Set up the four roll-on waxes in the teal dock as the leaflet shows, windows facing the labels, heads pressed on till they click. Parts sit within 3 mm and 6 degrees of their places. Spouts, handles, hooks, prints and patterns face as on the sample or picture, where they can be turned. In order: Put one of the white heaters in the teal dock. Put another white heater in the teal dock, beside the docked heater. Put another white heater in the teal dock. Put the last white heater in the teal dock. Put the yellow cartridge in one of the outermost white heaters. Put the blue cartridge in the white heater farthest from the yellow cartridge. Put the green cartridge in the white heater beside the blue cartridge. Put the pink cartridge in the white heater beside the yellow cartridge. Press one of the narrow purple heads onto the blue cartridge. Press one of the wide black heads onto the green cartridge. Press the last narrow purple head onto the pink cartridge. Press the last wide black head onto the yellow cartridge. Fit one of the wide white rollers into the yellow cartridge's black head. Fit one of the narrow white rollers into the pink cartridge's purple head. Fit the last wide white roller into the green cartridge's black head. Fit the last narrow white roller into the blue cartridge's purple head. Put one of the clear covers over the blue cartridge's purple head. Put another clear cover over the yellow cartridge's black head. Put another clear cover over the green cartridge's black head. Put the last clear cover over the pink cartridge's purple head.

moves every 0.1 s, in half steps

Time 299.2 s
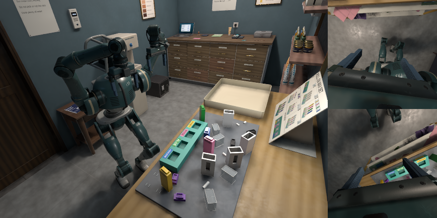C532 R446595446500600500576500566110e374561456 L483592517500600500425500434110e489567586

hold
R500496500 L500496500
R500482500e500482500 L500484500e500484500
R500466500e500464500 L500466500e500466500
R500452500e500454500 L500452500e498454499
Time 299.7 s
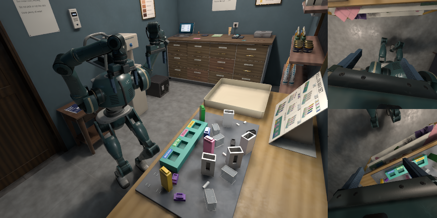C532 R446590445500600500576500566110e375558457 L483587517500600500425500434110e489563586

R500446500e503456502 L500444500e498452496
R500452500e502458501 L500450500e499456497
R500456500e500458500 L500456500e500458500
R500460500e500458500 L500460500e500458500
R500458500e500458500 L500460500e500458500
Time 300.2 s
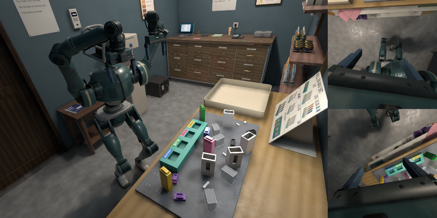C532 R446578445500600500576500566110e375546457 L483576517500600500425500434110e489552585

R500460500e500458500 L500460500e500458500
R500466500e497458498 L500466500e502460504
R500480500e495466497 L500480500e504470505
hold
hold
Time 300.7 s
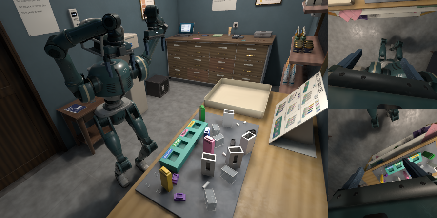C532 R446572446500600500575500566110e374538456 L483569517500600500425500434110e489543586

hold
hold
hold
B503499502
B512497507
B525494514
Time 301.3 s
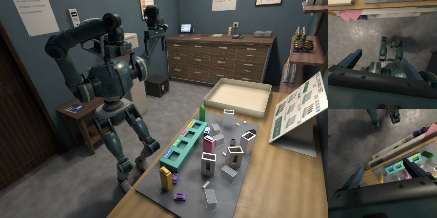C532 R447571445500600500575500566110e376538455 L483569516500600500425500434110e490543585

B537491522
B547488528
B555486533
B561485536
B564485537
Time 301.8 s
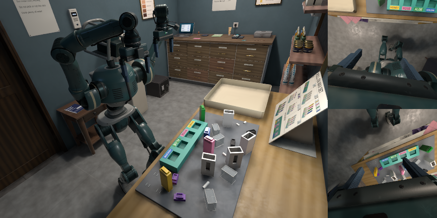C532 R469571427500600500568500574110e397538430 L498569502500600500433500426110e497543572

B565485538
B561486536
B556487534
B549488529
B541490524
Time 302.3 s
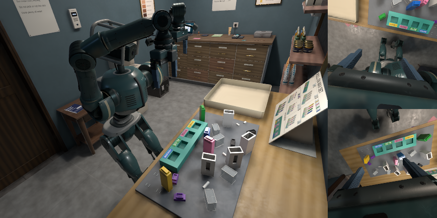C532 R499571409499600500558500582110e427538403 L518569487500600500443500418110e508543556

B530493518
B517496511
hold
hold
hold
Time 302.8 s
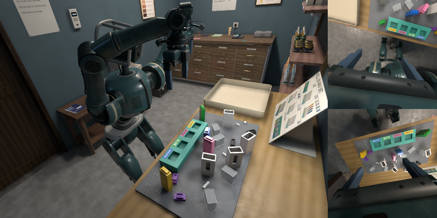C532 R507571406500600500555500584110e435538397 L523569484500600500445500416110e511543553

hold
hold
hold
hold
hold
L503500502500498500500
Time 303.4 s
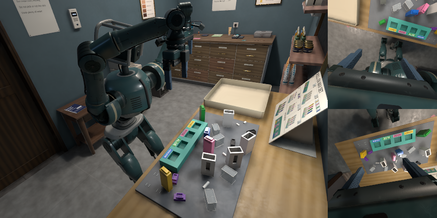C532 R507571406500600500555500584110e435538397 L523569484500600500446500416110e511543553

L509498508497496501500
L517498515493492500500
L524498523488486500500e495512529
L530498529487482502500e491516534
L535498535486480501500e495522541
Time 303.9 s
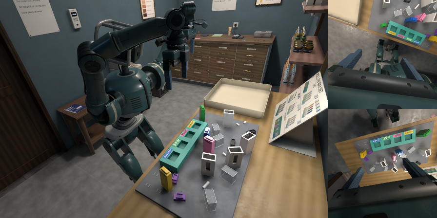C532 R507571406500600500555500584110e435538397 L529568489500600492455493411110e510546558

L543500541483478502500e498530547
L548504549479476504500e497536554
L551508555477472507500e497544556
L556516558474470508500e499552557
L560524560474470508500e501560558
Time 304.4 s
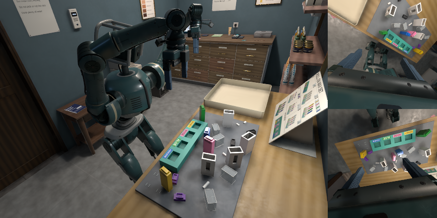C532 R507571406500600500555500584110e435538397 L543571503499596471479472406110e510557572

L560534560472472512500e504568556
L560546556470472515500e508578553
L561558547471474518500e515586546
L559570537473476519500e520592537
L559582523474480522500e526600527
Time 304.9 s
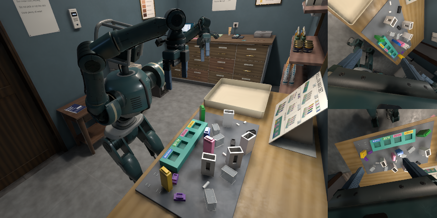C532 R507571406500600500555500584110e435538397 L558585516495584446507447416110e513578585

L554588503474484524500e530602515
L549594480475488527500e538604502
L540596456478494526500e547600488
Re501500498 L530596432480500526500e551598472
L520592410484506523500e558592455
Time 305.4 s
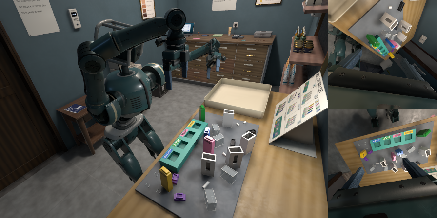C532 R507571406500600500555500584110e435538397 L569610506481568429527434430110e524606584

L509582389488512521500e559580442
L501572387494516515500e557564434
L499556398499518506500e555542430
L503538419506520497500e548518433
L508528435511522493500e545498436
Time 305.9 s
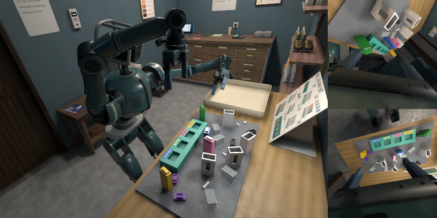C532 R507571406500600500555500584110e435538396 L570626481464565433520435427110e539620567

L508520442514522487500e541484438
L511516446516520484500e537474441
L509512449520520482500e536462438
L508508454521520480500e531460439
L506504457523520481500e526454439
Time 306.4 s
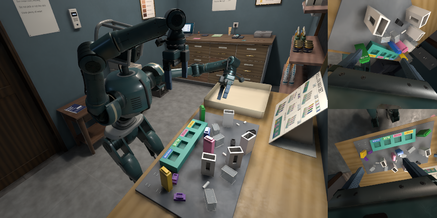C532 R507571406500600500555500584110e435538397 L573629467464580452496448415110e549613550

L508500463524518479500e522450443
L511496469525514477500e514446448
L515492479525512477500e509446452
L516488484525510477500e505444456
L518482489523508476500e501446463
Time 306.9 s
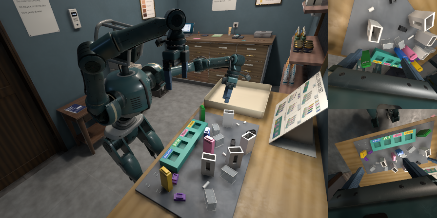C532 R507571406500600500555500584110e435538396 L576627461476594476477471407110e553599536

L520478493523506476500e497448466
L520478498521506480500e494454471
L520478502518504481500e493458477
L517476503516502481500e493462480
L514478504514500485500e492466482
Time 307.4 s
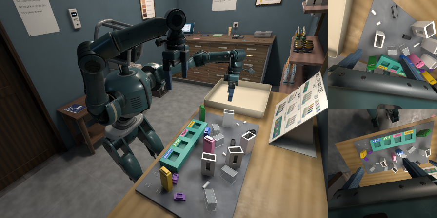C532 R507571406500600500555500584110e435538396 L581621461494600494470492405110e551586529

L512480503512500488500e491472488
L511484504508500491500e494478490
L508488502506500494500e495484493
L503494502505500496500
hold
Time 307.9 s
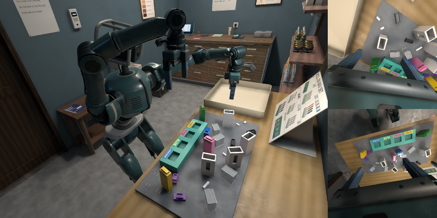C532 R507571406500600500555500584110e435538396 L583618461500600500470500405110e550581526

hold
L500500500500500500460
R508500498499498497500 L500492500500500500460
R518504492500496496500e513510489 L500484500500500500460
R537526489500494493500e521518475 L502488501497500501460
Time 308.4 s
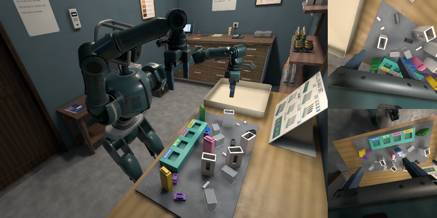C532 R510572405502600500553499585110e436539396 L583616461500600500470500405087e550580525

R551550484500490488500e522522471 L503506499500500500465
R565570480498486483500e521530459 L503536499500500500500
R571580477497482477500e523538453 L501562498
R574586476496480475500e521538457 L503582499
R576586477496480475500e521536464 L502592501
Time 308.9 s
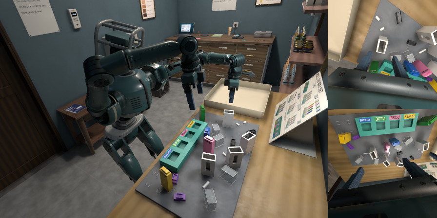C532 R527592399519598500540493592110e443547386 L584630461500600500469500405056e551585527

R574584476496480475500e523534469 L502588501
R574584476494480475460 L500576500
R574586476492480474460 L500554500
R574586476490482473460 L500532500
R572584475490482473460 L500514500
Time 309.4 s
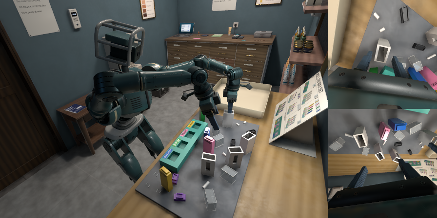C532 R547615393541591499521492597084e450557378 L584645461500600500469500405056e553592530

R574584476490482473467e535558472
R572584475491482476500 L500500500
R572584475490484478500
R564582477489488480500
R551572484492490482500e529558489
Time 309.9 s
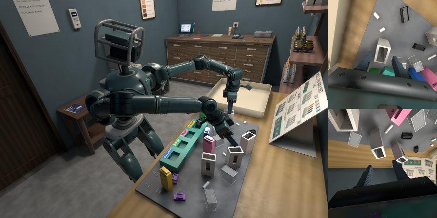C532 R563634388557582498507497600056e460572374 L584645461500600500469500405056e553592530

R532556489494492487500e519548488
R516536493
R506516497
hold
hold
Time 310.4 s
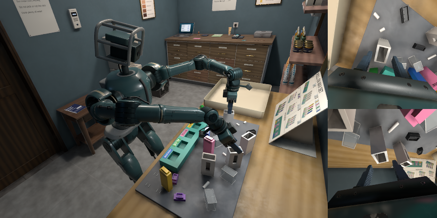C532 R567643386561579498503500600056e463579372 L584645461500600500469500405056e553592530

hold
hold
R500508500 L500508500
R500518500 L500518500
R499534502 L502532501
R499542502501500498493 L502540501500500500493
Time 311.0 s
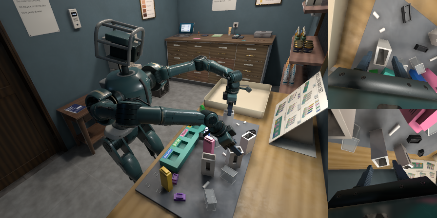C532 R567648387561579498503500600056e463581372 L584650461500600500469500405056e553594530

R498536499 L500534500
R498524499500500500480 L500522500500500500479
R500510500 L500512500
R499506502
R500506500
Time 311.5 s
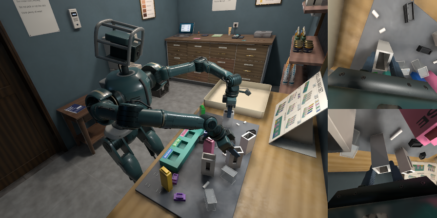C532 R567652387562579498503500600039e464583372 L584654461500600500469500405039e553596530

hold
hold
R500494500502502501500
R498480499502506504500
R498456499507516508500
R498438499509524512500
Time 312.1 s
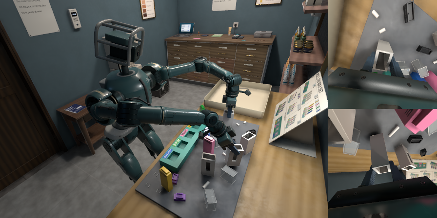C532 R567646386558581496511497599039e464581373 L584654461500600500469500405039e553596530

R498430499511530513500
R497432498511532513500
R495434497510534515500
R493438500510534515500e515466539
R488440505508536514500
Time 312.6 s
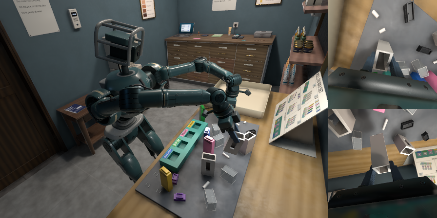C532 R565629386544589488541492591039e466572380 L584654461500600500469500405039e553596530

R482446508506536513500
R471452513505536512500
R464460518505536512500
R456472523503536511500
R453482526501538510500
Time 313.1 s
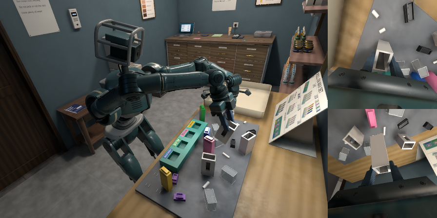C532 R556618391530593479569494572039e466563388 L584654461500600500469500405039e553596530

R451488529501538510500
R450494531501538510500
R448498530499538509500
R449498528498538508500e488470528
R449498528496536507500e491470532
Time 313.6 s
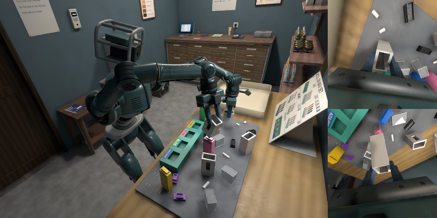C532 R543616398514595471590501544039e463556394 L584654461500600500470500405039e553596530

R450498531496538507500
R450498531494538506500
R451498529493538505500
R449498528492536507500
R448498530492536507500
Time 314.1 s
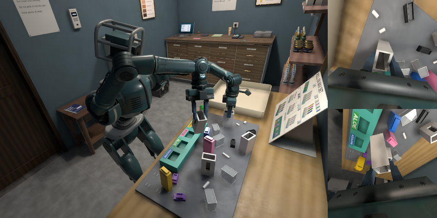C532 R529616406497593462599507512039e461550401 L584654461500600500470500405039e553596530

R447498532489536503500e489476538
R447500532487538502500
R448506530487536502500e497490521
R449514528487536502500e504498514
R455530525486534501500
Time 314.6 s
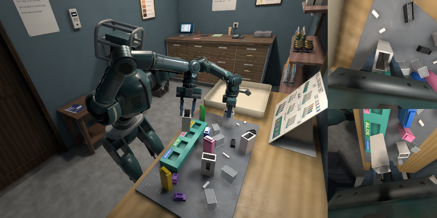C532 R515617414482587455597508478039e459546408 L584654461500600500470500405039e553596530

R462542522483534502500e521510519
R476556514483534502500e536526510
R488564505484534500500e546540501
R496570500482532499500e551550493
R498568499482526499500e549556487
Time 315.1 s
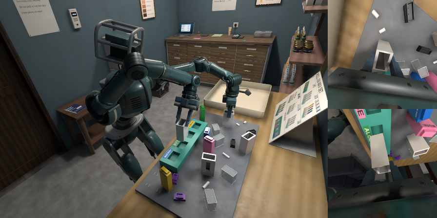C532 R510631416469580449587503451039e468553411 L584654461500600500470500405039e553596530

R500554500489516498500e536542491
R500536500
R501518498
hold
hold
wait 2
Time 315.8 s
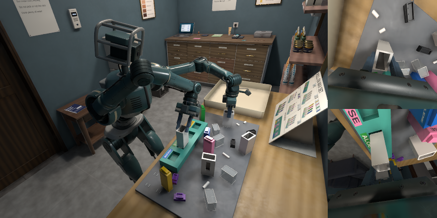C532 R510640416466578448584500445038e473559409 L584654461500600500469500405039e553596530

R499506502499500502500
R499514502e510516492
R501522503501500503500e514524485
R502524501e512524484
R500524500
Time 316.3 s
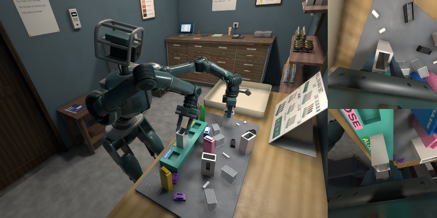C532 R510645416465577448584501445038e476563407 L584654461500600500469500405039e553596530

R501520498
R501512498
R502504501
hold
hold
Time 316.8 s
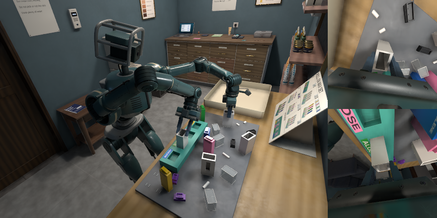C532 R510646416465577447584501445038e477565407 L584654461500600500470500405039e553596530

R500502500501500498512
hold
hold
hold
R500498500
R501486498 L499494502500498500500
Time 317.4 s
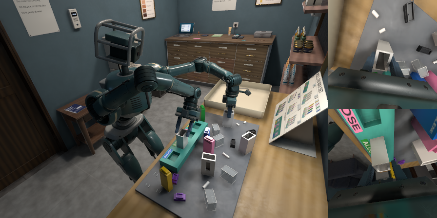C532 R510647416465578448584501445050e476565407 L584654461500600500470500405039e553596530

R501472498500500500523 L497480501500494500500
R503456495 L495454497500486500500
R507448488505500499500 L487434495500476500500
R523460465515496495500 L470430487500468500500
R537480441525492489500 L454438480500464500500e492464498
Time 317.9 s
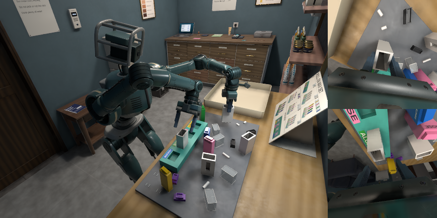C532 R512636413467581451584502446073e472560403 L581642460500600500486500401039e552591530

R545498431531490486500 L442454476500464500500
R547508432532488484500 L436470474500464500500
R547512435532488484500 L435482473500462500500
R547512435533488482500 L435488473500462500500
R546512434533488482500e474532441 L434492471500462500500
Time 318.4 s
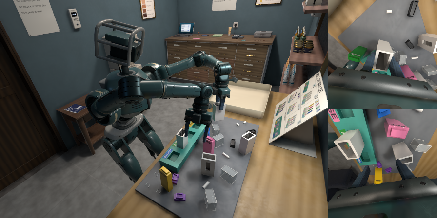C532 R523638397481594472589505455073e465566384 L566634454501600500516500401039e551585527

R545514436532486481500e479534448 L436494472500464500500
R545518436529488482500 L435492473499462502500
R541524441526490483500 L435492473499462502500
R529526459519492488500 L435492473500462500500
R514524480508496493500 L435492473500464500500e490476469
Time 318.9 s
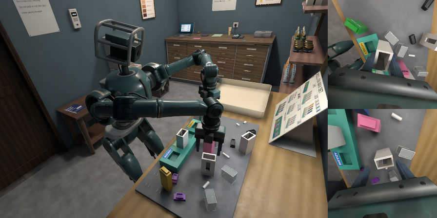C532 R535643380498600499594501466073e461577372 L547632446500600500551500414039e550581521

R503514495502498497500 L431492471500464500500e489474468
L431494471500462500500e488476465
R500500500 L428502469500462500500
L429512470499464502500
L444534477499468502500
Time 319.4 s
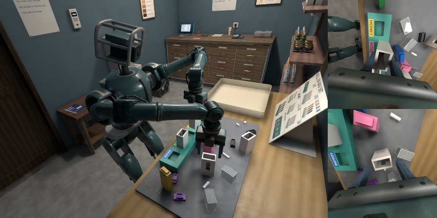C532 R535645379500600500594500467073e461578372 L530632439500600500574500433039e547576511

L464550486500474500500
L483548493500484500500
L495532497
L500516500
hold
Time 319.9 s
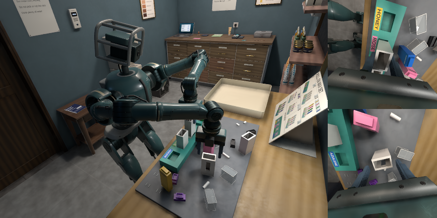C532 R535645379500600500594500467073e461578372 L523642436500600500584500446039e547578507

hold
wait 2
R500508500 L501508503
R500518500 L499516502
R500532500 L499526502
R500540500500500500493 L500530500
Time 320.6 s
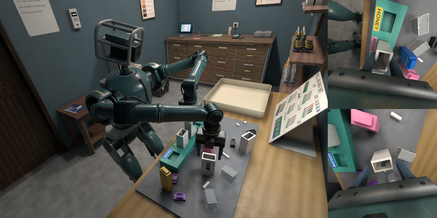C532 R535648379500600500594500467073e462579371 L523645436500600500584500445039e548580507

R500534500 L500530500
R500522500500500500480 L500524500
R500512500 L500512500
hold
hold
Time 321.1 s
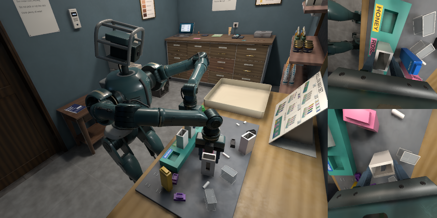C532 R535653380500600500594500467056e462582371 L523650436500600500584500445039e549582506

L501502498500500500511
hold
hold
L500500500
L500492500
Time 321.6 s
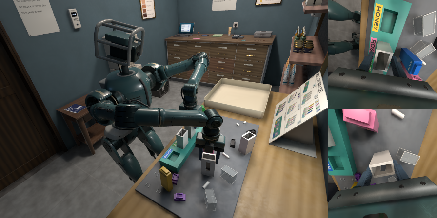C532 R535653380500600500594500467056e462582371 L523650436500600499584500445050e549582506

L500482500e495484504
L504462498498496499524
L510440494497490498500
L529434487495480497500
L555446477493472496500
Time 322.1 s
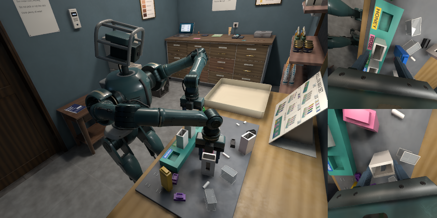C532 R535653380500600500594500467056e462582371 L526639435502600497588497452071e547577508

L572468468490466497500
L578488465489464498500
L577502466489464498500
L577508466489464496500
R500498500500502500500 L576508465489464496500e501506491
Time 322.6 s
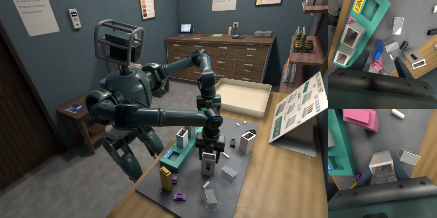C532 R535653380500600500594500467056e462582371 L548636426507599489599492486074e547578507

R500490500500506500500 L573508466488464497500e500506488
R496476502500514500500 L572506468485464498500
R493464505500526500500 L571508470487464499500
R486460508500534500500 L573506466486464501500
R481466509500538500500e482466503 L573508466486464501500
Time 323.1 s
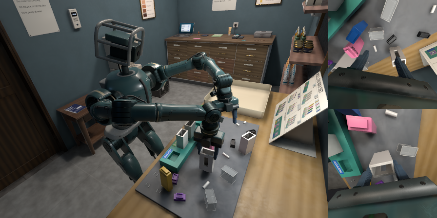C532 R533646381500600500585500448056e460578371 L567638417512597480598492520074e548581503

R477472512502538501500 L576508465484464500500
R476476514500536500500 L577508466485466503500
R474482513500536500500 L578512465485468503500
R474484513500538500500 L573518466485470503500
R473486514502538501500 L557522473487476502500
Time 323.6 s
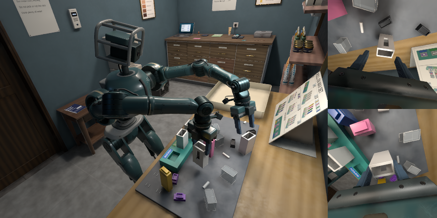C532 R527641384500600500563500422056e454571371 L587641409517594472587499549074e547588494

R472488516502538501500 L534524485493486500500
R473490514500536500500 L513518494497494498500
R473492514500538500500 L504510498498498499500
R473492514500538500500
R472492516500538500500e478488494
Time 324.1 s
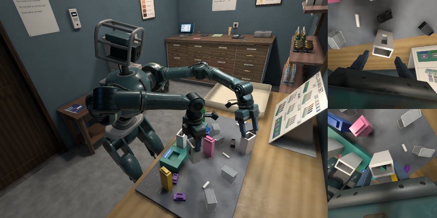C532 R519639388500600500533500405056e449566370 L590644408518594470585500552074e546592491

R470492515500536500500e479494492
R471492513500538500500
R473492514500538500500
R472494516502538501500
R470494515501538503500
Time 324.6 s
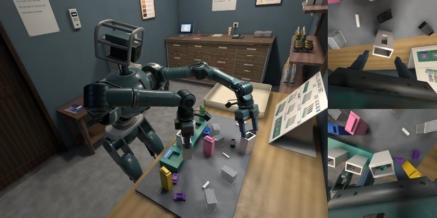C532 R512637392499600501498501400056e443562369 L590644408518594470585500552074e546592491

R470494515499538502500e480494495
R470494515500536500500e477498491
R470494515500536500500e475492495
R469494517500538500500
R466496519500538500500
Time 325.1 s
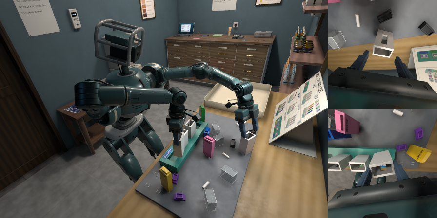C532 R504635396499600500465500406056e437560369 L590644408518594470585500552074e546592491

R467504518500536500500
R470514515500534500500e484504491
R480524511500528500500e494514487
R490528506
R497522501
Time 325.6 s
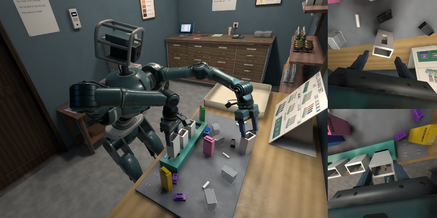C532 R498640399499600500445500416056e434560367 L590644408518594470585500552074e546592491

R500510500
hold
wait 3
R500506500 L500508500
R500512500 L498518499
R500518500 L498532499
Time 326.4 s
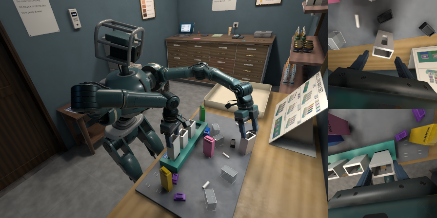C532 R498642399499600500445500416056e435561367 L590646407518594470585500552074e546593491

R500520500 L498538499500500500493
R500526500e507520488 L500532500
R500530500e508530482 L500522500500500500483
R500526500
R500516500 L498506499
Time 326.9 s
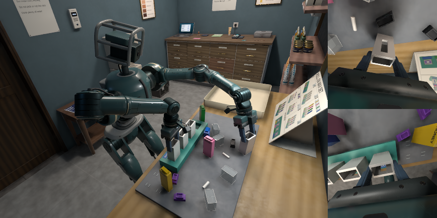C532 R498649399499600500445499416056e437566364 L590652407518594470585500552056e547596491

R500508500
hold
hold
R501502498500500500512
hold
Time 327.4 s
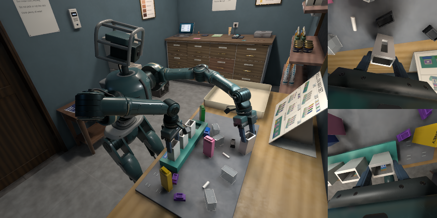C532 R498650399499600500445499416062e437566364 L590652407519594470585500552056e547596491

hold
hold
R500492500 L500498500
R500480500 L500488500
R499458495500502500500 L496464502500496500500
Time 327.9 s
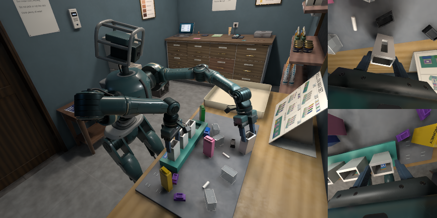C532 R498647398499600500445499416068e437566364 L590651407518594470585500552056e547595491

R496436486500506500500 L490436508500492500500
R487432462500512500500 L475424523502488501500
R479450430500516500500 L454432543502486501500e506438557
R471476402502520501494e435526469 L436450558500484500500e507438578
R469498394500522500500e439548462 L427474566500484500500e507450583
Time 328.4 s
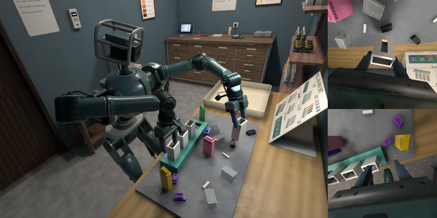C532 R493635382499600501435500424062e424566361 L579635417522594472578500562056e548582502

R471514395500522500494e446562462 L422490570502482501500e503462578
R473522403499520502500e456554472 L421496572501482503500e499466573
R478528427499516502494e470534485 L420498574501482503500
R487528458 L420500574502482501500
R496520484498504499494 L421498572500482500500
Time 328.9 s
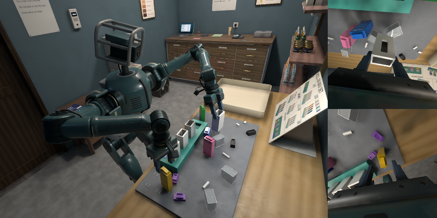C532 R488641363499600501425500434048e414577355 L558634435525594476567500574056e547573521

R500510496 L420498574500482500500
R500502500500500500495 L420500574500482500500
L422502570500484500500
L433512558502486501500e490486533
L449524544502490501500e493492517
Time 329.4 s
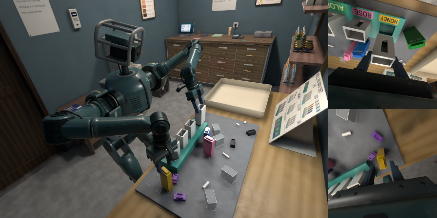C532 R488642363499600501425500434041e414578354 L538635452529594480556501583056e544569534

L470532527e499500506
L489530510500498500500
L496524502
hold
hold
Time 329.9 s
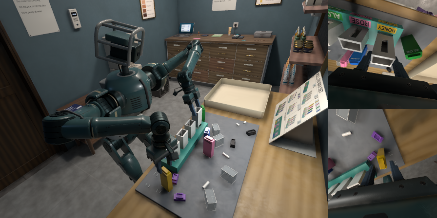C532 R488642363499600501425500434041e414578354 L536641455529594480555501584056e544570534

hold
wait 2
R500508500 L501508498
R500518500e501516494 L501516498
R502532501e503526490 L501526498
R502538501500502500493e505524491 L500530500
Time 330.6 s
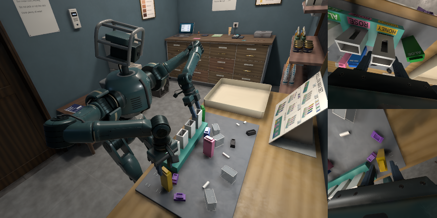C532 R488646363499600501425500434041e414581353 L536645454529594480555501583056e545571533

R502532501 L500530500
R500522500 L500524500
L500514500
R500504500
hold
R500500500500498500483
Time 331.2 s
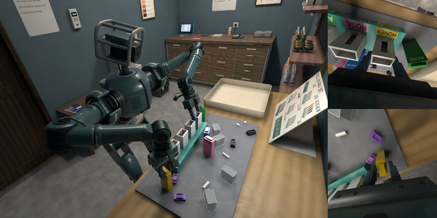C532 R488651363499600501424500435034e415583353 L536649454529594480555501584056e546573531

R500500500
R500500500500500500500
hold
hold
hold
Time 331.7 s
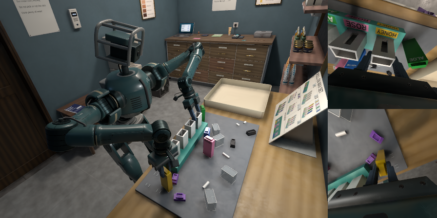C532 R488651363499600501425500434023e415583353 L536649454529594480555501584056e546573531

L500500500500500500511
hold
hold
hold
R500494500 L500494500
R500482500500496500500 L500480500
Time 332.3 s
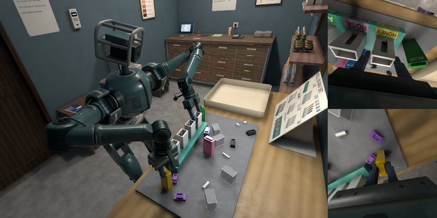C532 R488650363499600501425500434023e415583353 L536648454529594480555501584067e546573531

R500456500500490500500 L505462503499498502500
R500430500500480500500 L510448511501496503500
R502408504500470500500 L528452528500490507500
R505398512500462500500 L552466549501480514500e489512570
R513406529500460500500 L571482565501472519497e489524579
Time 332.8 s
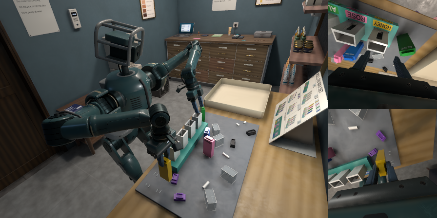C532 R489632364499600501440500420023e414578354 L542638460525595482548503588067e544572542

R525420549500460500500 L574494571504468521500
R534442564500460500500 L573500570505466519500
R538464573500460500500e550466522 L572502567505466519500
R541478580500460500500e553468524 L572502567507466520500
R543484581500460500500 L573500570508466518500
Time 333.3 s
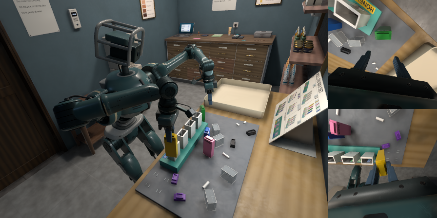C532 R497618381499600500473500404023e425569360 L561637478510599492518506598064e541581557

R542488578500462500500 L572504567507466516500
R541488577500460500500 L569510564508470514500
R541488577501460498500 L552516549507478511500e500506504
R541488577501460498500 L530522529504486505500
R540488579500460500500 L512518512502494501500
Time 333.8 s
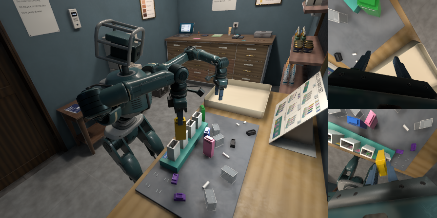C532 R508615402499600500509500400023e441565367 L576640493500600498495502600064e541584560

R540486579500460500500 L504510505
R541486577500462500500e557488545
R541486577501462498500e557490549
R543486581501460498500e559494553
R543488581500460500500e559498558
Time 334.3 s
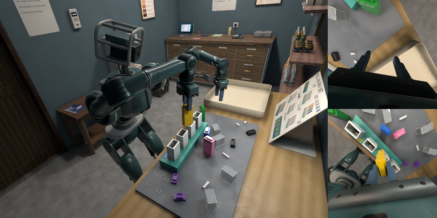C532 R519611423499600500544501410023e457562379 L577642493500600499494501600064e541585560

R544488584500460500500
R545486586500460500500
R547488590500460500500
R548496593500460500500
R543514581501464498500
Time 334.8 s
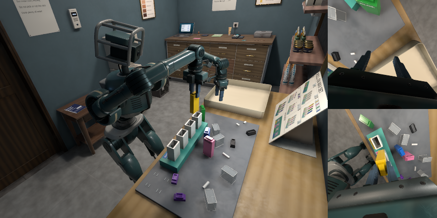C532 R530608444499600500571501430023e473564399 L576642493500600499494501600064e541584560

R534538561501470498500
R519550534501480498500
R508544514500490500500
R501528503
R498512499
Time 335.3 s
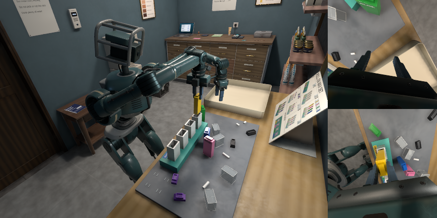C532 R536618455499600500584501446023e479570406 L577642493500600499494501600064e541584560

R499502497
hold
hold
hold
R500506500
R499512502
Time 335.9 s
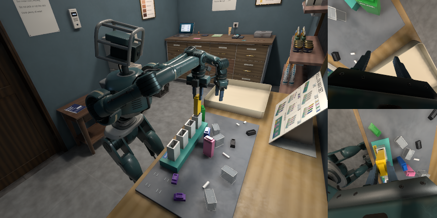C532 R536619455499600500584501445023e479570405 L576642493500600499494501600064e541584560

R499520502
R500524500
R500534500
R500544500
R500560500e506520490
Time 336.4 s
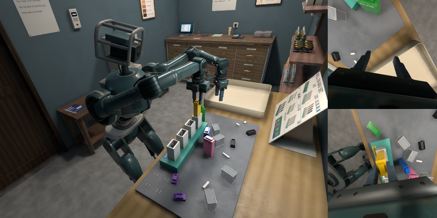C532 R535627455499600500584501445023e480573404 L576642493500600499494501600064e541584560

R500568500e508524491
R499564502e507522492
R500552500
R500536500
R500522500
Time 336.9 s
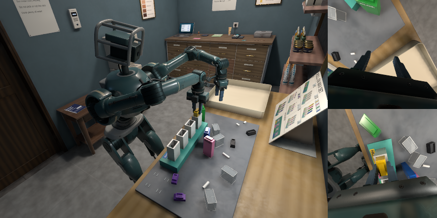C532 R535642455499600500584501445023e482579402 L576642493500600499494501600064e541584560

R500508500
R500502500
hold
hold
R500500500500500500511
hold
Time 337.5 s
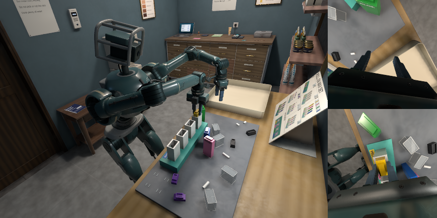C532 R535644455499600500584501445028e483579402 L576642493500600499494501600064e541584560

hold
hold
R500494500
R500480500
R500460496500500500506
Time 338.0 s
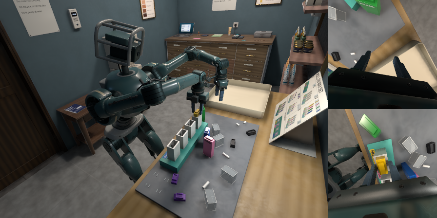C532 R535641455499600500584501445034e482578402 L577642493500600499494501600064e541584560

R503438488500498500500
R508440463500494500500
R513464431500490500500
R519494404500486500500
R522518395500486500500
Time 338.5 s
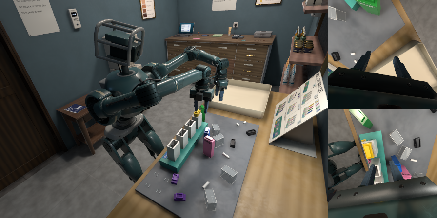C532 R538631442499600500587501451040e479576396 L576642493500600499494501600064e541584560

R522534399500486500500
R518540409500488500500
R514540432500490500500
R507534460
R502524485
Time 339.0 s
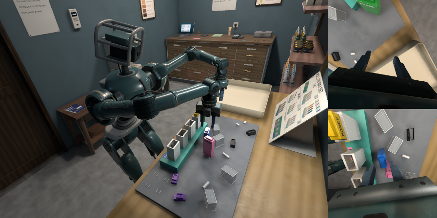C532 R542641422499600501592501460040e476583386 L577642493500600499494501600064e541584560

R502510497498498499500 L500500500
hold
R500500500500500500500
R499500502
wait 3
R500508500
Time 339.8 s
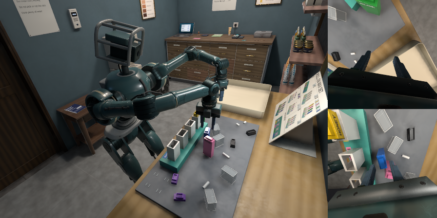C532 R542642421499600500592501461040e476583386 L577642493500600499494501600064e541584560

R500516500
R500530500
R500538500500500500493
R499534502
R500522500
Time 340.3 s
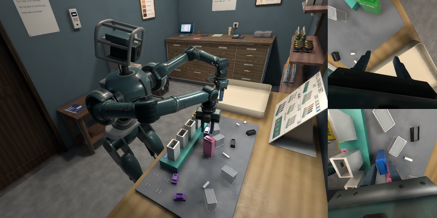C532 R542650422499600500592501461033e477587385 L577642493500600499494501600064e541584560

R500510500
hold
hold
R500500500500500500484
hold
hold
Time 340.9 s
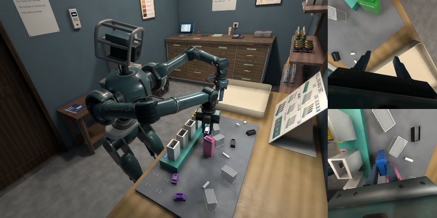C532 R542651422499600500592501461024e477588385 L577642493500600499494501600064e541584560

R500502500
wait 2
R500488500 L493492496
R500472500 L483484490
R500442500500502500500e495466509 L459480476
R499416502500504500500 L436484463
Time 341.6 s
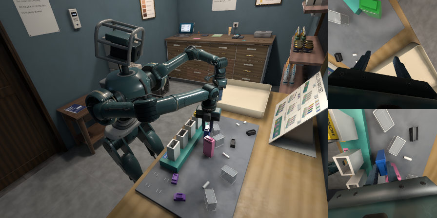C532 R542645422499600500592501460023e476584386 L572639491500600499494501600064e541583560

R499396502500506500500 L417490452
R497392501500506500500 L410496448
R495390497500506500500 L414504452502500501500
R486392492500506500500 L426512457e506476466
R463408481500506500500 L450520471
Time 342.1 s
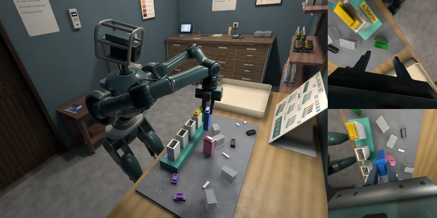C532 R541617421499600500589501455023e473572390 L551639478500600500494500600064e542578552

R438428468500506500500 L476520486
R416456458500506500500 L491514495
R405480452500508500500e417480428
R400494449500508500500e411488430
R400498449500506500500e411498434 L500500500
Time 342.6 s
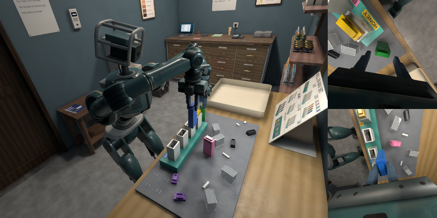C532 R520606410500600500586500450023e455565374 L548642476500600499494501600064e543578551

R402508450499506502500e411508439
R407518453501506503500e414516445
R428540465502504501500e431524455
R451556476500504500500
R478554487
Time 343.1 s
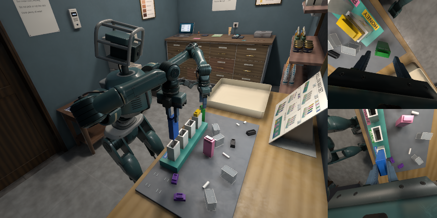C532 R499613399500600500584501446023e435570361 L548642476500600499494501600064e543577551

R493538496
R500518500
R502506501
hold
hold
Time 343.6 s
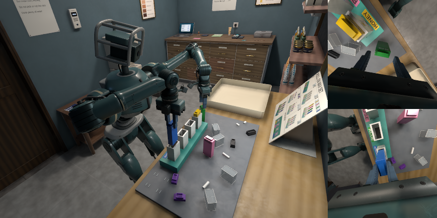C532 R498619399499600500584501446023e435572360 L548642476500600499494501600064e543577551

hold
R500504500 L500508500
R500512500 L500518500
R500520500 L500530500
R500524500 L499538502500500500493
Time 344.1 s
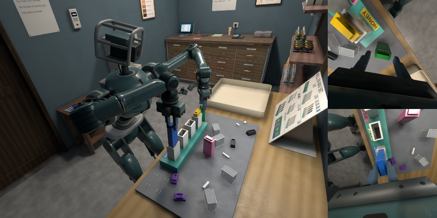C532 R498622399499600500584501445023e435573359 L548646476500600499494501600064e544579550

R500534500 L499532502
R500546500 L498522499498500499477
R500560500 L498510499
R500568500e503526490 L500506500500500500500
R500564500e504522493
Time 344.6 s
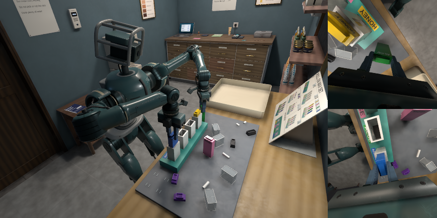C532 R498636399499600500584501446023e436579357 L547650476500600499494501600047e544581550

R500552500e503518495 L500504500
R500536500e502512497
R500520500
R500508500
hold
hold
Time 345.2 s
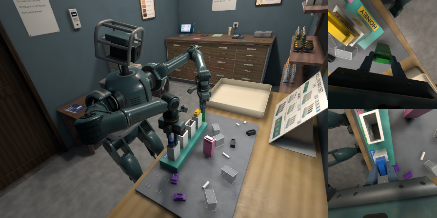C532 R498643399499600500584501446023e436582356 L547650476500600499494501600047e544581550

R500502500500500500511
hold
hold
hold
R501492498 L500498500
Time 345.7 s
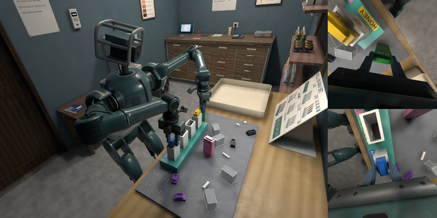C532 R498644399499600500584501446034e436582356 L547650476500600499494501600047e544581550

R501480498 L500486500
R500464493500498500500 L500462500500504500500
R498450480500496500500 L498434499500508500500
R498450452500492500500 L498412499500512500500
R496464419500488500500 L500400500500516500500e483464502
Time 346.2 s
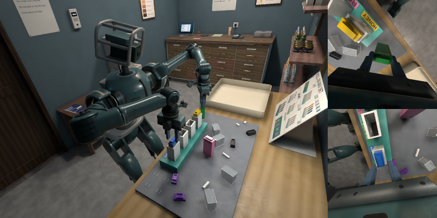C532 R498634394499600500586501448034e433580356 L547638476500600499499501600047e543577551

R496492400499484502500 L498394499500518500500e482460499
R496522400499482502500 L496394495500518500500e483462493
R497554422500482500500 L488402481500518500500
R499584453500482500500 L475414460500520500500
R500602479500482500500e501536491 L460438437501520498500
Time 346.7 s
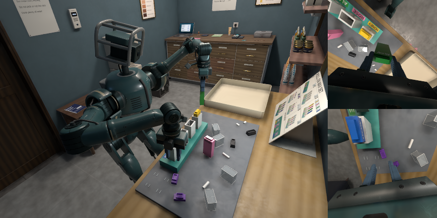C532 R497642373499600501593501462034e425588352 L545612472499600499516501599047e539567547

R500602496500484500500 L451468421501520498500
R500584500498488499500 L445492412500520500500
R500556500498492499500 L444504409499520502500
R502530501 L444506409499520502500e491478412
L444506409498520499500
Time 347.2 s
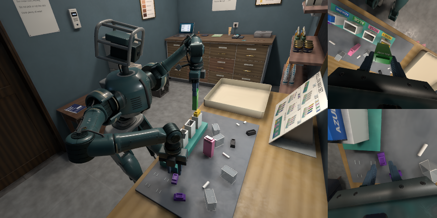C532 R497661372499600500596501471034e426594351 L532608452500600500532501595047e538559524

L444506409498520499500
L442506408500520500500
R500500500 L444508409500518500500
L445510412500516500500
L454516424497514501500
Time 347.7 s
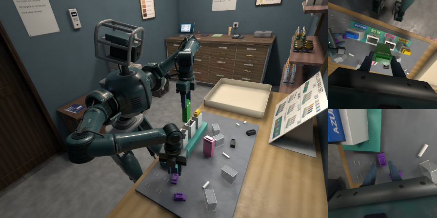C532 R497662372499600500596501471034e426594351 L516610425500600500550500587047e532558499

L466528443497510501500
L480534467498506499500
L491532488
L498522499
L502510501
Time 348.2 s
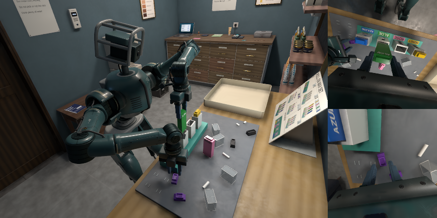C532 R497662372499600500596501471034e426594351 L511617417500600499554501584047e531561490

hold
hold
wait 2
R500508500 L500506500
R500518500 L500512500e498500499
R498530499502502501500 L500520500e501502498
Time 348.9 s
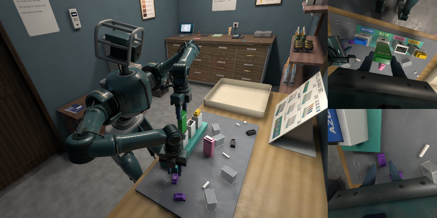C532 R497663372499600500596501471034e427595351 L511619417500600499554501584047e531561490

R498536499500502500495 L498524499e504504498
R500532500 L500534500e506510497
R499522502500500500478 L500546500e507516495
R500512500 L500560500e510520492
L500568500
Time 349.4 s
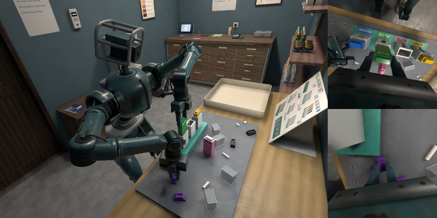C532 R497670372499600500595501470019e427598350 L511630417500600499554501584047e533564489

L500564500
L500554500
L498536499
L500520500
L501508498
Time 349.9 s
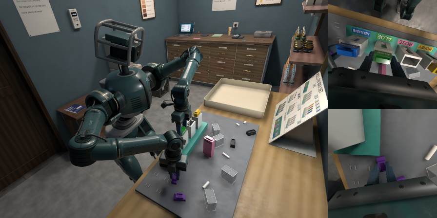C532 R497670372499600500595501470018e427598350 L511642417500600499554501584047e534569487

hold
hold
L500500500500500500511
hold
hold
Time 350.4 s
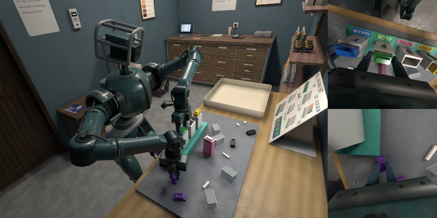C532 R497670372499600500595501470018e427598350 L511643417500600499554501584058e535569486

hold
R500502500
R500492500 L500488500
R498476499 L503476499
R493446492 L509462496500502500500
R488428481 L521456492500504500500
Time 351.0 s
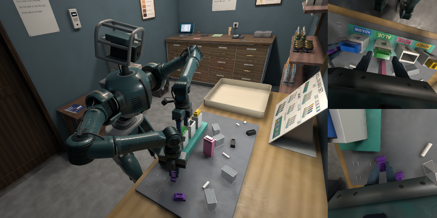C532 R496662371499600500595501470018e426596350 L512637417500600499555501584058e534568487

R478438466 L548468482500510500500
R471464458 L575488470502518501483
R478494466 L593508464502522501500
R489514482 L597516461500524500500
R498516496 L589522466500522500500
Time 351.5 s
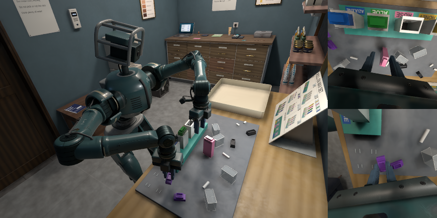C532 R492657364499600501595501470018e418595350 L533636409499600500568501573041e536574484

L574526472500518500500
L549528480498512499500
L522526490
L506516497
hold
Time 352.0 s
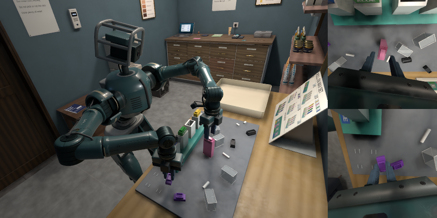C532 R492658364499600501595501470018e418595350 L542642405499600499573501568041e537581480

hold
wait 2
L500508500
L500516500
L500530500
L500538500500502500493
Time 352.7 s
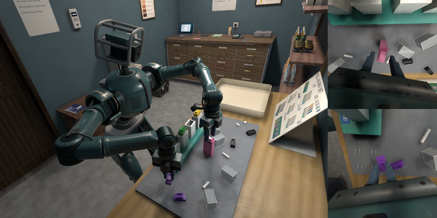C532 R492658364499600501595501470018e418595350 L542646405500600499573501568040e537582480

L500534500
L500522500500500500500
L500510500
hold
L500500500
L500500500500500500483
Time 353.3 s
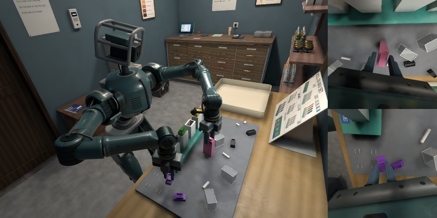C532 R492658364499600501595501470018e418595350 L542650405500600499574501568034e538585480

L500502500
hold
hold
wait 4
L500490500500502500500
L500478500500506500500
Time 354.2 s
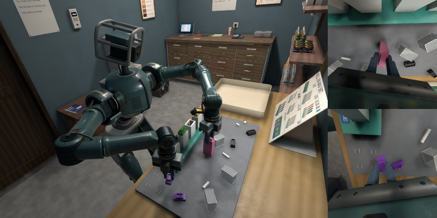C532 R492658364499600501595501470018e418595350 L542650406500600499574501567023e538585480

L500458500500518500500
L500444500500528500500
L496438502500534500500
L494440506500538500500
L493444512500538500500e495470513
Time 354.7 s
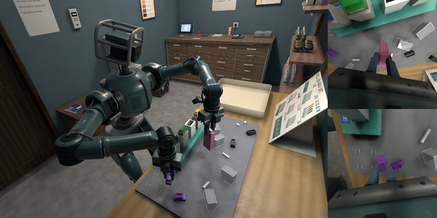C532 R492658364499600501595501470018e418595350 L542637406500600499588500547023e537580481

L491448516500536500500
L487454522500536500500
L484460528500536500500
L482464531500536500500
L481466533500538500500
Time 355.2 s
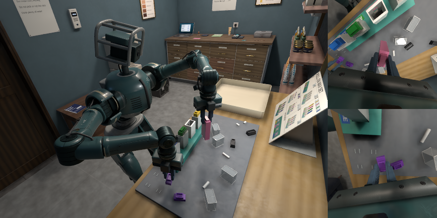C532 R492658364499600501595501470018e418595350 L538625412500600499599500515023e538573487

L479470536500538500500
L478474538500536500500
L475476539500536500500
L474478540502538501500
L475478543502536501500
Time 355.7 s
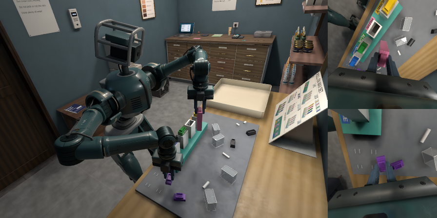C532 R492658364499600501595501470018e418595350 L532618422500600499598500481023e540570497

L474478545500536500500
L473480547500536500500
L472484548500536500500
L475496543500532500500
L481510533502524501500e506500525
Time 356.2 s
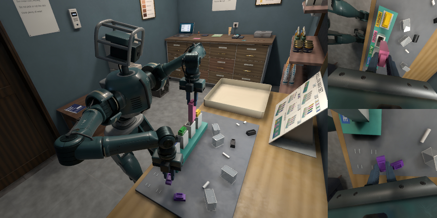C532 R492658364499600501595501470018e418595350 L525614434500600499587499450023e543569507

L490522517502514501500
L496524507
L497518501
hold
hold
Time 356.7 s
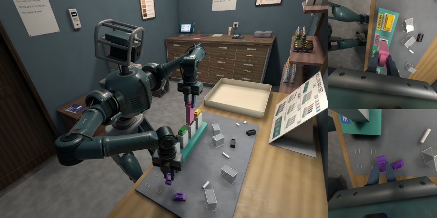C532 R492658364499600501595501470018e418595350 L523619436500600499584500445023e544570508

hold
hold
L503506499
L501512498
L501520498
L501524498
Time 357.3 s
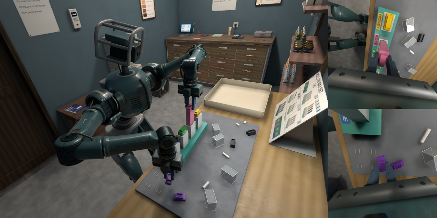C532 R492658364499600501595501470018e418595350 L523622436500600499584500445023e544571508

L500534500
L500544500
L500560500
L500568500
L500564500
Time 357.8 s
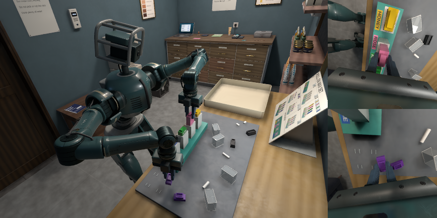C532 R492658364499600501595501470018e418595350 L523636436499600499584500445023e547577507

L500552500
L500534500
L498522499e501502498
hold
hold
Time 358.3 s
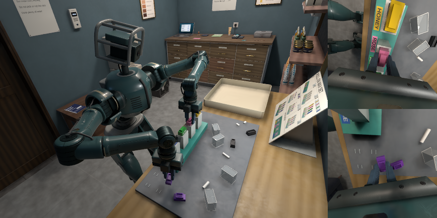C532 R492658364499600501595501470018e418595350 L523643436500600499584500445023e548580506

L500500500
hold
L500502500500500500511
hold
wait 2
L500496500
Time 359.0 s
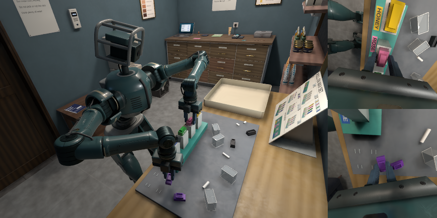C532 R492658364499600501595501470018e418595350 L523643436500600499584500445034e548580506

L500486500
R500498500 L503472499500502500530
R500486500 L508452498500508500500
R500470500500502500500 L516438496500516500500
R500444507500506500500e500474504 L538450490500526500500
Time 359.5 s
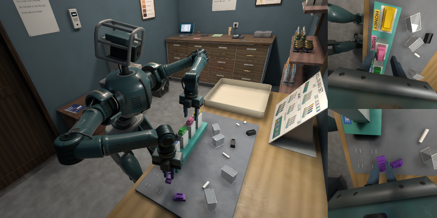C532 R492655364499600501595501470018e418594350 L525634435500600499580500440053e547577507

R502424520500512500500e505464507 L559476481500534500500
R510414543500514500500e513460510 L569502480500538500500
R513416565500516500500e527458513 L569516480500538500500
R516428584500518500500 L567524481500538500500
R517442593500518500500 L564524482500540500500
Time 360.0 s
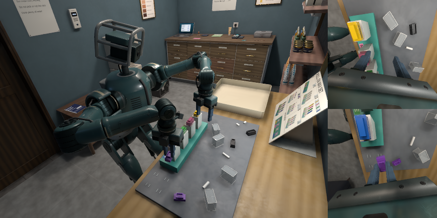C532 R494634377499600500590501457018e423584353 L542634431499600499557500418064e548582505

R520454597502516501500 L561526482498540499500
R519462594502514501500 L559524481498540499500
R515482574500510500500 L559524481501538498500
R509502552500508500500e529482514 L559524481501540498500
R505520526e515494506 L559524481498540499500
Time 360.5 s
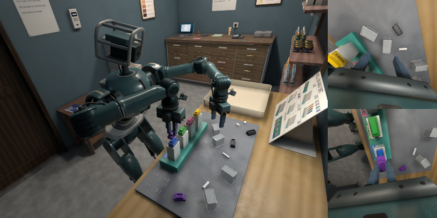C532 R498627398499600500585501447018e435576358 L558640426499600500524500403064e549588500

R504526509 L559526481498540499500
R500520500 L558528483500538500500
L557534482500538500500
L553544485498538499500
L545556487499540497500
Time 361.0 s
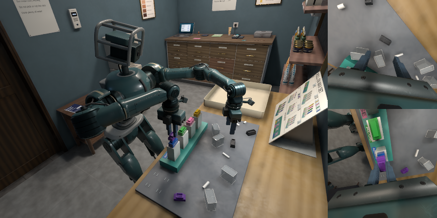C532 R498631399499600500585501447018e435577358 L573649422499600499489499401064e547595492

L534566490501538498500
L520568493500534500500
L509552496498524499500
L503534499498514499500
L500516500
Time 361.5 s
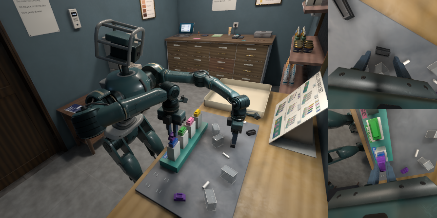C532 R498631399499600500585501447018e435577358 L578663420500600500465500406064e546603488

L500506500
hold
hold
hold
R500506500 L498506499
R502512501 L500516500
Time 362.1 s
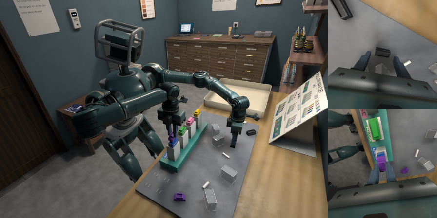C532 R498631399499600500585501447018e435577358 L578665420500600499464499407064e546604488

R500518500 L500532500
R500520500 L501538498500500500493
R500520500 L499532497
R500522500 L500522500501500498473
R500528500 L502512501
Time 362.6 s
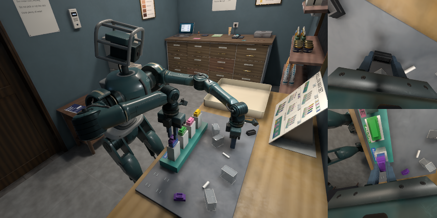C532 R498635399499600500585501447018e436578357 L578672420500600500464500407048e546608488

R501532498 L503506499500500500500
R501536498502500501500
R501538498
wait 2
R501526498
R501516498
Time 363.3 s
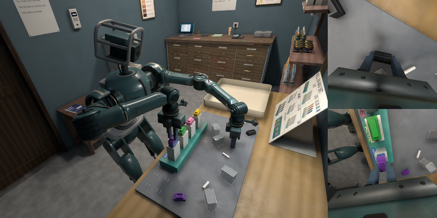C532 R498636399499600500585501447018e436579357 L578672420501600499464500407047e546608487

R499504497
R499494497
R500492500
R502492501
hold
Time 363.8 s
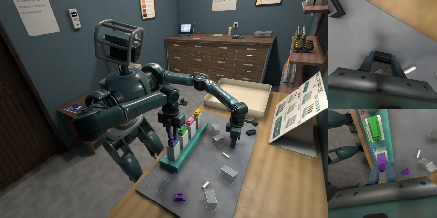C532 R498635399499600500585501447018e436579357 L578672420500600500464500407047e546608488

R501498498
hold
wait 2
R503504499500500500506
R503508499500500500512
R500508500
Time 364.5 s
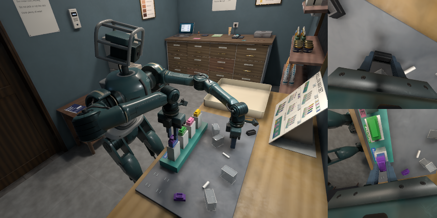C532 R498635399499600500585501447027e436579357 L578672420500600500464500407047e546608488

R500504500
hold
R501500498 L500502500
R500490500 L500492500
R501476498500500500506 L498476499
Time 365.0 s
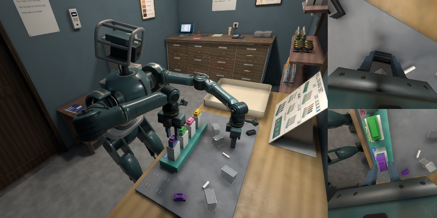C532 R498635399499600500585501447030e436579357 L578672420500600500464500407047e546608488

R501462491500504500500e493480505 L491446499500504500500
R500460479500508500500 L481422501500506500500
R501474454500518500500 L459414499500506500500
R503496432500528500500 L437418498500506500500
R501512422500534500500 L418432498502508501500e502452520
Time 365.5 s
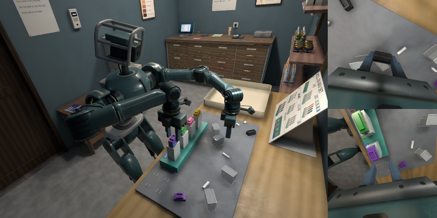C532 R499628388499600501575501434036e431577357 L568652420501600499459499409047e548598492

R501518422500538500500 L406444498502508501500
R502520425500538500500 L400452497502508501500
R503520428500536500500 L400456497499508502500
R505520429500538500500 L398456496499508502500
R503520432499538502500 L400458497500508500500
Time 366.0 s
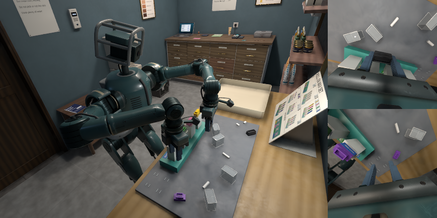C532 R500633368499600501548502413036e426582354 L542639419500600499452499412047e547588494

R502524434497538501500e492506498 L398458496502508501500
R503528435498538499500 L398458496502508501500
R502534441498536499500 L401460495499508502500
R503548446500536500500 L404466497499508502500e478468478
R502562462500536500500 L427486499
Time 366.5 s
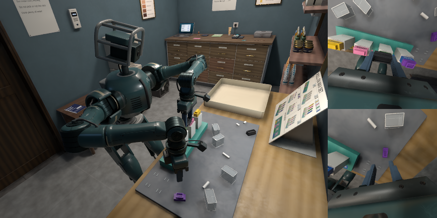C532 R500641354499600501520501402036e425585353 L518630418500600499447499415047e542581489

R501572475500538500500 L450506499500502500500
R503576488498536499500 L475522499
R502572497500530500500 L492526498
R500556500500520500500 L500518500
R500534500500512500500
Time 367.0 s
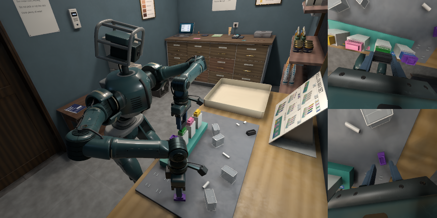C532 R501660350499600501490501400036e427592351 L511633417500600499446499416047e541581486

R499516502 L502502501
hold
hold
R500500500
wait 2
R500508500 L498506499
R500518500 L498512499
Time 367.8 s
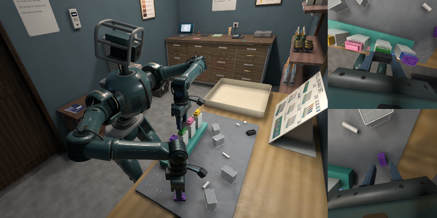C532 R500663351499600501489501401036e427593351 L511634417500600499446499416047e541581487

R501530498 L498518499
R503538499500500500493 L500520500
R502534501 L500520500
R500522500500500500477 L502520501
R500510500 L500526500
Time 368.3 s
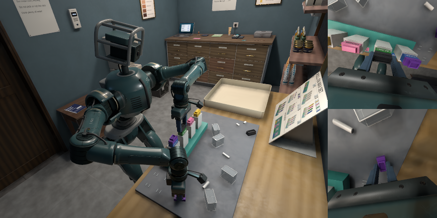C532 R501670351499600501489500401019e428596351 L511637417500600498446498416047e542583486

R501506498 L500532500
L500536500
L500536500
R500506500500500500500 L501538498
hold
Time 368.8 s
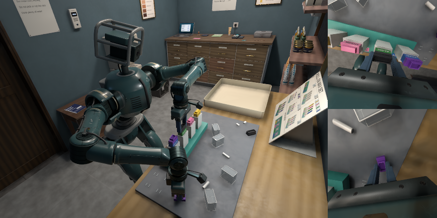C532 R501670351499600500489500401018e428596351 L511638417500600499446499416047e542584486

hold
L501526498
L501514498
L501502498
L500492500
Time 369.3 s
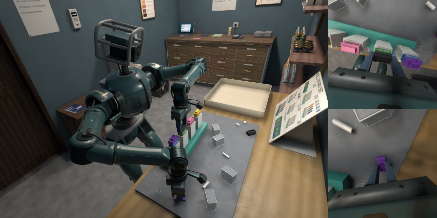C532 R501670351499600501489500401018e428596351 L511638417500600499446499416047e541584486

L498490499
hold
L501496498
hold
hold
hold
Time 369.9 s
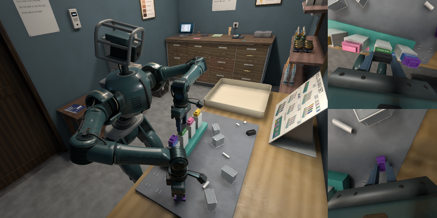C532 R501670351499600501489500401018e428596351 L511637417500600499446499416047e541583486

L500504500500500500506
L500508500500500500511
L500508500
hold
hold
L500500500
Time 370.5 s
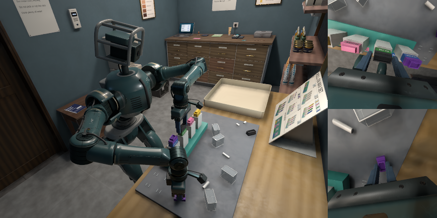C532 R501670351499600501489500401018e428596351 L511638417500600499446499416058e542584486

L500488500
R502504501e502496501 L503476499
R502494501500498500500e503490502 L511464502
R505482507500496500500 L523462504501496498500
R517462526500490500500 L551476511502490497500
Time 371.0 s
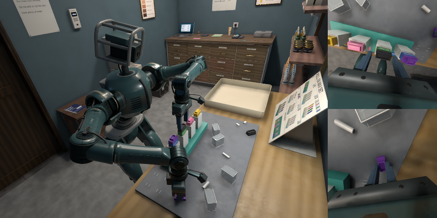C532 R501668351499600501490500400018e428594351 L513631418500600499447499415058e541581487

R531450546500482500500 L579498516500486496479
R544446563500476500500 L599518521500480496500
R549448575500472500500 L604528524501478494500
R550450580500468500500 L605530522502476492500e517508535
R553450584500466500500 L607532523501474491500
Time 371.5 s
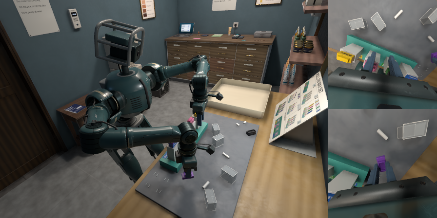C532 R510656366499600500509500400018e439589355 L535634423504600501460502408037e546583497

R548452584500466500500 L605530522499474490500
R545450586500466500500e554470534 L605532522499474490500
R537450587501464498500e547468534 L605530522499474490500
R530450592503464499500 L605530522498474492500
R522450594502464501500 L605530522498474492500
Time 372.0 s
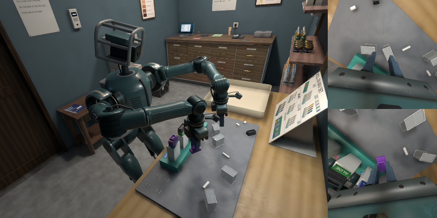C532 R523641391499600500543501410018e452581364 L565643429513599502486504401037e549588503

R516450595500464500500 L605530522499474490500
R509450596500466500500 L604530521499474490500
R502452596500466500500 L602530520496474491500
R497452596500466500500 L604532521496476491500
R495454596500468500500 L604532521496478491500
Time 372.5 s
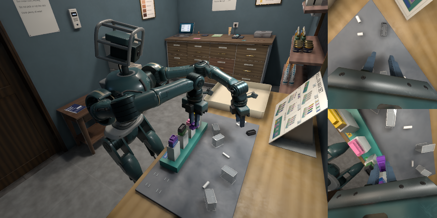C532 R524628416499600500570501428018e462575374 L593651436519598504510503401037e550594501

R493462595502472501500 L594534518498480492500
R494476589502474501500 L578536513497484494500
R496506567500478500500 L551534509499490495500
R497534540501484498500e517506515 L523528504498494496500
R499542518 L505516499499498497500
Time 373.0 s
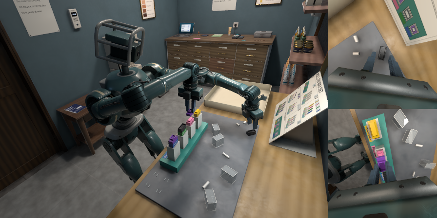C532 R523626436499600500583501445018e469572383 L610660440523597506522500403037e549601494

R500532504
R500518500 L499500497
R501508498
hold
hold
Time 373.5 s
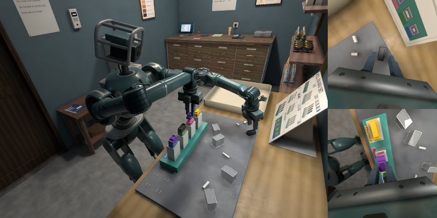C532 R523631436499600500584501445018e470574383 L610661439524597506523500403037e549602494

hold
R500506500 L500508500
R500512500 L500518500
R500518500 L500532500
R500520500 L500540500500500500492
R500520500 L500534500
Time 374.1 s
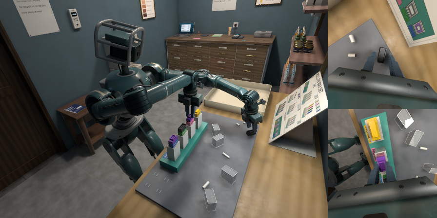C532 R523634436499600500584501445018e470575382 L610666439524597506522500403036e549605493

R500520500 L501522498500500500473
R500526500 L501510498
R502534501 L503506499
R503538499
R502538501
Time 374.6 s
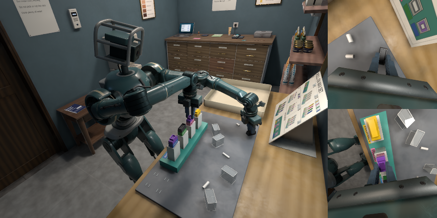C532 R523636436500600500584500445018e470576382 L610669439524597506522500403018e548606492

R503538499
R503538499
R503538499502498501500
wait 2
R503526499
R500514500
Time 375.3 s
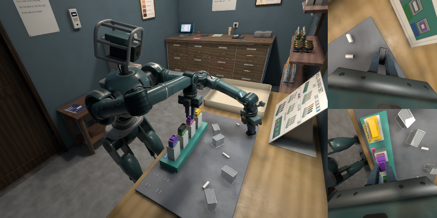C532 R523636436499600500584501445018e471576383 L610669439524597506522500403018e548606492

R500502500
R500492500
R500490500
hold
hold
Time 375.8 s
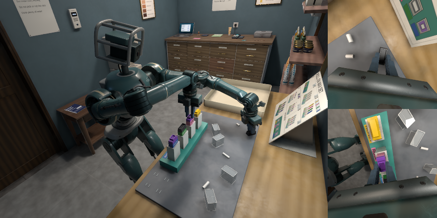C532 R523634436499600500584501446018e470576382 L610669439524597506523500403018e548606493

hold
hold
R503506499500500500506
R504510500500500500512
hold
hold
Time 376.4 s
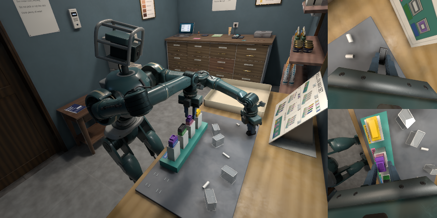C532 R523636437499600500584501446030e471576382 L610669439524597506523500403018e548606493

hold
R500500500
R500490500
R501478498
R506468494500502500500
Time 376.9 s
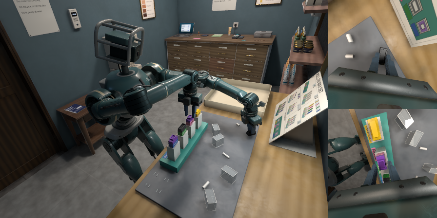C532 R523632436499600500584501446030e470575383 L610669439524597506523500403018e548606493

R513466489
R529486475501506498500
R544512461502510497500
R558538448504516498500
R567552442505518496500
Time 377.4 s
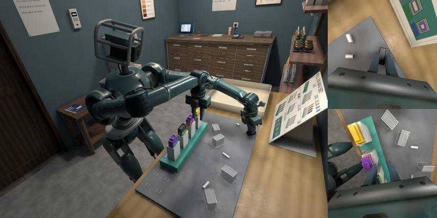C532 R532632429501600502580500440030e471577382 L610669439524597506522500403018e548606492

R568556440503520495500
R566556439504522493526e514534499
R568558440504522493500
R568560440506522494500 L500504500
R567560442505520496500 L497494501
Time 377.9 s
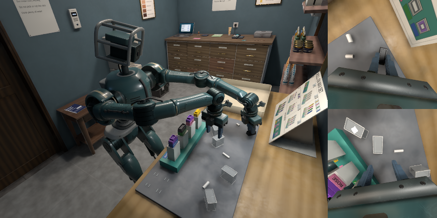C532 R551649412507600506565500424056e475588382 L610669439524597506522500403018e548606493

R565560441505520496500 L491480504499496502500
R557556450503518495500 L469458510499490502500
R544552461503514495500 L444444513499482502500
R528544477502508497500 L420440518500476500500
R513532489501504498500 L406440522499472502500
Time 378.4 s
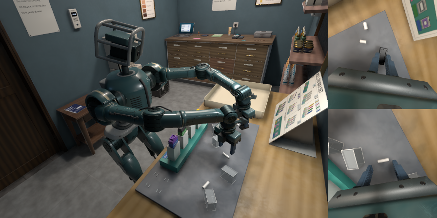C532 R562662401510599508555501417056e482600389 L597657442523597508536499407018e551597503

R505516499 L401442523501470503500
L401442523501470503500e498454538
L399444522501468503500e495454532
L399444522501468503500
L399444522502466501500
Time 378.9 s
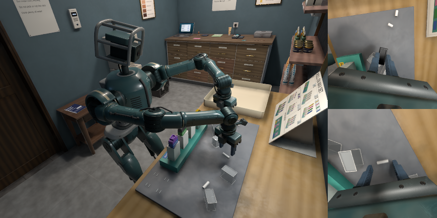C532 R563663401511599508555501417056e482601389 L571642447519597513560499420018e551586514

L399444522502466501500
L399444522502468501500
L399444522502470501500
L402448521502472501500
L408454518502476501500e478450501
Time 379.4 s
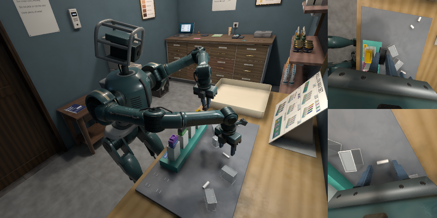C532 R563663401511599508555501417056e482601389 L545628453514597518579500439018e548577517

L426474515500480500500e475448499
L447498511501486498500e484468500
L473518507e496494495
L490526501
L500518500
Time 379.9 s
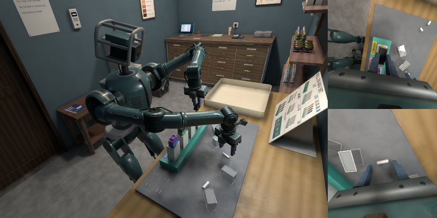C532 R563663401511599508555501417056e482601389 L536630455514597520584500445018e545571517

hold
L500500500
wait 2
R500508500 L500508500
R500518500 L498514499
R500532500500502500500 L500518500
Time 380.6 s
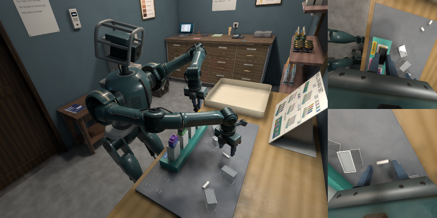C532 R563665401511599508555501417056e482602389 L536631455514597520584500445018e546572516

R500538500500502500493 L500520500
R500534500 L500520500
R501522498500500500483 L500522500
R501512498 L500528500
R501506498 L500532500501500503500
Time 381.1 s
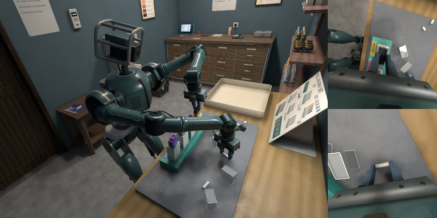C532 R562671401511599508554501416039e482606390 L535635455514597520584499445018e547573516

L500534500
L502538501
hold
hold
L503526499
L502514501
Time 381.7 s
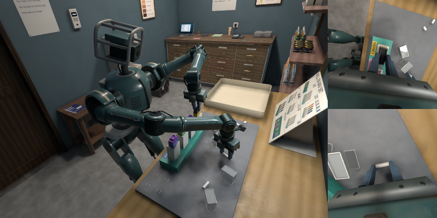C532 R562671401511599508554500416038e482606390 L535635455514597520584499445018e547574515

L502502501
L502492501
L500490500
hold
hold
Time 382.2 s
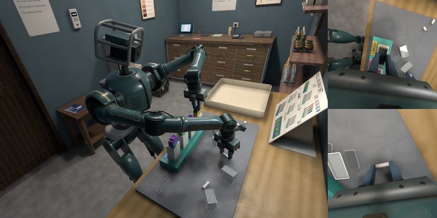C532 R562671401511599508555501416038e482606389 L535633455513597520584500445018e547573516

hold
hold
L500506500500500500506
L500510500500500500512
hold
hold
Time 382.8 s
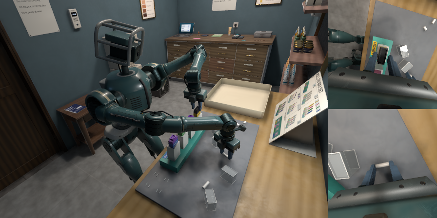C532 R562671401511599508555501416038e482606389 L535634455513597520584500445030e547574516

hold
hold
L500490500
L503476499
L507462500e492480507
L515458502499500502500e491480511
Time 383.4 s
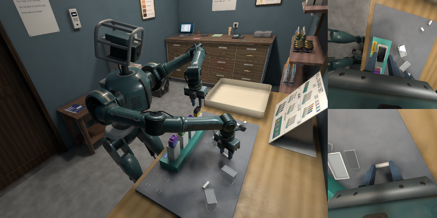C532 R562671401511599508555501416038e482606390 L536629455513597520584500445030e546572517

L541476505499502502500
R500502500 L569500508498504503500
R500492500500502500500 L589522510495506504500
R500476500500504500500 L595534512494508506500
R497448505500514500500 L595538512494510506500
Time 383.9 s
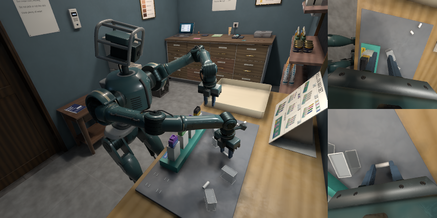C532 R562668401511599507552500415038e482604389 L556631457510598516581501441030e548576523

R492428514499524502500 L597540513494510506500
R487418527499532502500 L597540513493510505500
R479420543501536503500 L597542513493510505500
R472432556501538503500 L596540510493510505500e508528502
R469442561499540502500 L596540510493510505500e507526492
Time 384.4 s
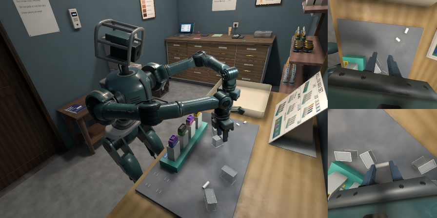C532 R557649411511599503524500403038e479591387 L582642461506599509575502434030e551585526

R466452566499540502500e492450509 L598540511493510505500
R468458567501538503500e493450517 L596540510493510505500
R467460569502538501500e494454518 L594544509491510504500
R467460569500538500500 L590550509491510504500
R465460568500540500500 L573558506494508503500
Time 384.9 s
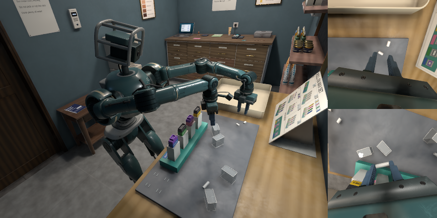C532 R549638427511599499492500400038e477579391 L604653464502600503570501428030e553594519

R467458569500540500500 L552562502495506501500
R466458570500538500500 L529552498496504500500
R464456574498538499500 L511534497497502501500
R461458575499536497500 L502516497
R464464574501534498500
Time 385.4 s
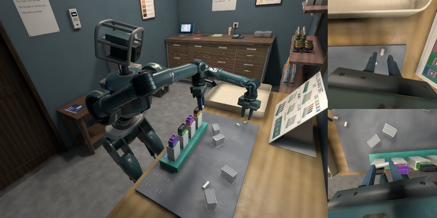C532 R539626448512599494456499410038e476568400 L612664465500600500567500426030e554602512

R470484559501528498500
R480502542500520500500
R491518520 L500500500
R496526507
R500520500
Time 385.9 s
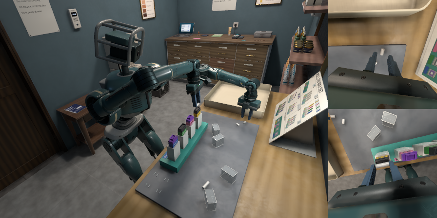C532 R535629455511599492446499416038e477565406 L611664465500600500567500426030e554602512

hold
hold
R500500500
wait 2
R500508500500502500500 L500508500
R500516500502502501500 L500518500
R499520502 L500532500
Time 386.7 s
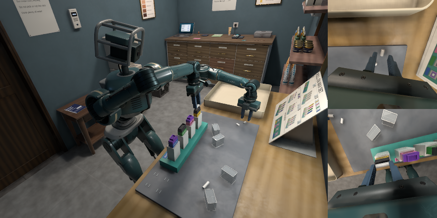C532 R535631455510599493445500416038e477566405 L611666465500600500567500426030e554603512

R497518501 L500538500500500500492
L500532500
R500504500 L500522500
hold
L501504498
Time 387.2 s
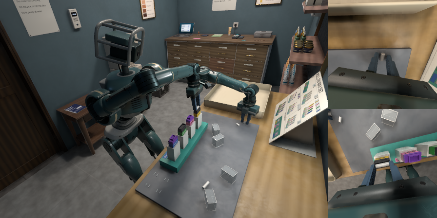C532 R535633455510599493445500416038e478567405 L611673465500600500567500426022e554606512

hold
L500500500500500500485
hold
L500502500
L500502500
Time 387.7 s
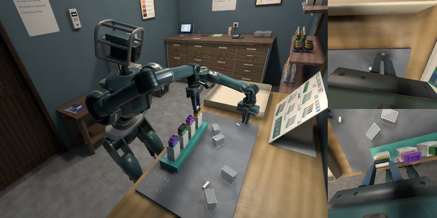C532 R535633455510599493445500416038e478567405 L611673465500600500567500426011e554606511

hold
hold
L500502500500500500505
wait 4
R500500500500500500512
hold
hold
hold
R501494498
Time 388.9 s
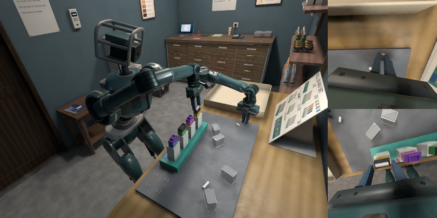C532 R535633455510599493445500416050e478567405 L611673465500600500567500426011e554606512

R501482498
R500474488500502500506 L498496499
R498476468501502503500 L496484500
R496488440501504503500 L482468494
R496504416502504501500 L459454487500498500500
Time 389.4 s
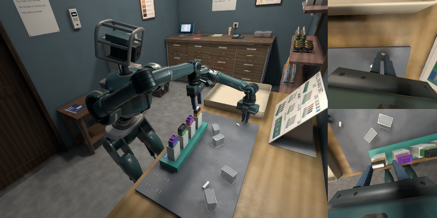C532 R535628449509599493444499417056e475566401 L610669464500600500567500426011e554604513

R495516402503506502500 L435448481500494500500
R492522398502506504500 L419448476500494500500
R492524398501506503500e468512440 L411452474501494503500
R494524399501506503500e466514443 L408452472501492503500
R494526395502508504500e467518446 L406452471499492502500
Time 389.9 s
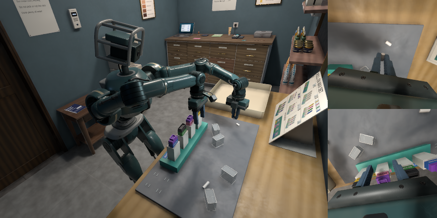C532 R533633425507600495440500420056e467569383 L592658459500600500571500429011e553595523

R494526395502508504500 L406452471500492500500
R495524397503508502500 L408454472502492501500e493466500
R493524396503508502500 L406454471502492501500e492464493
R492524395502508504500 L406454471499492502500e492466490
R493526396501508503500 L408454472499492502500
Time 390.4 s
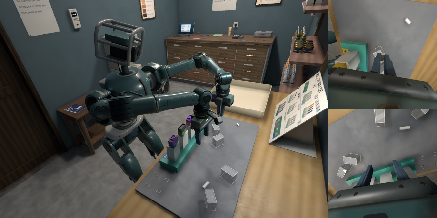C532 R531640395504600498434501425056e459575371 L565644450501600500576499435011e552586524

R493526396501508503500 L408452472499492502500
R493526396502508504500 L406452471502492501500
R494534399502508504500 L406452471502492501500
R493550408501506503500 L408454472499492502500
R496564428501506503500 L409456473499494502500
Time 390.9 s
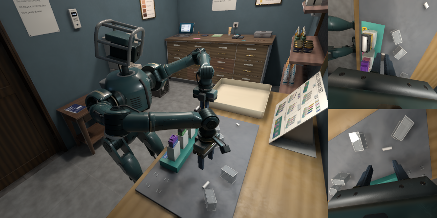C532 R530649369501600500429500430056e455584364 L540631442500600500581500441011e549578517

R498574455 L412460472500494500500e479462460
R499568478502504501500 L424476476500496500500e480468463
R500548493 L446498482499496502500
R500526500 L468516491
R501510503 L489524496
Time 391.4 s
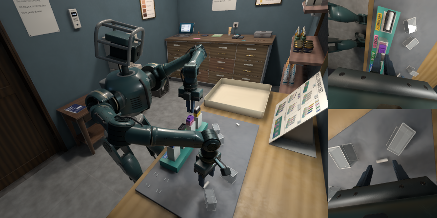C532 R529663362499600501427500432056e456592363 L523627436499600499583500445011e545572509

L498522499
hold
hold
L500500500
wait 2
R500508500 L500508500
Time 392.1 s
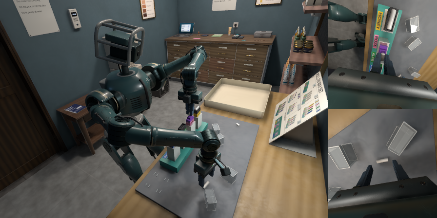C532 R529664363499600501427500432056e456592363 L523630436499600499583500444011e546573508

R500516500 L500514500
R502530501 L500516500
R502538501499500502493 L501514498
R500534500 L503510499
R500522500 L500504500
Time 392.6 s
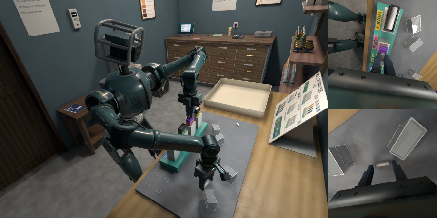C532 R530671363499600500427499432049e457595363 L523633436499600499583500444011e546575508

R499510502
hold
R500500500
R501500498500500500484
hold
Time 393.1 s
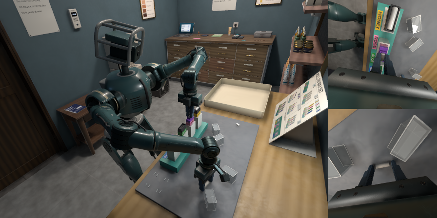C532 R530672363499600500427499432044e458596363 L523633436499600499583500444011e546575508

R500502500
hold
hold
hold
L500500500500500500512
hold
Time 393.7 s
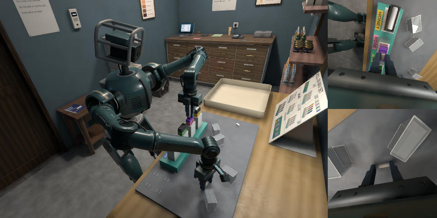C532 R530672363499600500427499432038e458596363 L523633436499600499583500444019e546575508

hold
hold
R499494502 L502494501
R500482504 L502480501
R494462518501498498500 L510466503500502500516
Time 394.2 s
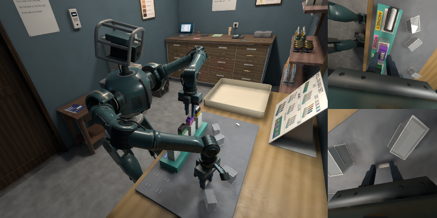C532 R529670363499600500427499432038e457595363 L523631437499600499583500444023e546574508

R487444539501494498500 L527456509501508498500
R479432560500492500500e479448500 L553470517501512498500
R474430575499490502500 L579502523500516500500
R473430582500490500500 L597530529500518500500
R473430586500490500500 L602544532500520500500
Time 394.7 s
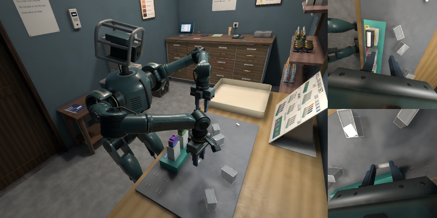C532 R523652381500600500433500426038e452583363 L542630442500600499575500434039e548577516

R469430584502488501500 L598548530500522500500e516534537
R470430587502488501500 L598550530500522500500
R471432585502488501500 L598548530501522498500
R471430585500488500500 L598550530501524498500
R472434583499490502500 L598550530500524500500
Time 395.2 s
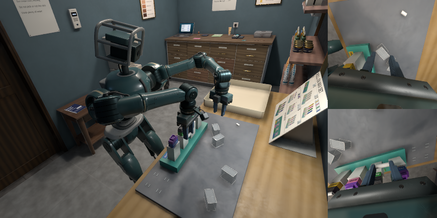C532 R515633403500600500441500419038e450572366 L568643450500600500560500420039e552587523

R473438582501490503500 L598550530498524499500
R476456569502492501500 L598548530498522499500
R481480552e503478518 L598548530501522498500
R489504531500498500500e505490512 L593550527501520498500
R496522514e507502504 L582552522498516499500
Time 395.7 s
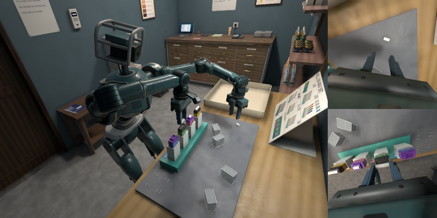C532 R511627417499600500445499416038e451565372 L593656458500600500544500410039e554595523

R501524503 L563550518498512499500
L534540509501508498500
L513524501501504498500
L503510499
R500500500
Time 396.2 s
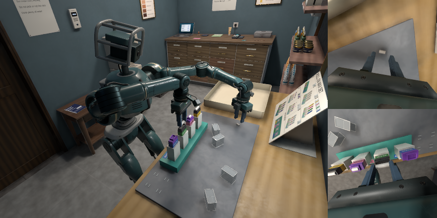C532 R511630417499600500445499416038e451566372 L599664461500600500539500408039e554601520

hold
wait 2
R500508500502498501500 L500506500
R498516499503498502500 L500516500
R498520499 L500530500500498500500
R500518500 L498538499500496500493
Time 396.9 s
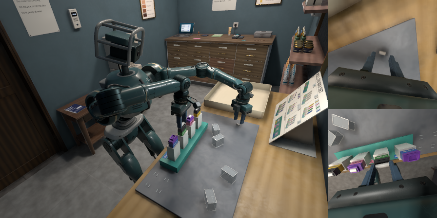C532 R510632417498600501446500416038e452568371 L599667461500600500540500408039e554602520

L498532499
R499504502 L500522500
L500510500
hold
L500500500
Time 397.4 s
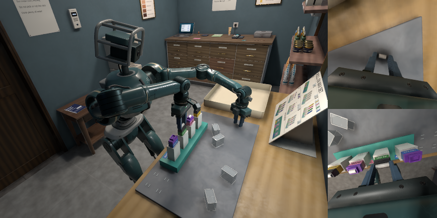C532 R510634417498600501446500416038e452568371 L599672460500600500541500409032e554604519

L500500500500500500484
hold
L500502500
hold
hold
hold
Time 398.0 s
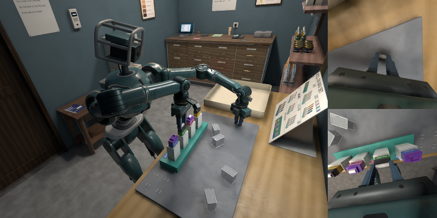C532 R510634417498600501446500416038e452568371 L599672460500600500541500409020e554604519

R501500498500500500512
hold
hold
hold
R500494500 L500496500
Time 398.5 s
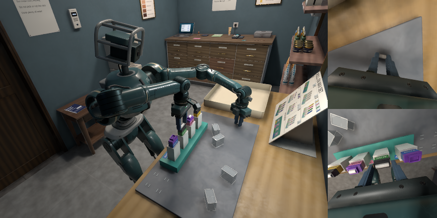C532 R510633417498600501446500416050e452568371 L599672460500600500541500409020e554604519

R500484500 L497486498500502500500
R503478490500498500522 L483470490500506500500
R508482470500494500500 L463458476500510500500e498472503
R513494443500490500500 L441454463500516500500e497464501
R519510421500484500500 L423456453500520500500
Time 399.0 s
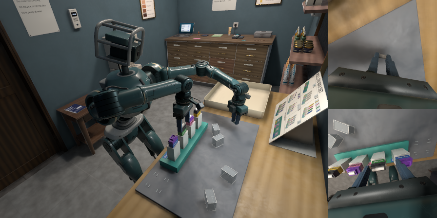C532 R512630411498600501449500414072e450568369 L592664456501600500534500406020e554599520

R524524407498480499500 L415458451500522500500
R524532403498480499500 L415460448500522500500
R523534405500478500500 L415462448501522503500
R523532405500476500500 L413462447501524503500
R524532403498476499500 L413462447500526500500
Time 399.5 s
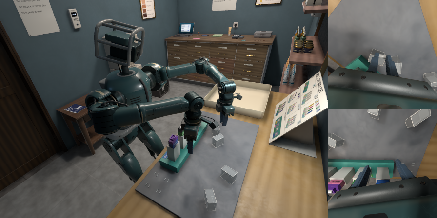C532 R519638384498600501469501405072e448578362 L567653441500600500512500401020e553593515

R524532403498476499500 L414462450500526500500
R524534403498476499500 L414460450500526500500
R524534403499476497500 L413462447499526502500
R523532405499478497500 L415462448499526502500
R523532405498478499500 L415464448502526501500e477472445
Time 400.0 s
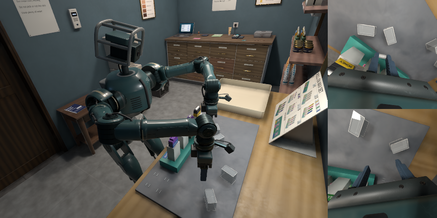C532 R525647358499600501489501401072e450587360 L545642427500600499488499401020e550588503

R522536411500480500500 L413462447500526500500
R519540423500482500500 L415462448500526500500
R515538446498488499500 L414462450499526502500
R511530474498492499500 L415462448499524502500
R506520490 L413462447500524500500
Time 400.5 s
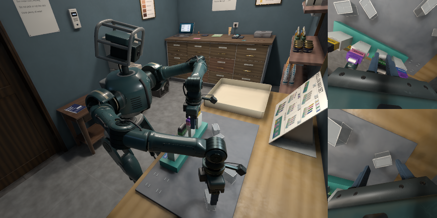C532 R529656344499600501502501400072e457595363 L522632413500600499465499406020e541582487

L415464448500522500500
L415464448500522500500
L417468452500520500500
L427482458500516500500
L449502468499512502500
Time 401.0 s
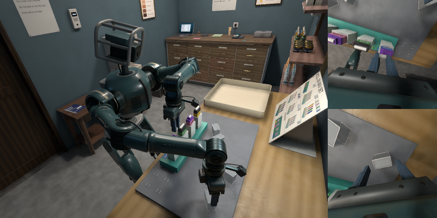C532 R529657344499600500502500400072e457595363 L503625401500600500450500413020e528578471

R500500500 L472518481499508502500
L490526494
L498522499
hold
hold
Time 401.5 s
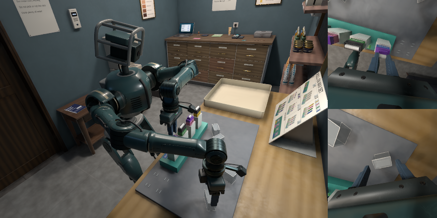C532 R529657344499600500502500400072e457595363 L499629398499600500447499415020e526580468

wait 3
R500508500 L500508500
R500516500 L500516500
R500530500 L500520500
R500540500500500500493 L500518500
R500534500 L500512500
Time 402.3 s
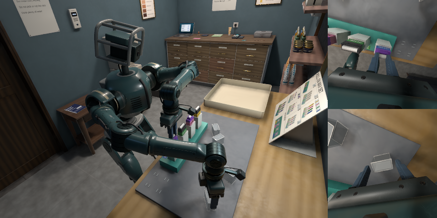C532 R529662344499600501502501400067e457598362 L499633399499600500447499415020e527582468

R502522501
hold
hold
hold
R500500500500500500485
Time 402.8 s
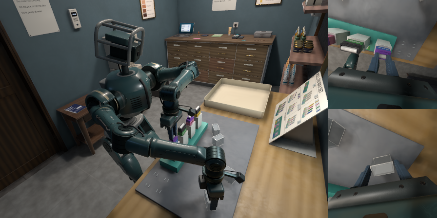C532 R529665344499600500502500400065e457599362 L499633399499600500447499415020e527582468

hold
R500502500
hold
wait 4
R500502500500500500506 L500500500498500499512
hold
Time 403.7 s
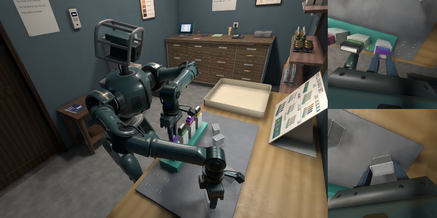C532 R529665344499600500502500400055e458600363 L499633399499600499447499415021e527582468

L500500500500500500500
hold
L500494500
L500482500
L508468502500494500516e494478506
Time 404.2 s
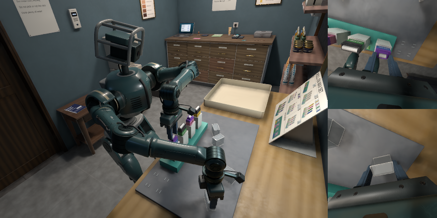C532 R529665344499600500502500400055e458600363 L499632399499600499447499415032e527581468

Re499494502 L521458508500486500500
R500496500 L544466516500478500500
R499486502 L567492525500472500500
R493468512502504501500 L580518530500466500500
R483450529503510502500 L583532532500462500500
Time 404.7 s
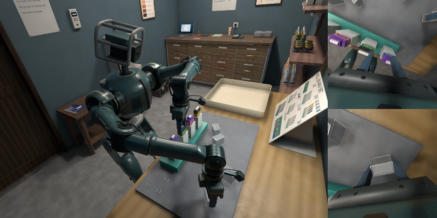C532 R529663344499600501501501400055e457597362 L510627403500600499463499407048e532578476

R475438548505514503500 L577538531500462500500
R465434563506518506500 L575540530500462500500
R461434570508522507500 L573538529500462500500
R459436574508524507500 L573538529501462498500
R458436575508524507500 L573538529501464498500
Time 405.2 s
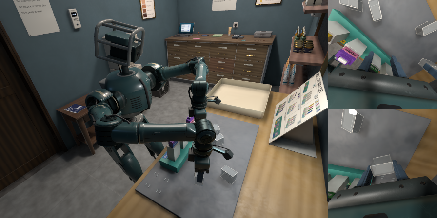C532 R521647358496600506485505401055e447587359 L530636411500600499497499400048e541583486

R458434575509524508500 L575538530500464500500
R458434575508524510500e473460503 L577540531500462500500
R458436575508524510500e476460505 L578542529500462500500
R458436575507522508500e478464506 L573544529500466500500
R457436574507522508500e479466508 L568548526500470500500
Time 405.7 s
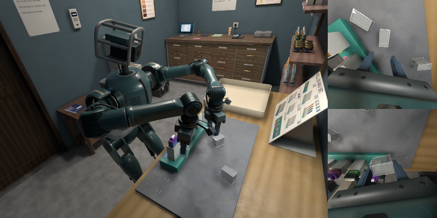C532 R509629380491599514462509408055e440577359 L551649420500600499534500406048e547589495

R460440572507520508500 L551544520500476500500
R462446568507518508500 L529534510500484500500
R469466556505514507500 L510520503
R477492540504510505500 L502510501
R487512522
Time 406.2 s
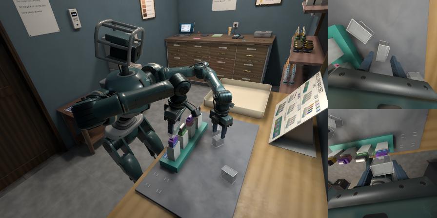C532 R500618396487597519448510415055e436571361 L559656423500600500545500411048e549593497

R497522510502502501500
R501520503
hold
hold
hold
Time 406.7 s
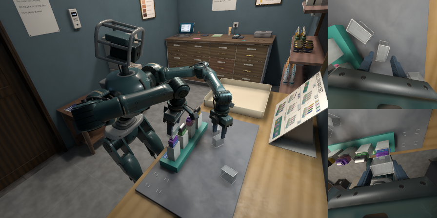C532 R499621397486597520448510415055e436572360 L559656423500600500545500411048e549593497

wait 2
R501510498 L500508500
R501518498 L500518500
R501522498 L500532500
R501520498 L500538500500500500493
R502518497 L500532500
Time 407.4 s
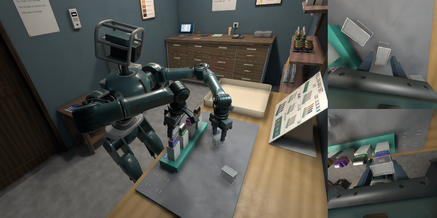C532 R500625397486597520448510415055e436574360 L559662423500600500545500411045e549596496

R503516499 L500522500498500499482e500500496
R500512504 L500512500e500496500
R498508508498500499500 Le499500497
R497508505494500499500
R499510502490500497500
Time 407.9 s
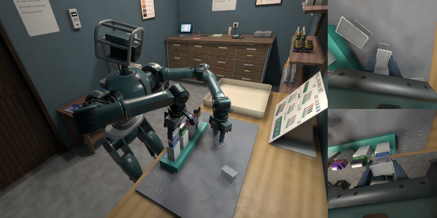C532 R499628398487597518448509415055e436574359 L559665423500600499545499411031e549596496

R501512503483500493500
R500516504478502490500
R497520505479502485500
R493526505485500486500e487488502
R495524501492500490500e491496499
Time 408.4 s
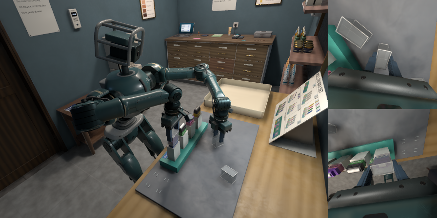C532 R499633399497600503448500415055e435572360 L559665423500600499545499411031e549596496

R499520502496500495500e497500498
R500512500
hold
hold
hold
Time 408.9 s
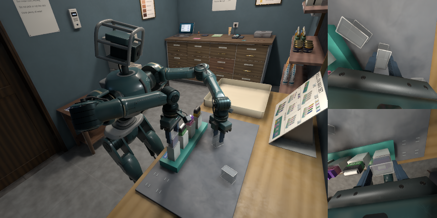C532 R498636399499600501448500415055e434572360 L559665423500600499545499411031e549596496

hold
hold
R500500500500500500511
hold
hold
hold
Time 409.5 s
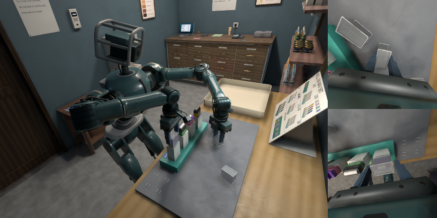C532 R498636399499600501448500415066e434572360 L559665423500600499545499411031e549596496

R500494500 L500496500502498501500
R500482500 L500484500
R505468499 L496458502501494503500
R513460494498502499500 L492428509501486505500
R533470482498504499500 L485410521502480508500
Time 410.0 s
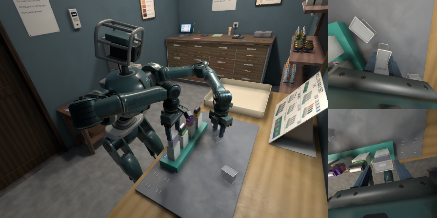C532 R500629398499600500447500415066e434570361 L558654424497600500551501414031e549593497

R560492468497508498500 L476402537503476511500
R583514458497510498497 L468404551505472512500
R593528452496512495500 L463412564506470513500
R595534452494514494497 L458420573506470513500
R596538450494516494500 L453422577506472513500
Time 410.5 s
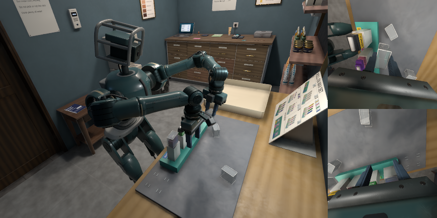C532 R520633388501600497439499421060e448573365 L549633437488599501569510428031e549582511

R596538450494516494497e568524530 L454426575506474513500
R596538450495516493500 L456430572507476511500e491468559
R596538450495516493497 L464448562508480510500e489474554
R594542451495516493500 L472476548506486506500
R586552455494514494497 L483502529504492505500
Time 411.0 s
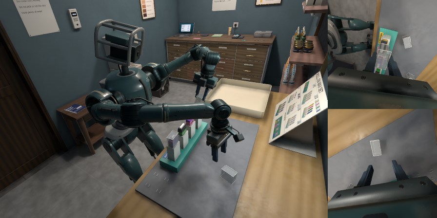C532 R547644374506600492427499431051e466583374 L539618455479598503581519444031e548575526

R570564464494512494500 L493520512
R545562475496510495500 L498524503
R522548485
R507528495499502497500
hold
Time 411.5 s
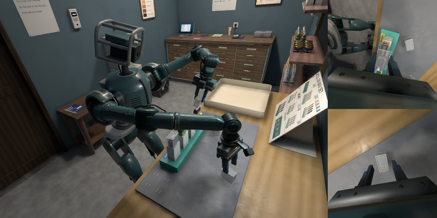C532 R555656370508599490424499435051e476594381 L538621456478597504581521445031e548577528

R500504500498500499497
hold
hold
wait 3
R500506500 L499510497
R500516500 L500520496
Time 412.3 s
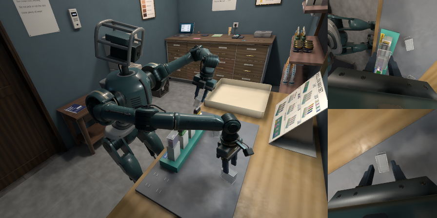C532 R555656370508599489424499435048e476594381 L538621456478597504581520445031e548577528

R500530500 L499524495
R500538500500500500494 L497520494500498500500
R500534500 L500518496
R500524500500500500485 L503514502
L501510505
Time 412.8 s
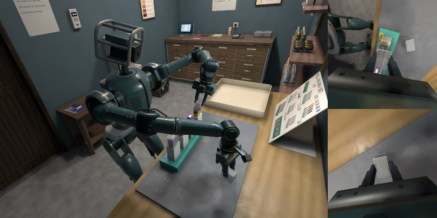C532 R555664370508599489424499435033e476598381 L538627454478597503581520446031e549579527

R501504498 L495510504
L495510501500500496500
L497510498501500491500
L497512498498500483500
L496516500498498476500
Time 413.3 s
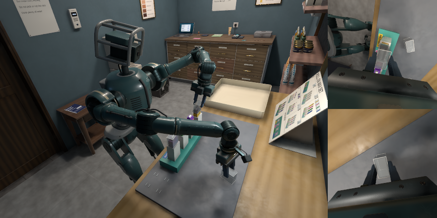C532 R555665370508599489424499435031e476598381 L537630455484599503583515446031e549579528

L493520500495498476500
L493526500493500480500
L495534501494500490500
L497538501
L501526498499500502500
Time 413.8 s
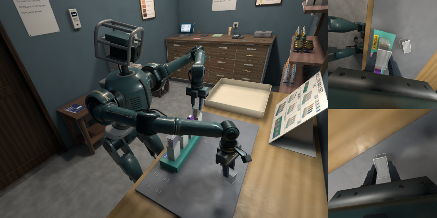C532 R555665370508599489424499435031e476598381 L535634455500600499584500446031e549578529

L500504500
hold
hold
hold
R500504500500500500506 L500502500500500500511
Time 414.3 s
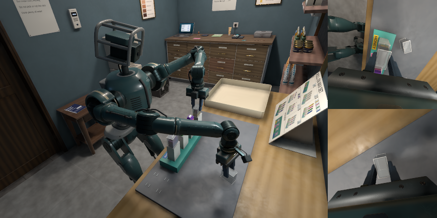C532 R555665370508599489424499435031e476598381 L535635455500600499584500446031e549579529

hold
hold
hold
R500496500 L501492498e496488500
R499486502502496501500 L501482498
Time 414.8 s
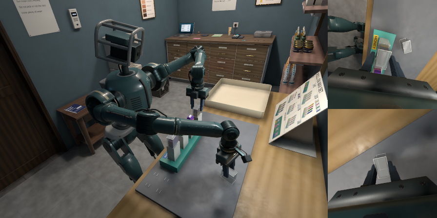C532 R555664370508599489424499435031e476598381 L535635455500600499584500446042e549578529

R491470511501486503500 L504468498500500500506
R480456523501474505500 L509456496500498500500
R474452533502466508500 L528456488503490499500
R470452536504462509500 L554468476504482500500
R469460537505460507500 L576486465507474500500
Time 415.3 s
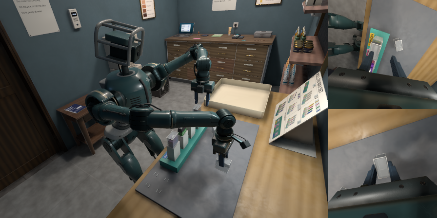C532 R549653377505600493444497417031e472590378 L543625451499600501589501454048e547574527

R467464536505460507500 L588502461508470498500
R467466536505462507500 L582526462508468498500
R470466536505462507500 L567554469508466498500e504518449
R473466535506462506500 L546578481509466496500e505524459
R471468534506460506500 L524594491507466495500e509530473
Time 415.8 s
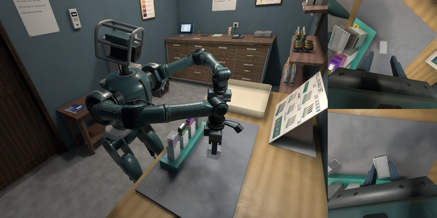C532 R541644386501600499477499403031e467584374 L561638444500600510598502482048e548578513

R469468533506460506500 L508598498507468495500
R471470534506462506500 L502586501505474496500
R471468534506462506500 L499568502504482498500
R471468534507460504500 L499544502501490498500
R472470532507462504500 L500524500501496498500
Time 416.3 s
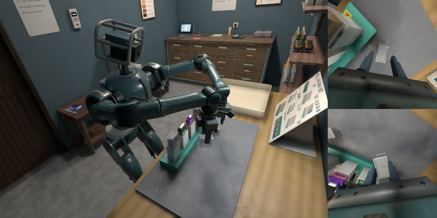C532 R533636395496600504513504401031e463581372 L561655444500599513600500500048e551586510

R472470532507462504500
R471468534508460502500e489484498
R469468533508462502500
R469468533510462503500
R470466536510462503500
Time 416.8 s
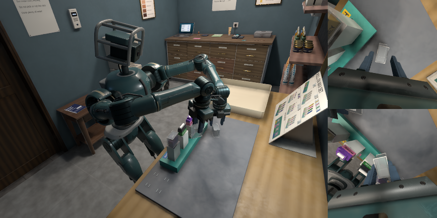C532 R526628403492599509543511410031e460577371 L561656444500599513600500500048e551586509

R470466536509462501500
R469466537509462501500
R466466538511462502500
R465466540511462502500
R466472538510464499500
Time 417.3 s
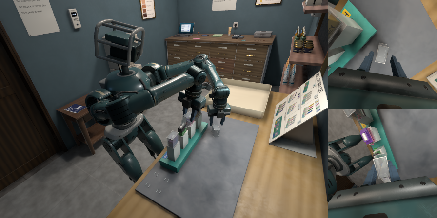C532 R518619413487598514571519432031e458575371 L561656444500599513600500500048e551586510

R468488535509470501500
R478506526506480501500
R490522513
R498522503501498498500
R500514500
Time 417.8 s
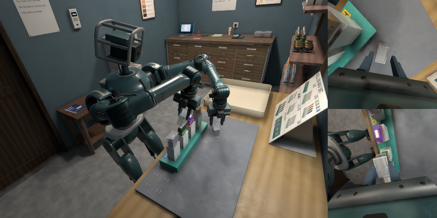C532 R513621418485598516581521445031e458577369 L561656444500599513600500500048e551586510

hold
hold
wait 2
R501510498 L500508500
R499520497 L500518500
R499524495 L500530500
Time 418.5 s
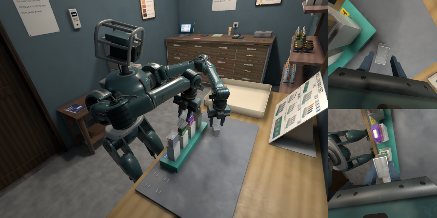C532 R513624418485598516581521445031e458578369 L561658444500599513600500500048e551587509

R498520492e494504494 L498538499500500500493
R500518496e498500499 L500534500
R503514502 L500522500500500500484
R500510504 L500512500
R495506504
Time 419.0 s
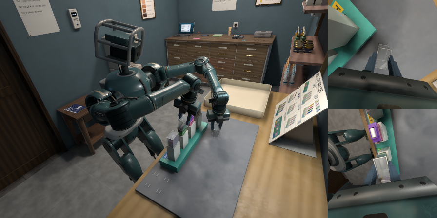C532 R513627418485598516581521445031e457579368 L561664444500599513600500500031e551590508

R496508500500500496500
R497510498501498491500
R497512498500498484500
R496516500498500476500
R495522501496500475500
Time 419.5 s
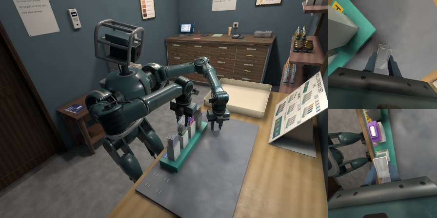C532 R511630418496599515583512445031e453580364 L561664444500599513600500500031e551590508

R495524501495500481500
R495524501495500488500
R497520501
R500512500498500499500
hold
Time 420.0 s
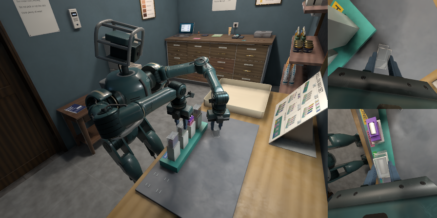C532 R510636418506599512584501445031e449582362 L561664444500599513600500500031e551590508

hold
hold
R501502498500500500511
hold
hold
hold
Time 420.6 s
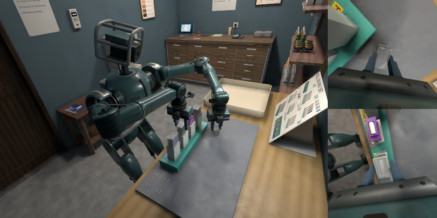C532 R510636418506599512584501445042e449582362 L561664444500599513600500500031e551590508

R502494501 L500500500
R502482501 L500490500
R498464496500500500540 L498468496499506502500
R490448489500500500540 L490442489500512504500
R479440469500500500540 L479426476500518507500
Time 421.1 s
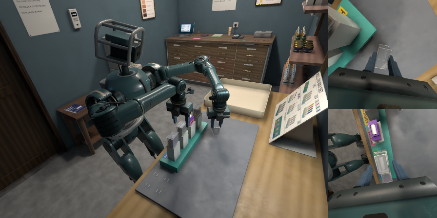C532 R510629417506599512584501445060e448579362 L560658443499599513600501496031e551588509

R464442447500500500540 L468418460501524510500
R453450426500500500540 L458420450500528512500e479466457
R446456418500500500532 L448422446500530512500
R443462416e419504476 L443424455498530511500
R442466417e421506481 L437424470497530512500
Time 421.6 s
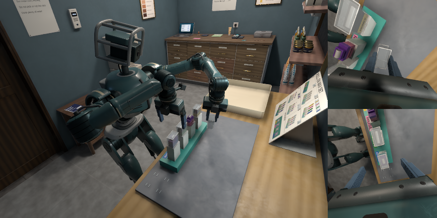C532 R498616398507599512584501445105e430579356 L549637431493599514595511471031e546580498

R448472423 L433424491497528512500
R454480429 L431426511497528512500
R464492447 L432434525497526512500
R480508470 L435444532498522511500
R493514489 L446462529500518507500
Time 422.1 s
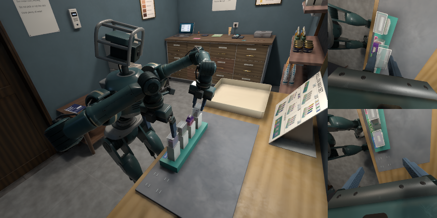C532 R487612383507599513584501445110e416583353 L531619434487598514584519449031e543573500

L463488520500512504500
L479510513500506504500
L493522505
L499522502
L500512500
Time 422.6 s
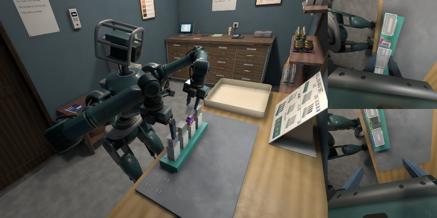C532 R487613382507599512584501445110e416583352 L525620437485598514580521444031e544573503

hold
R500500500
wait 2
L501508498
L504518498
L504524498
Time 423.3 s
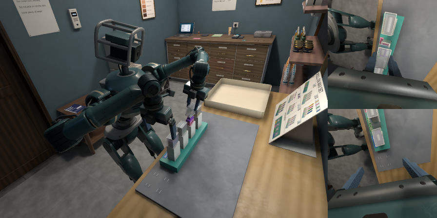C532 R487613382507599512584501445110e416583352 L526622436485598514580521444031e545574502

L503520499
L503518499
L500516500e500500500
L496512500
L492506498
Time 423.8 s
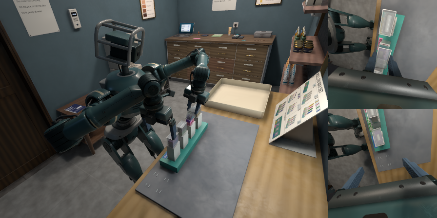C532 R487613382507599512584501445110e416583352 L526627436485598514580521444031e545575502

L494506499500500496500
L497510501502500489500
L497512501499500481500
L494516499498500476500
L493522500496500475500
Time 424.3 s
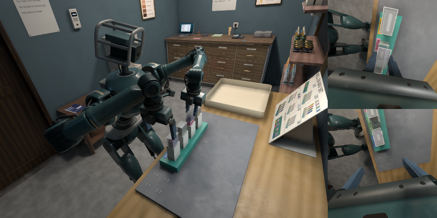C532 R487613382507599512584501445110e416583352 L524629436497599514582511444031e544573501

L493526500494500478500
L496524500494500487500
L497518501
L499512502
L500504500
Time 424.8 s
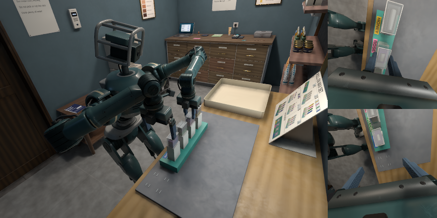C532 R487613382507599512584501445110e416583352 L523635436507599511583500444031e543573501

L500502500500500500500
hold
L500502500500500500511
hold
hold
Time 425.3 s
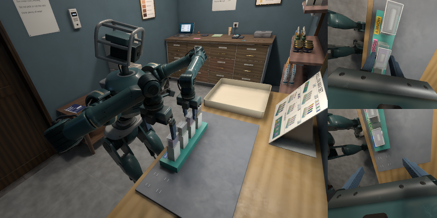C532 R487613382507599512584501445110e416583352 L523635436507599511583500444042e543573501

hold
L500496500
L500484500
L502470501500500500540
L507446511500500500540
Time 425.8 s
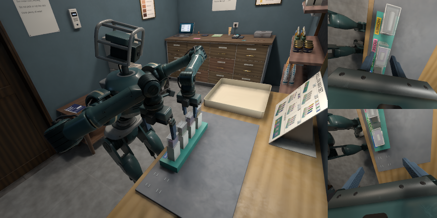C532 R487613382507599512584501445110e416583352 L523631436507599511583500444050e543572501

L515426525500500500540
L530418548500500500540
L542426564500500500540e501474574
L545442570500500500538
L542458564
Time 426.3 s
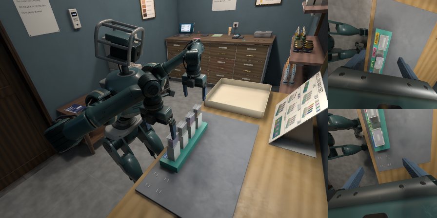C532 R487613382507599512584501445110e416583352 L532612451507599510583500444095e543566516

L529484542
L515504522
L505510507
L502506501
L500502500
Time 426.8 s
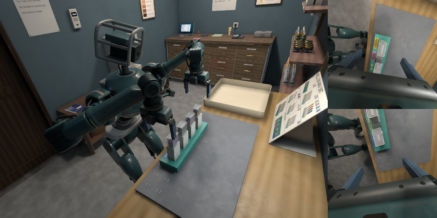C532 R487613382507599512584501445110e416583352 L535612455507599510583500444110e544567523

hold
hold
hold
hold
hold
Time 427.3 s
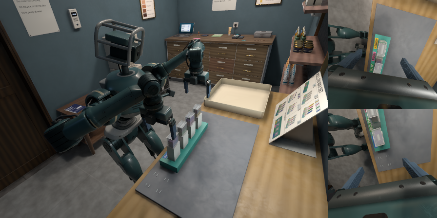C532 R487613382507599512584501445110e416583352 L535612455507599510583500444110e544567523

hold
hold
hold
hold
hold
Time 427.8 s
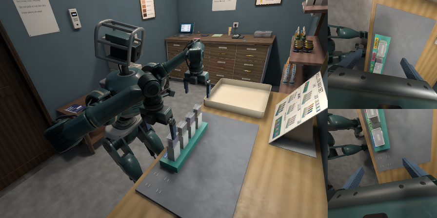C532 R487613382507599512584501445110e416583352 L535612455507599510583500444110e544567523

done
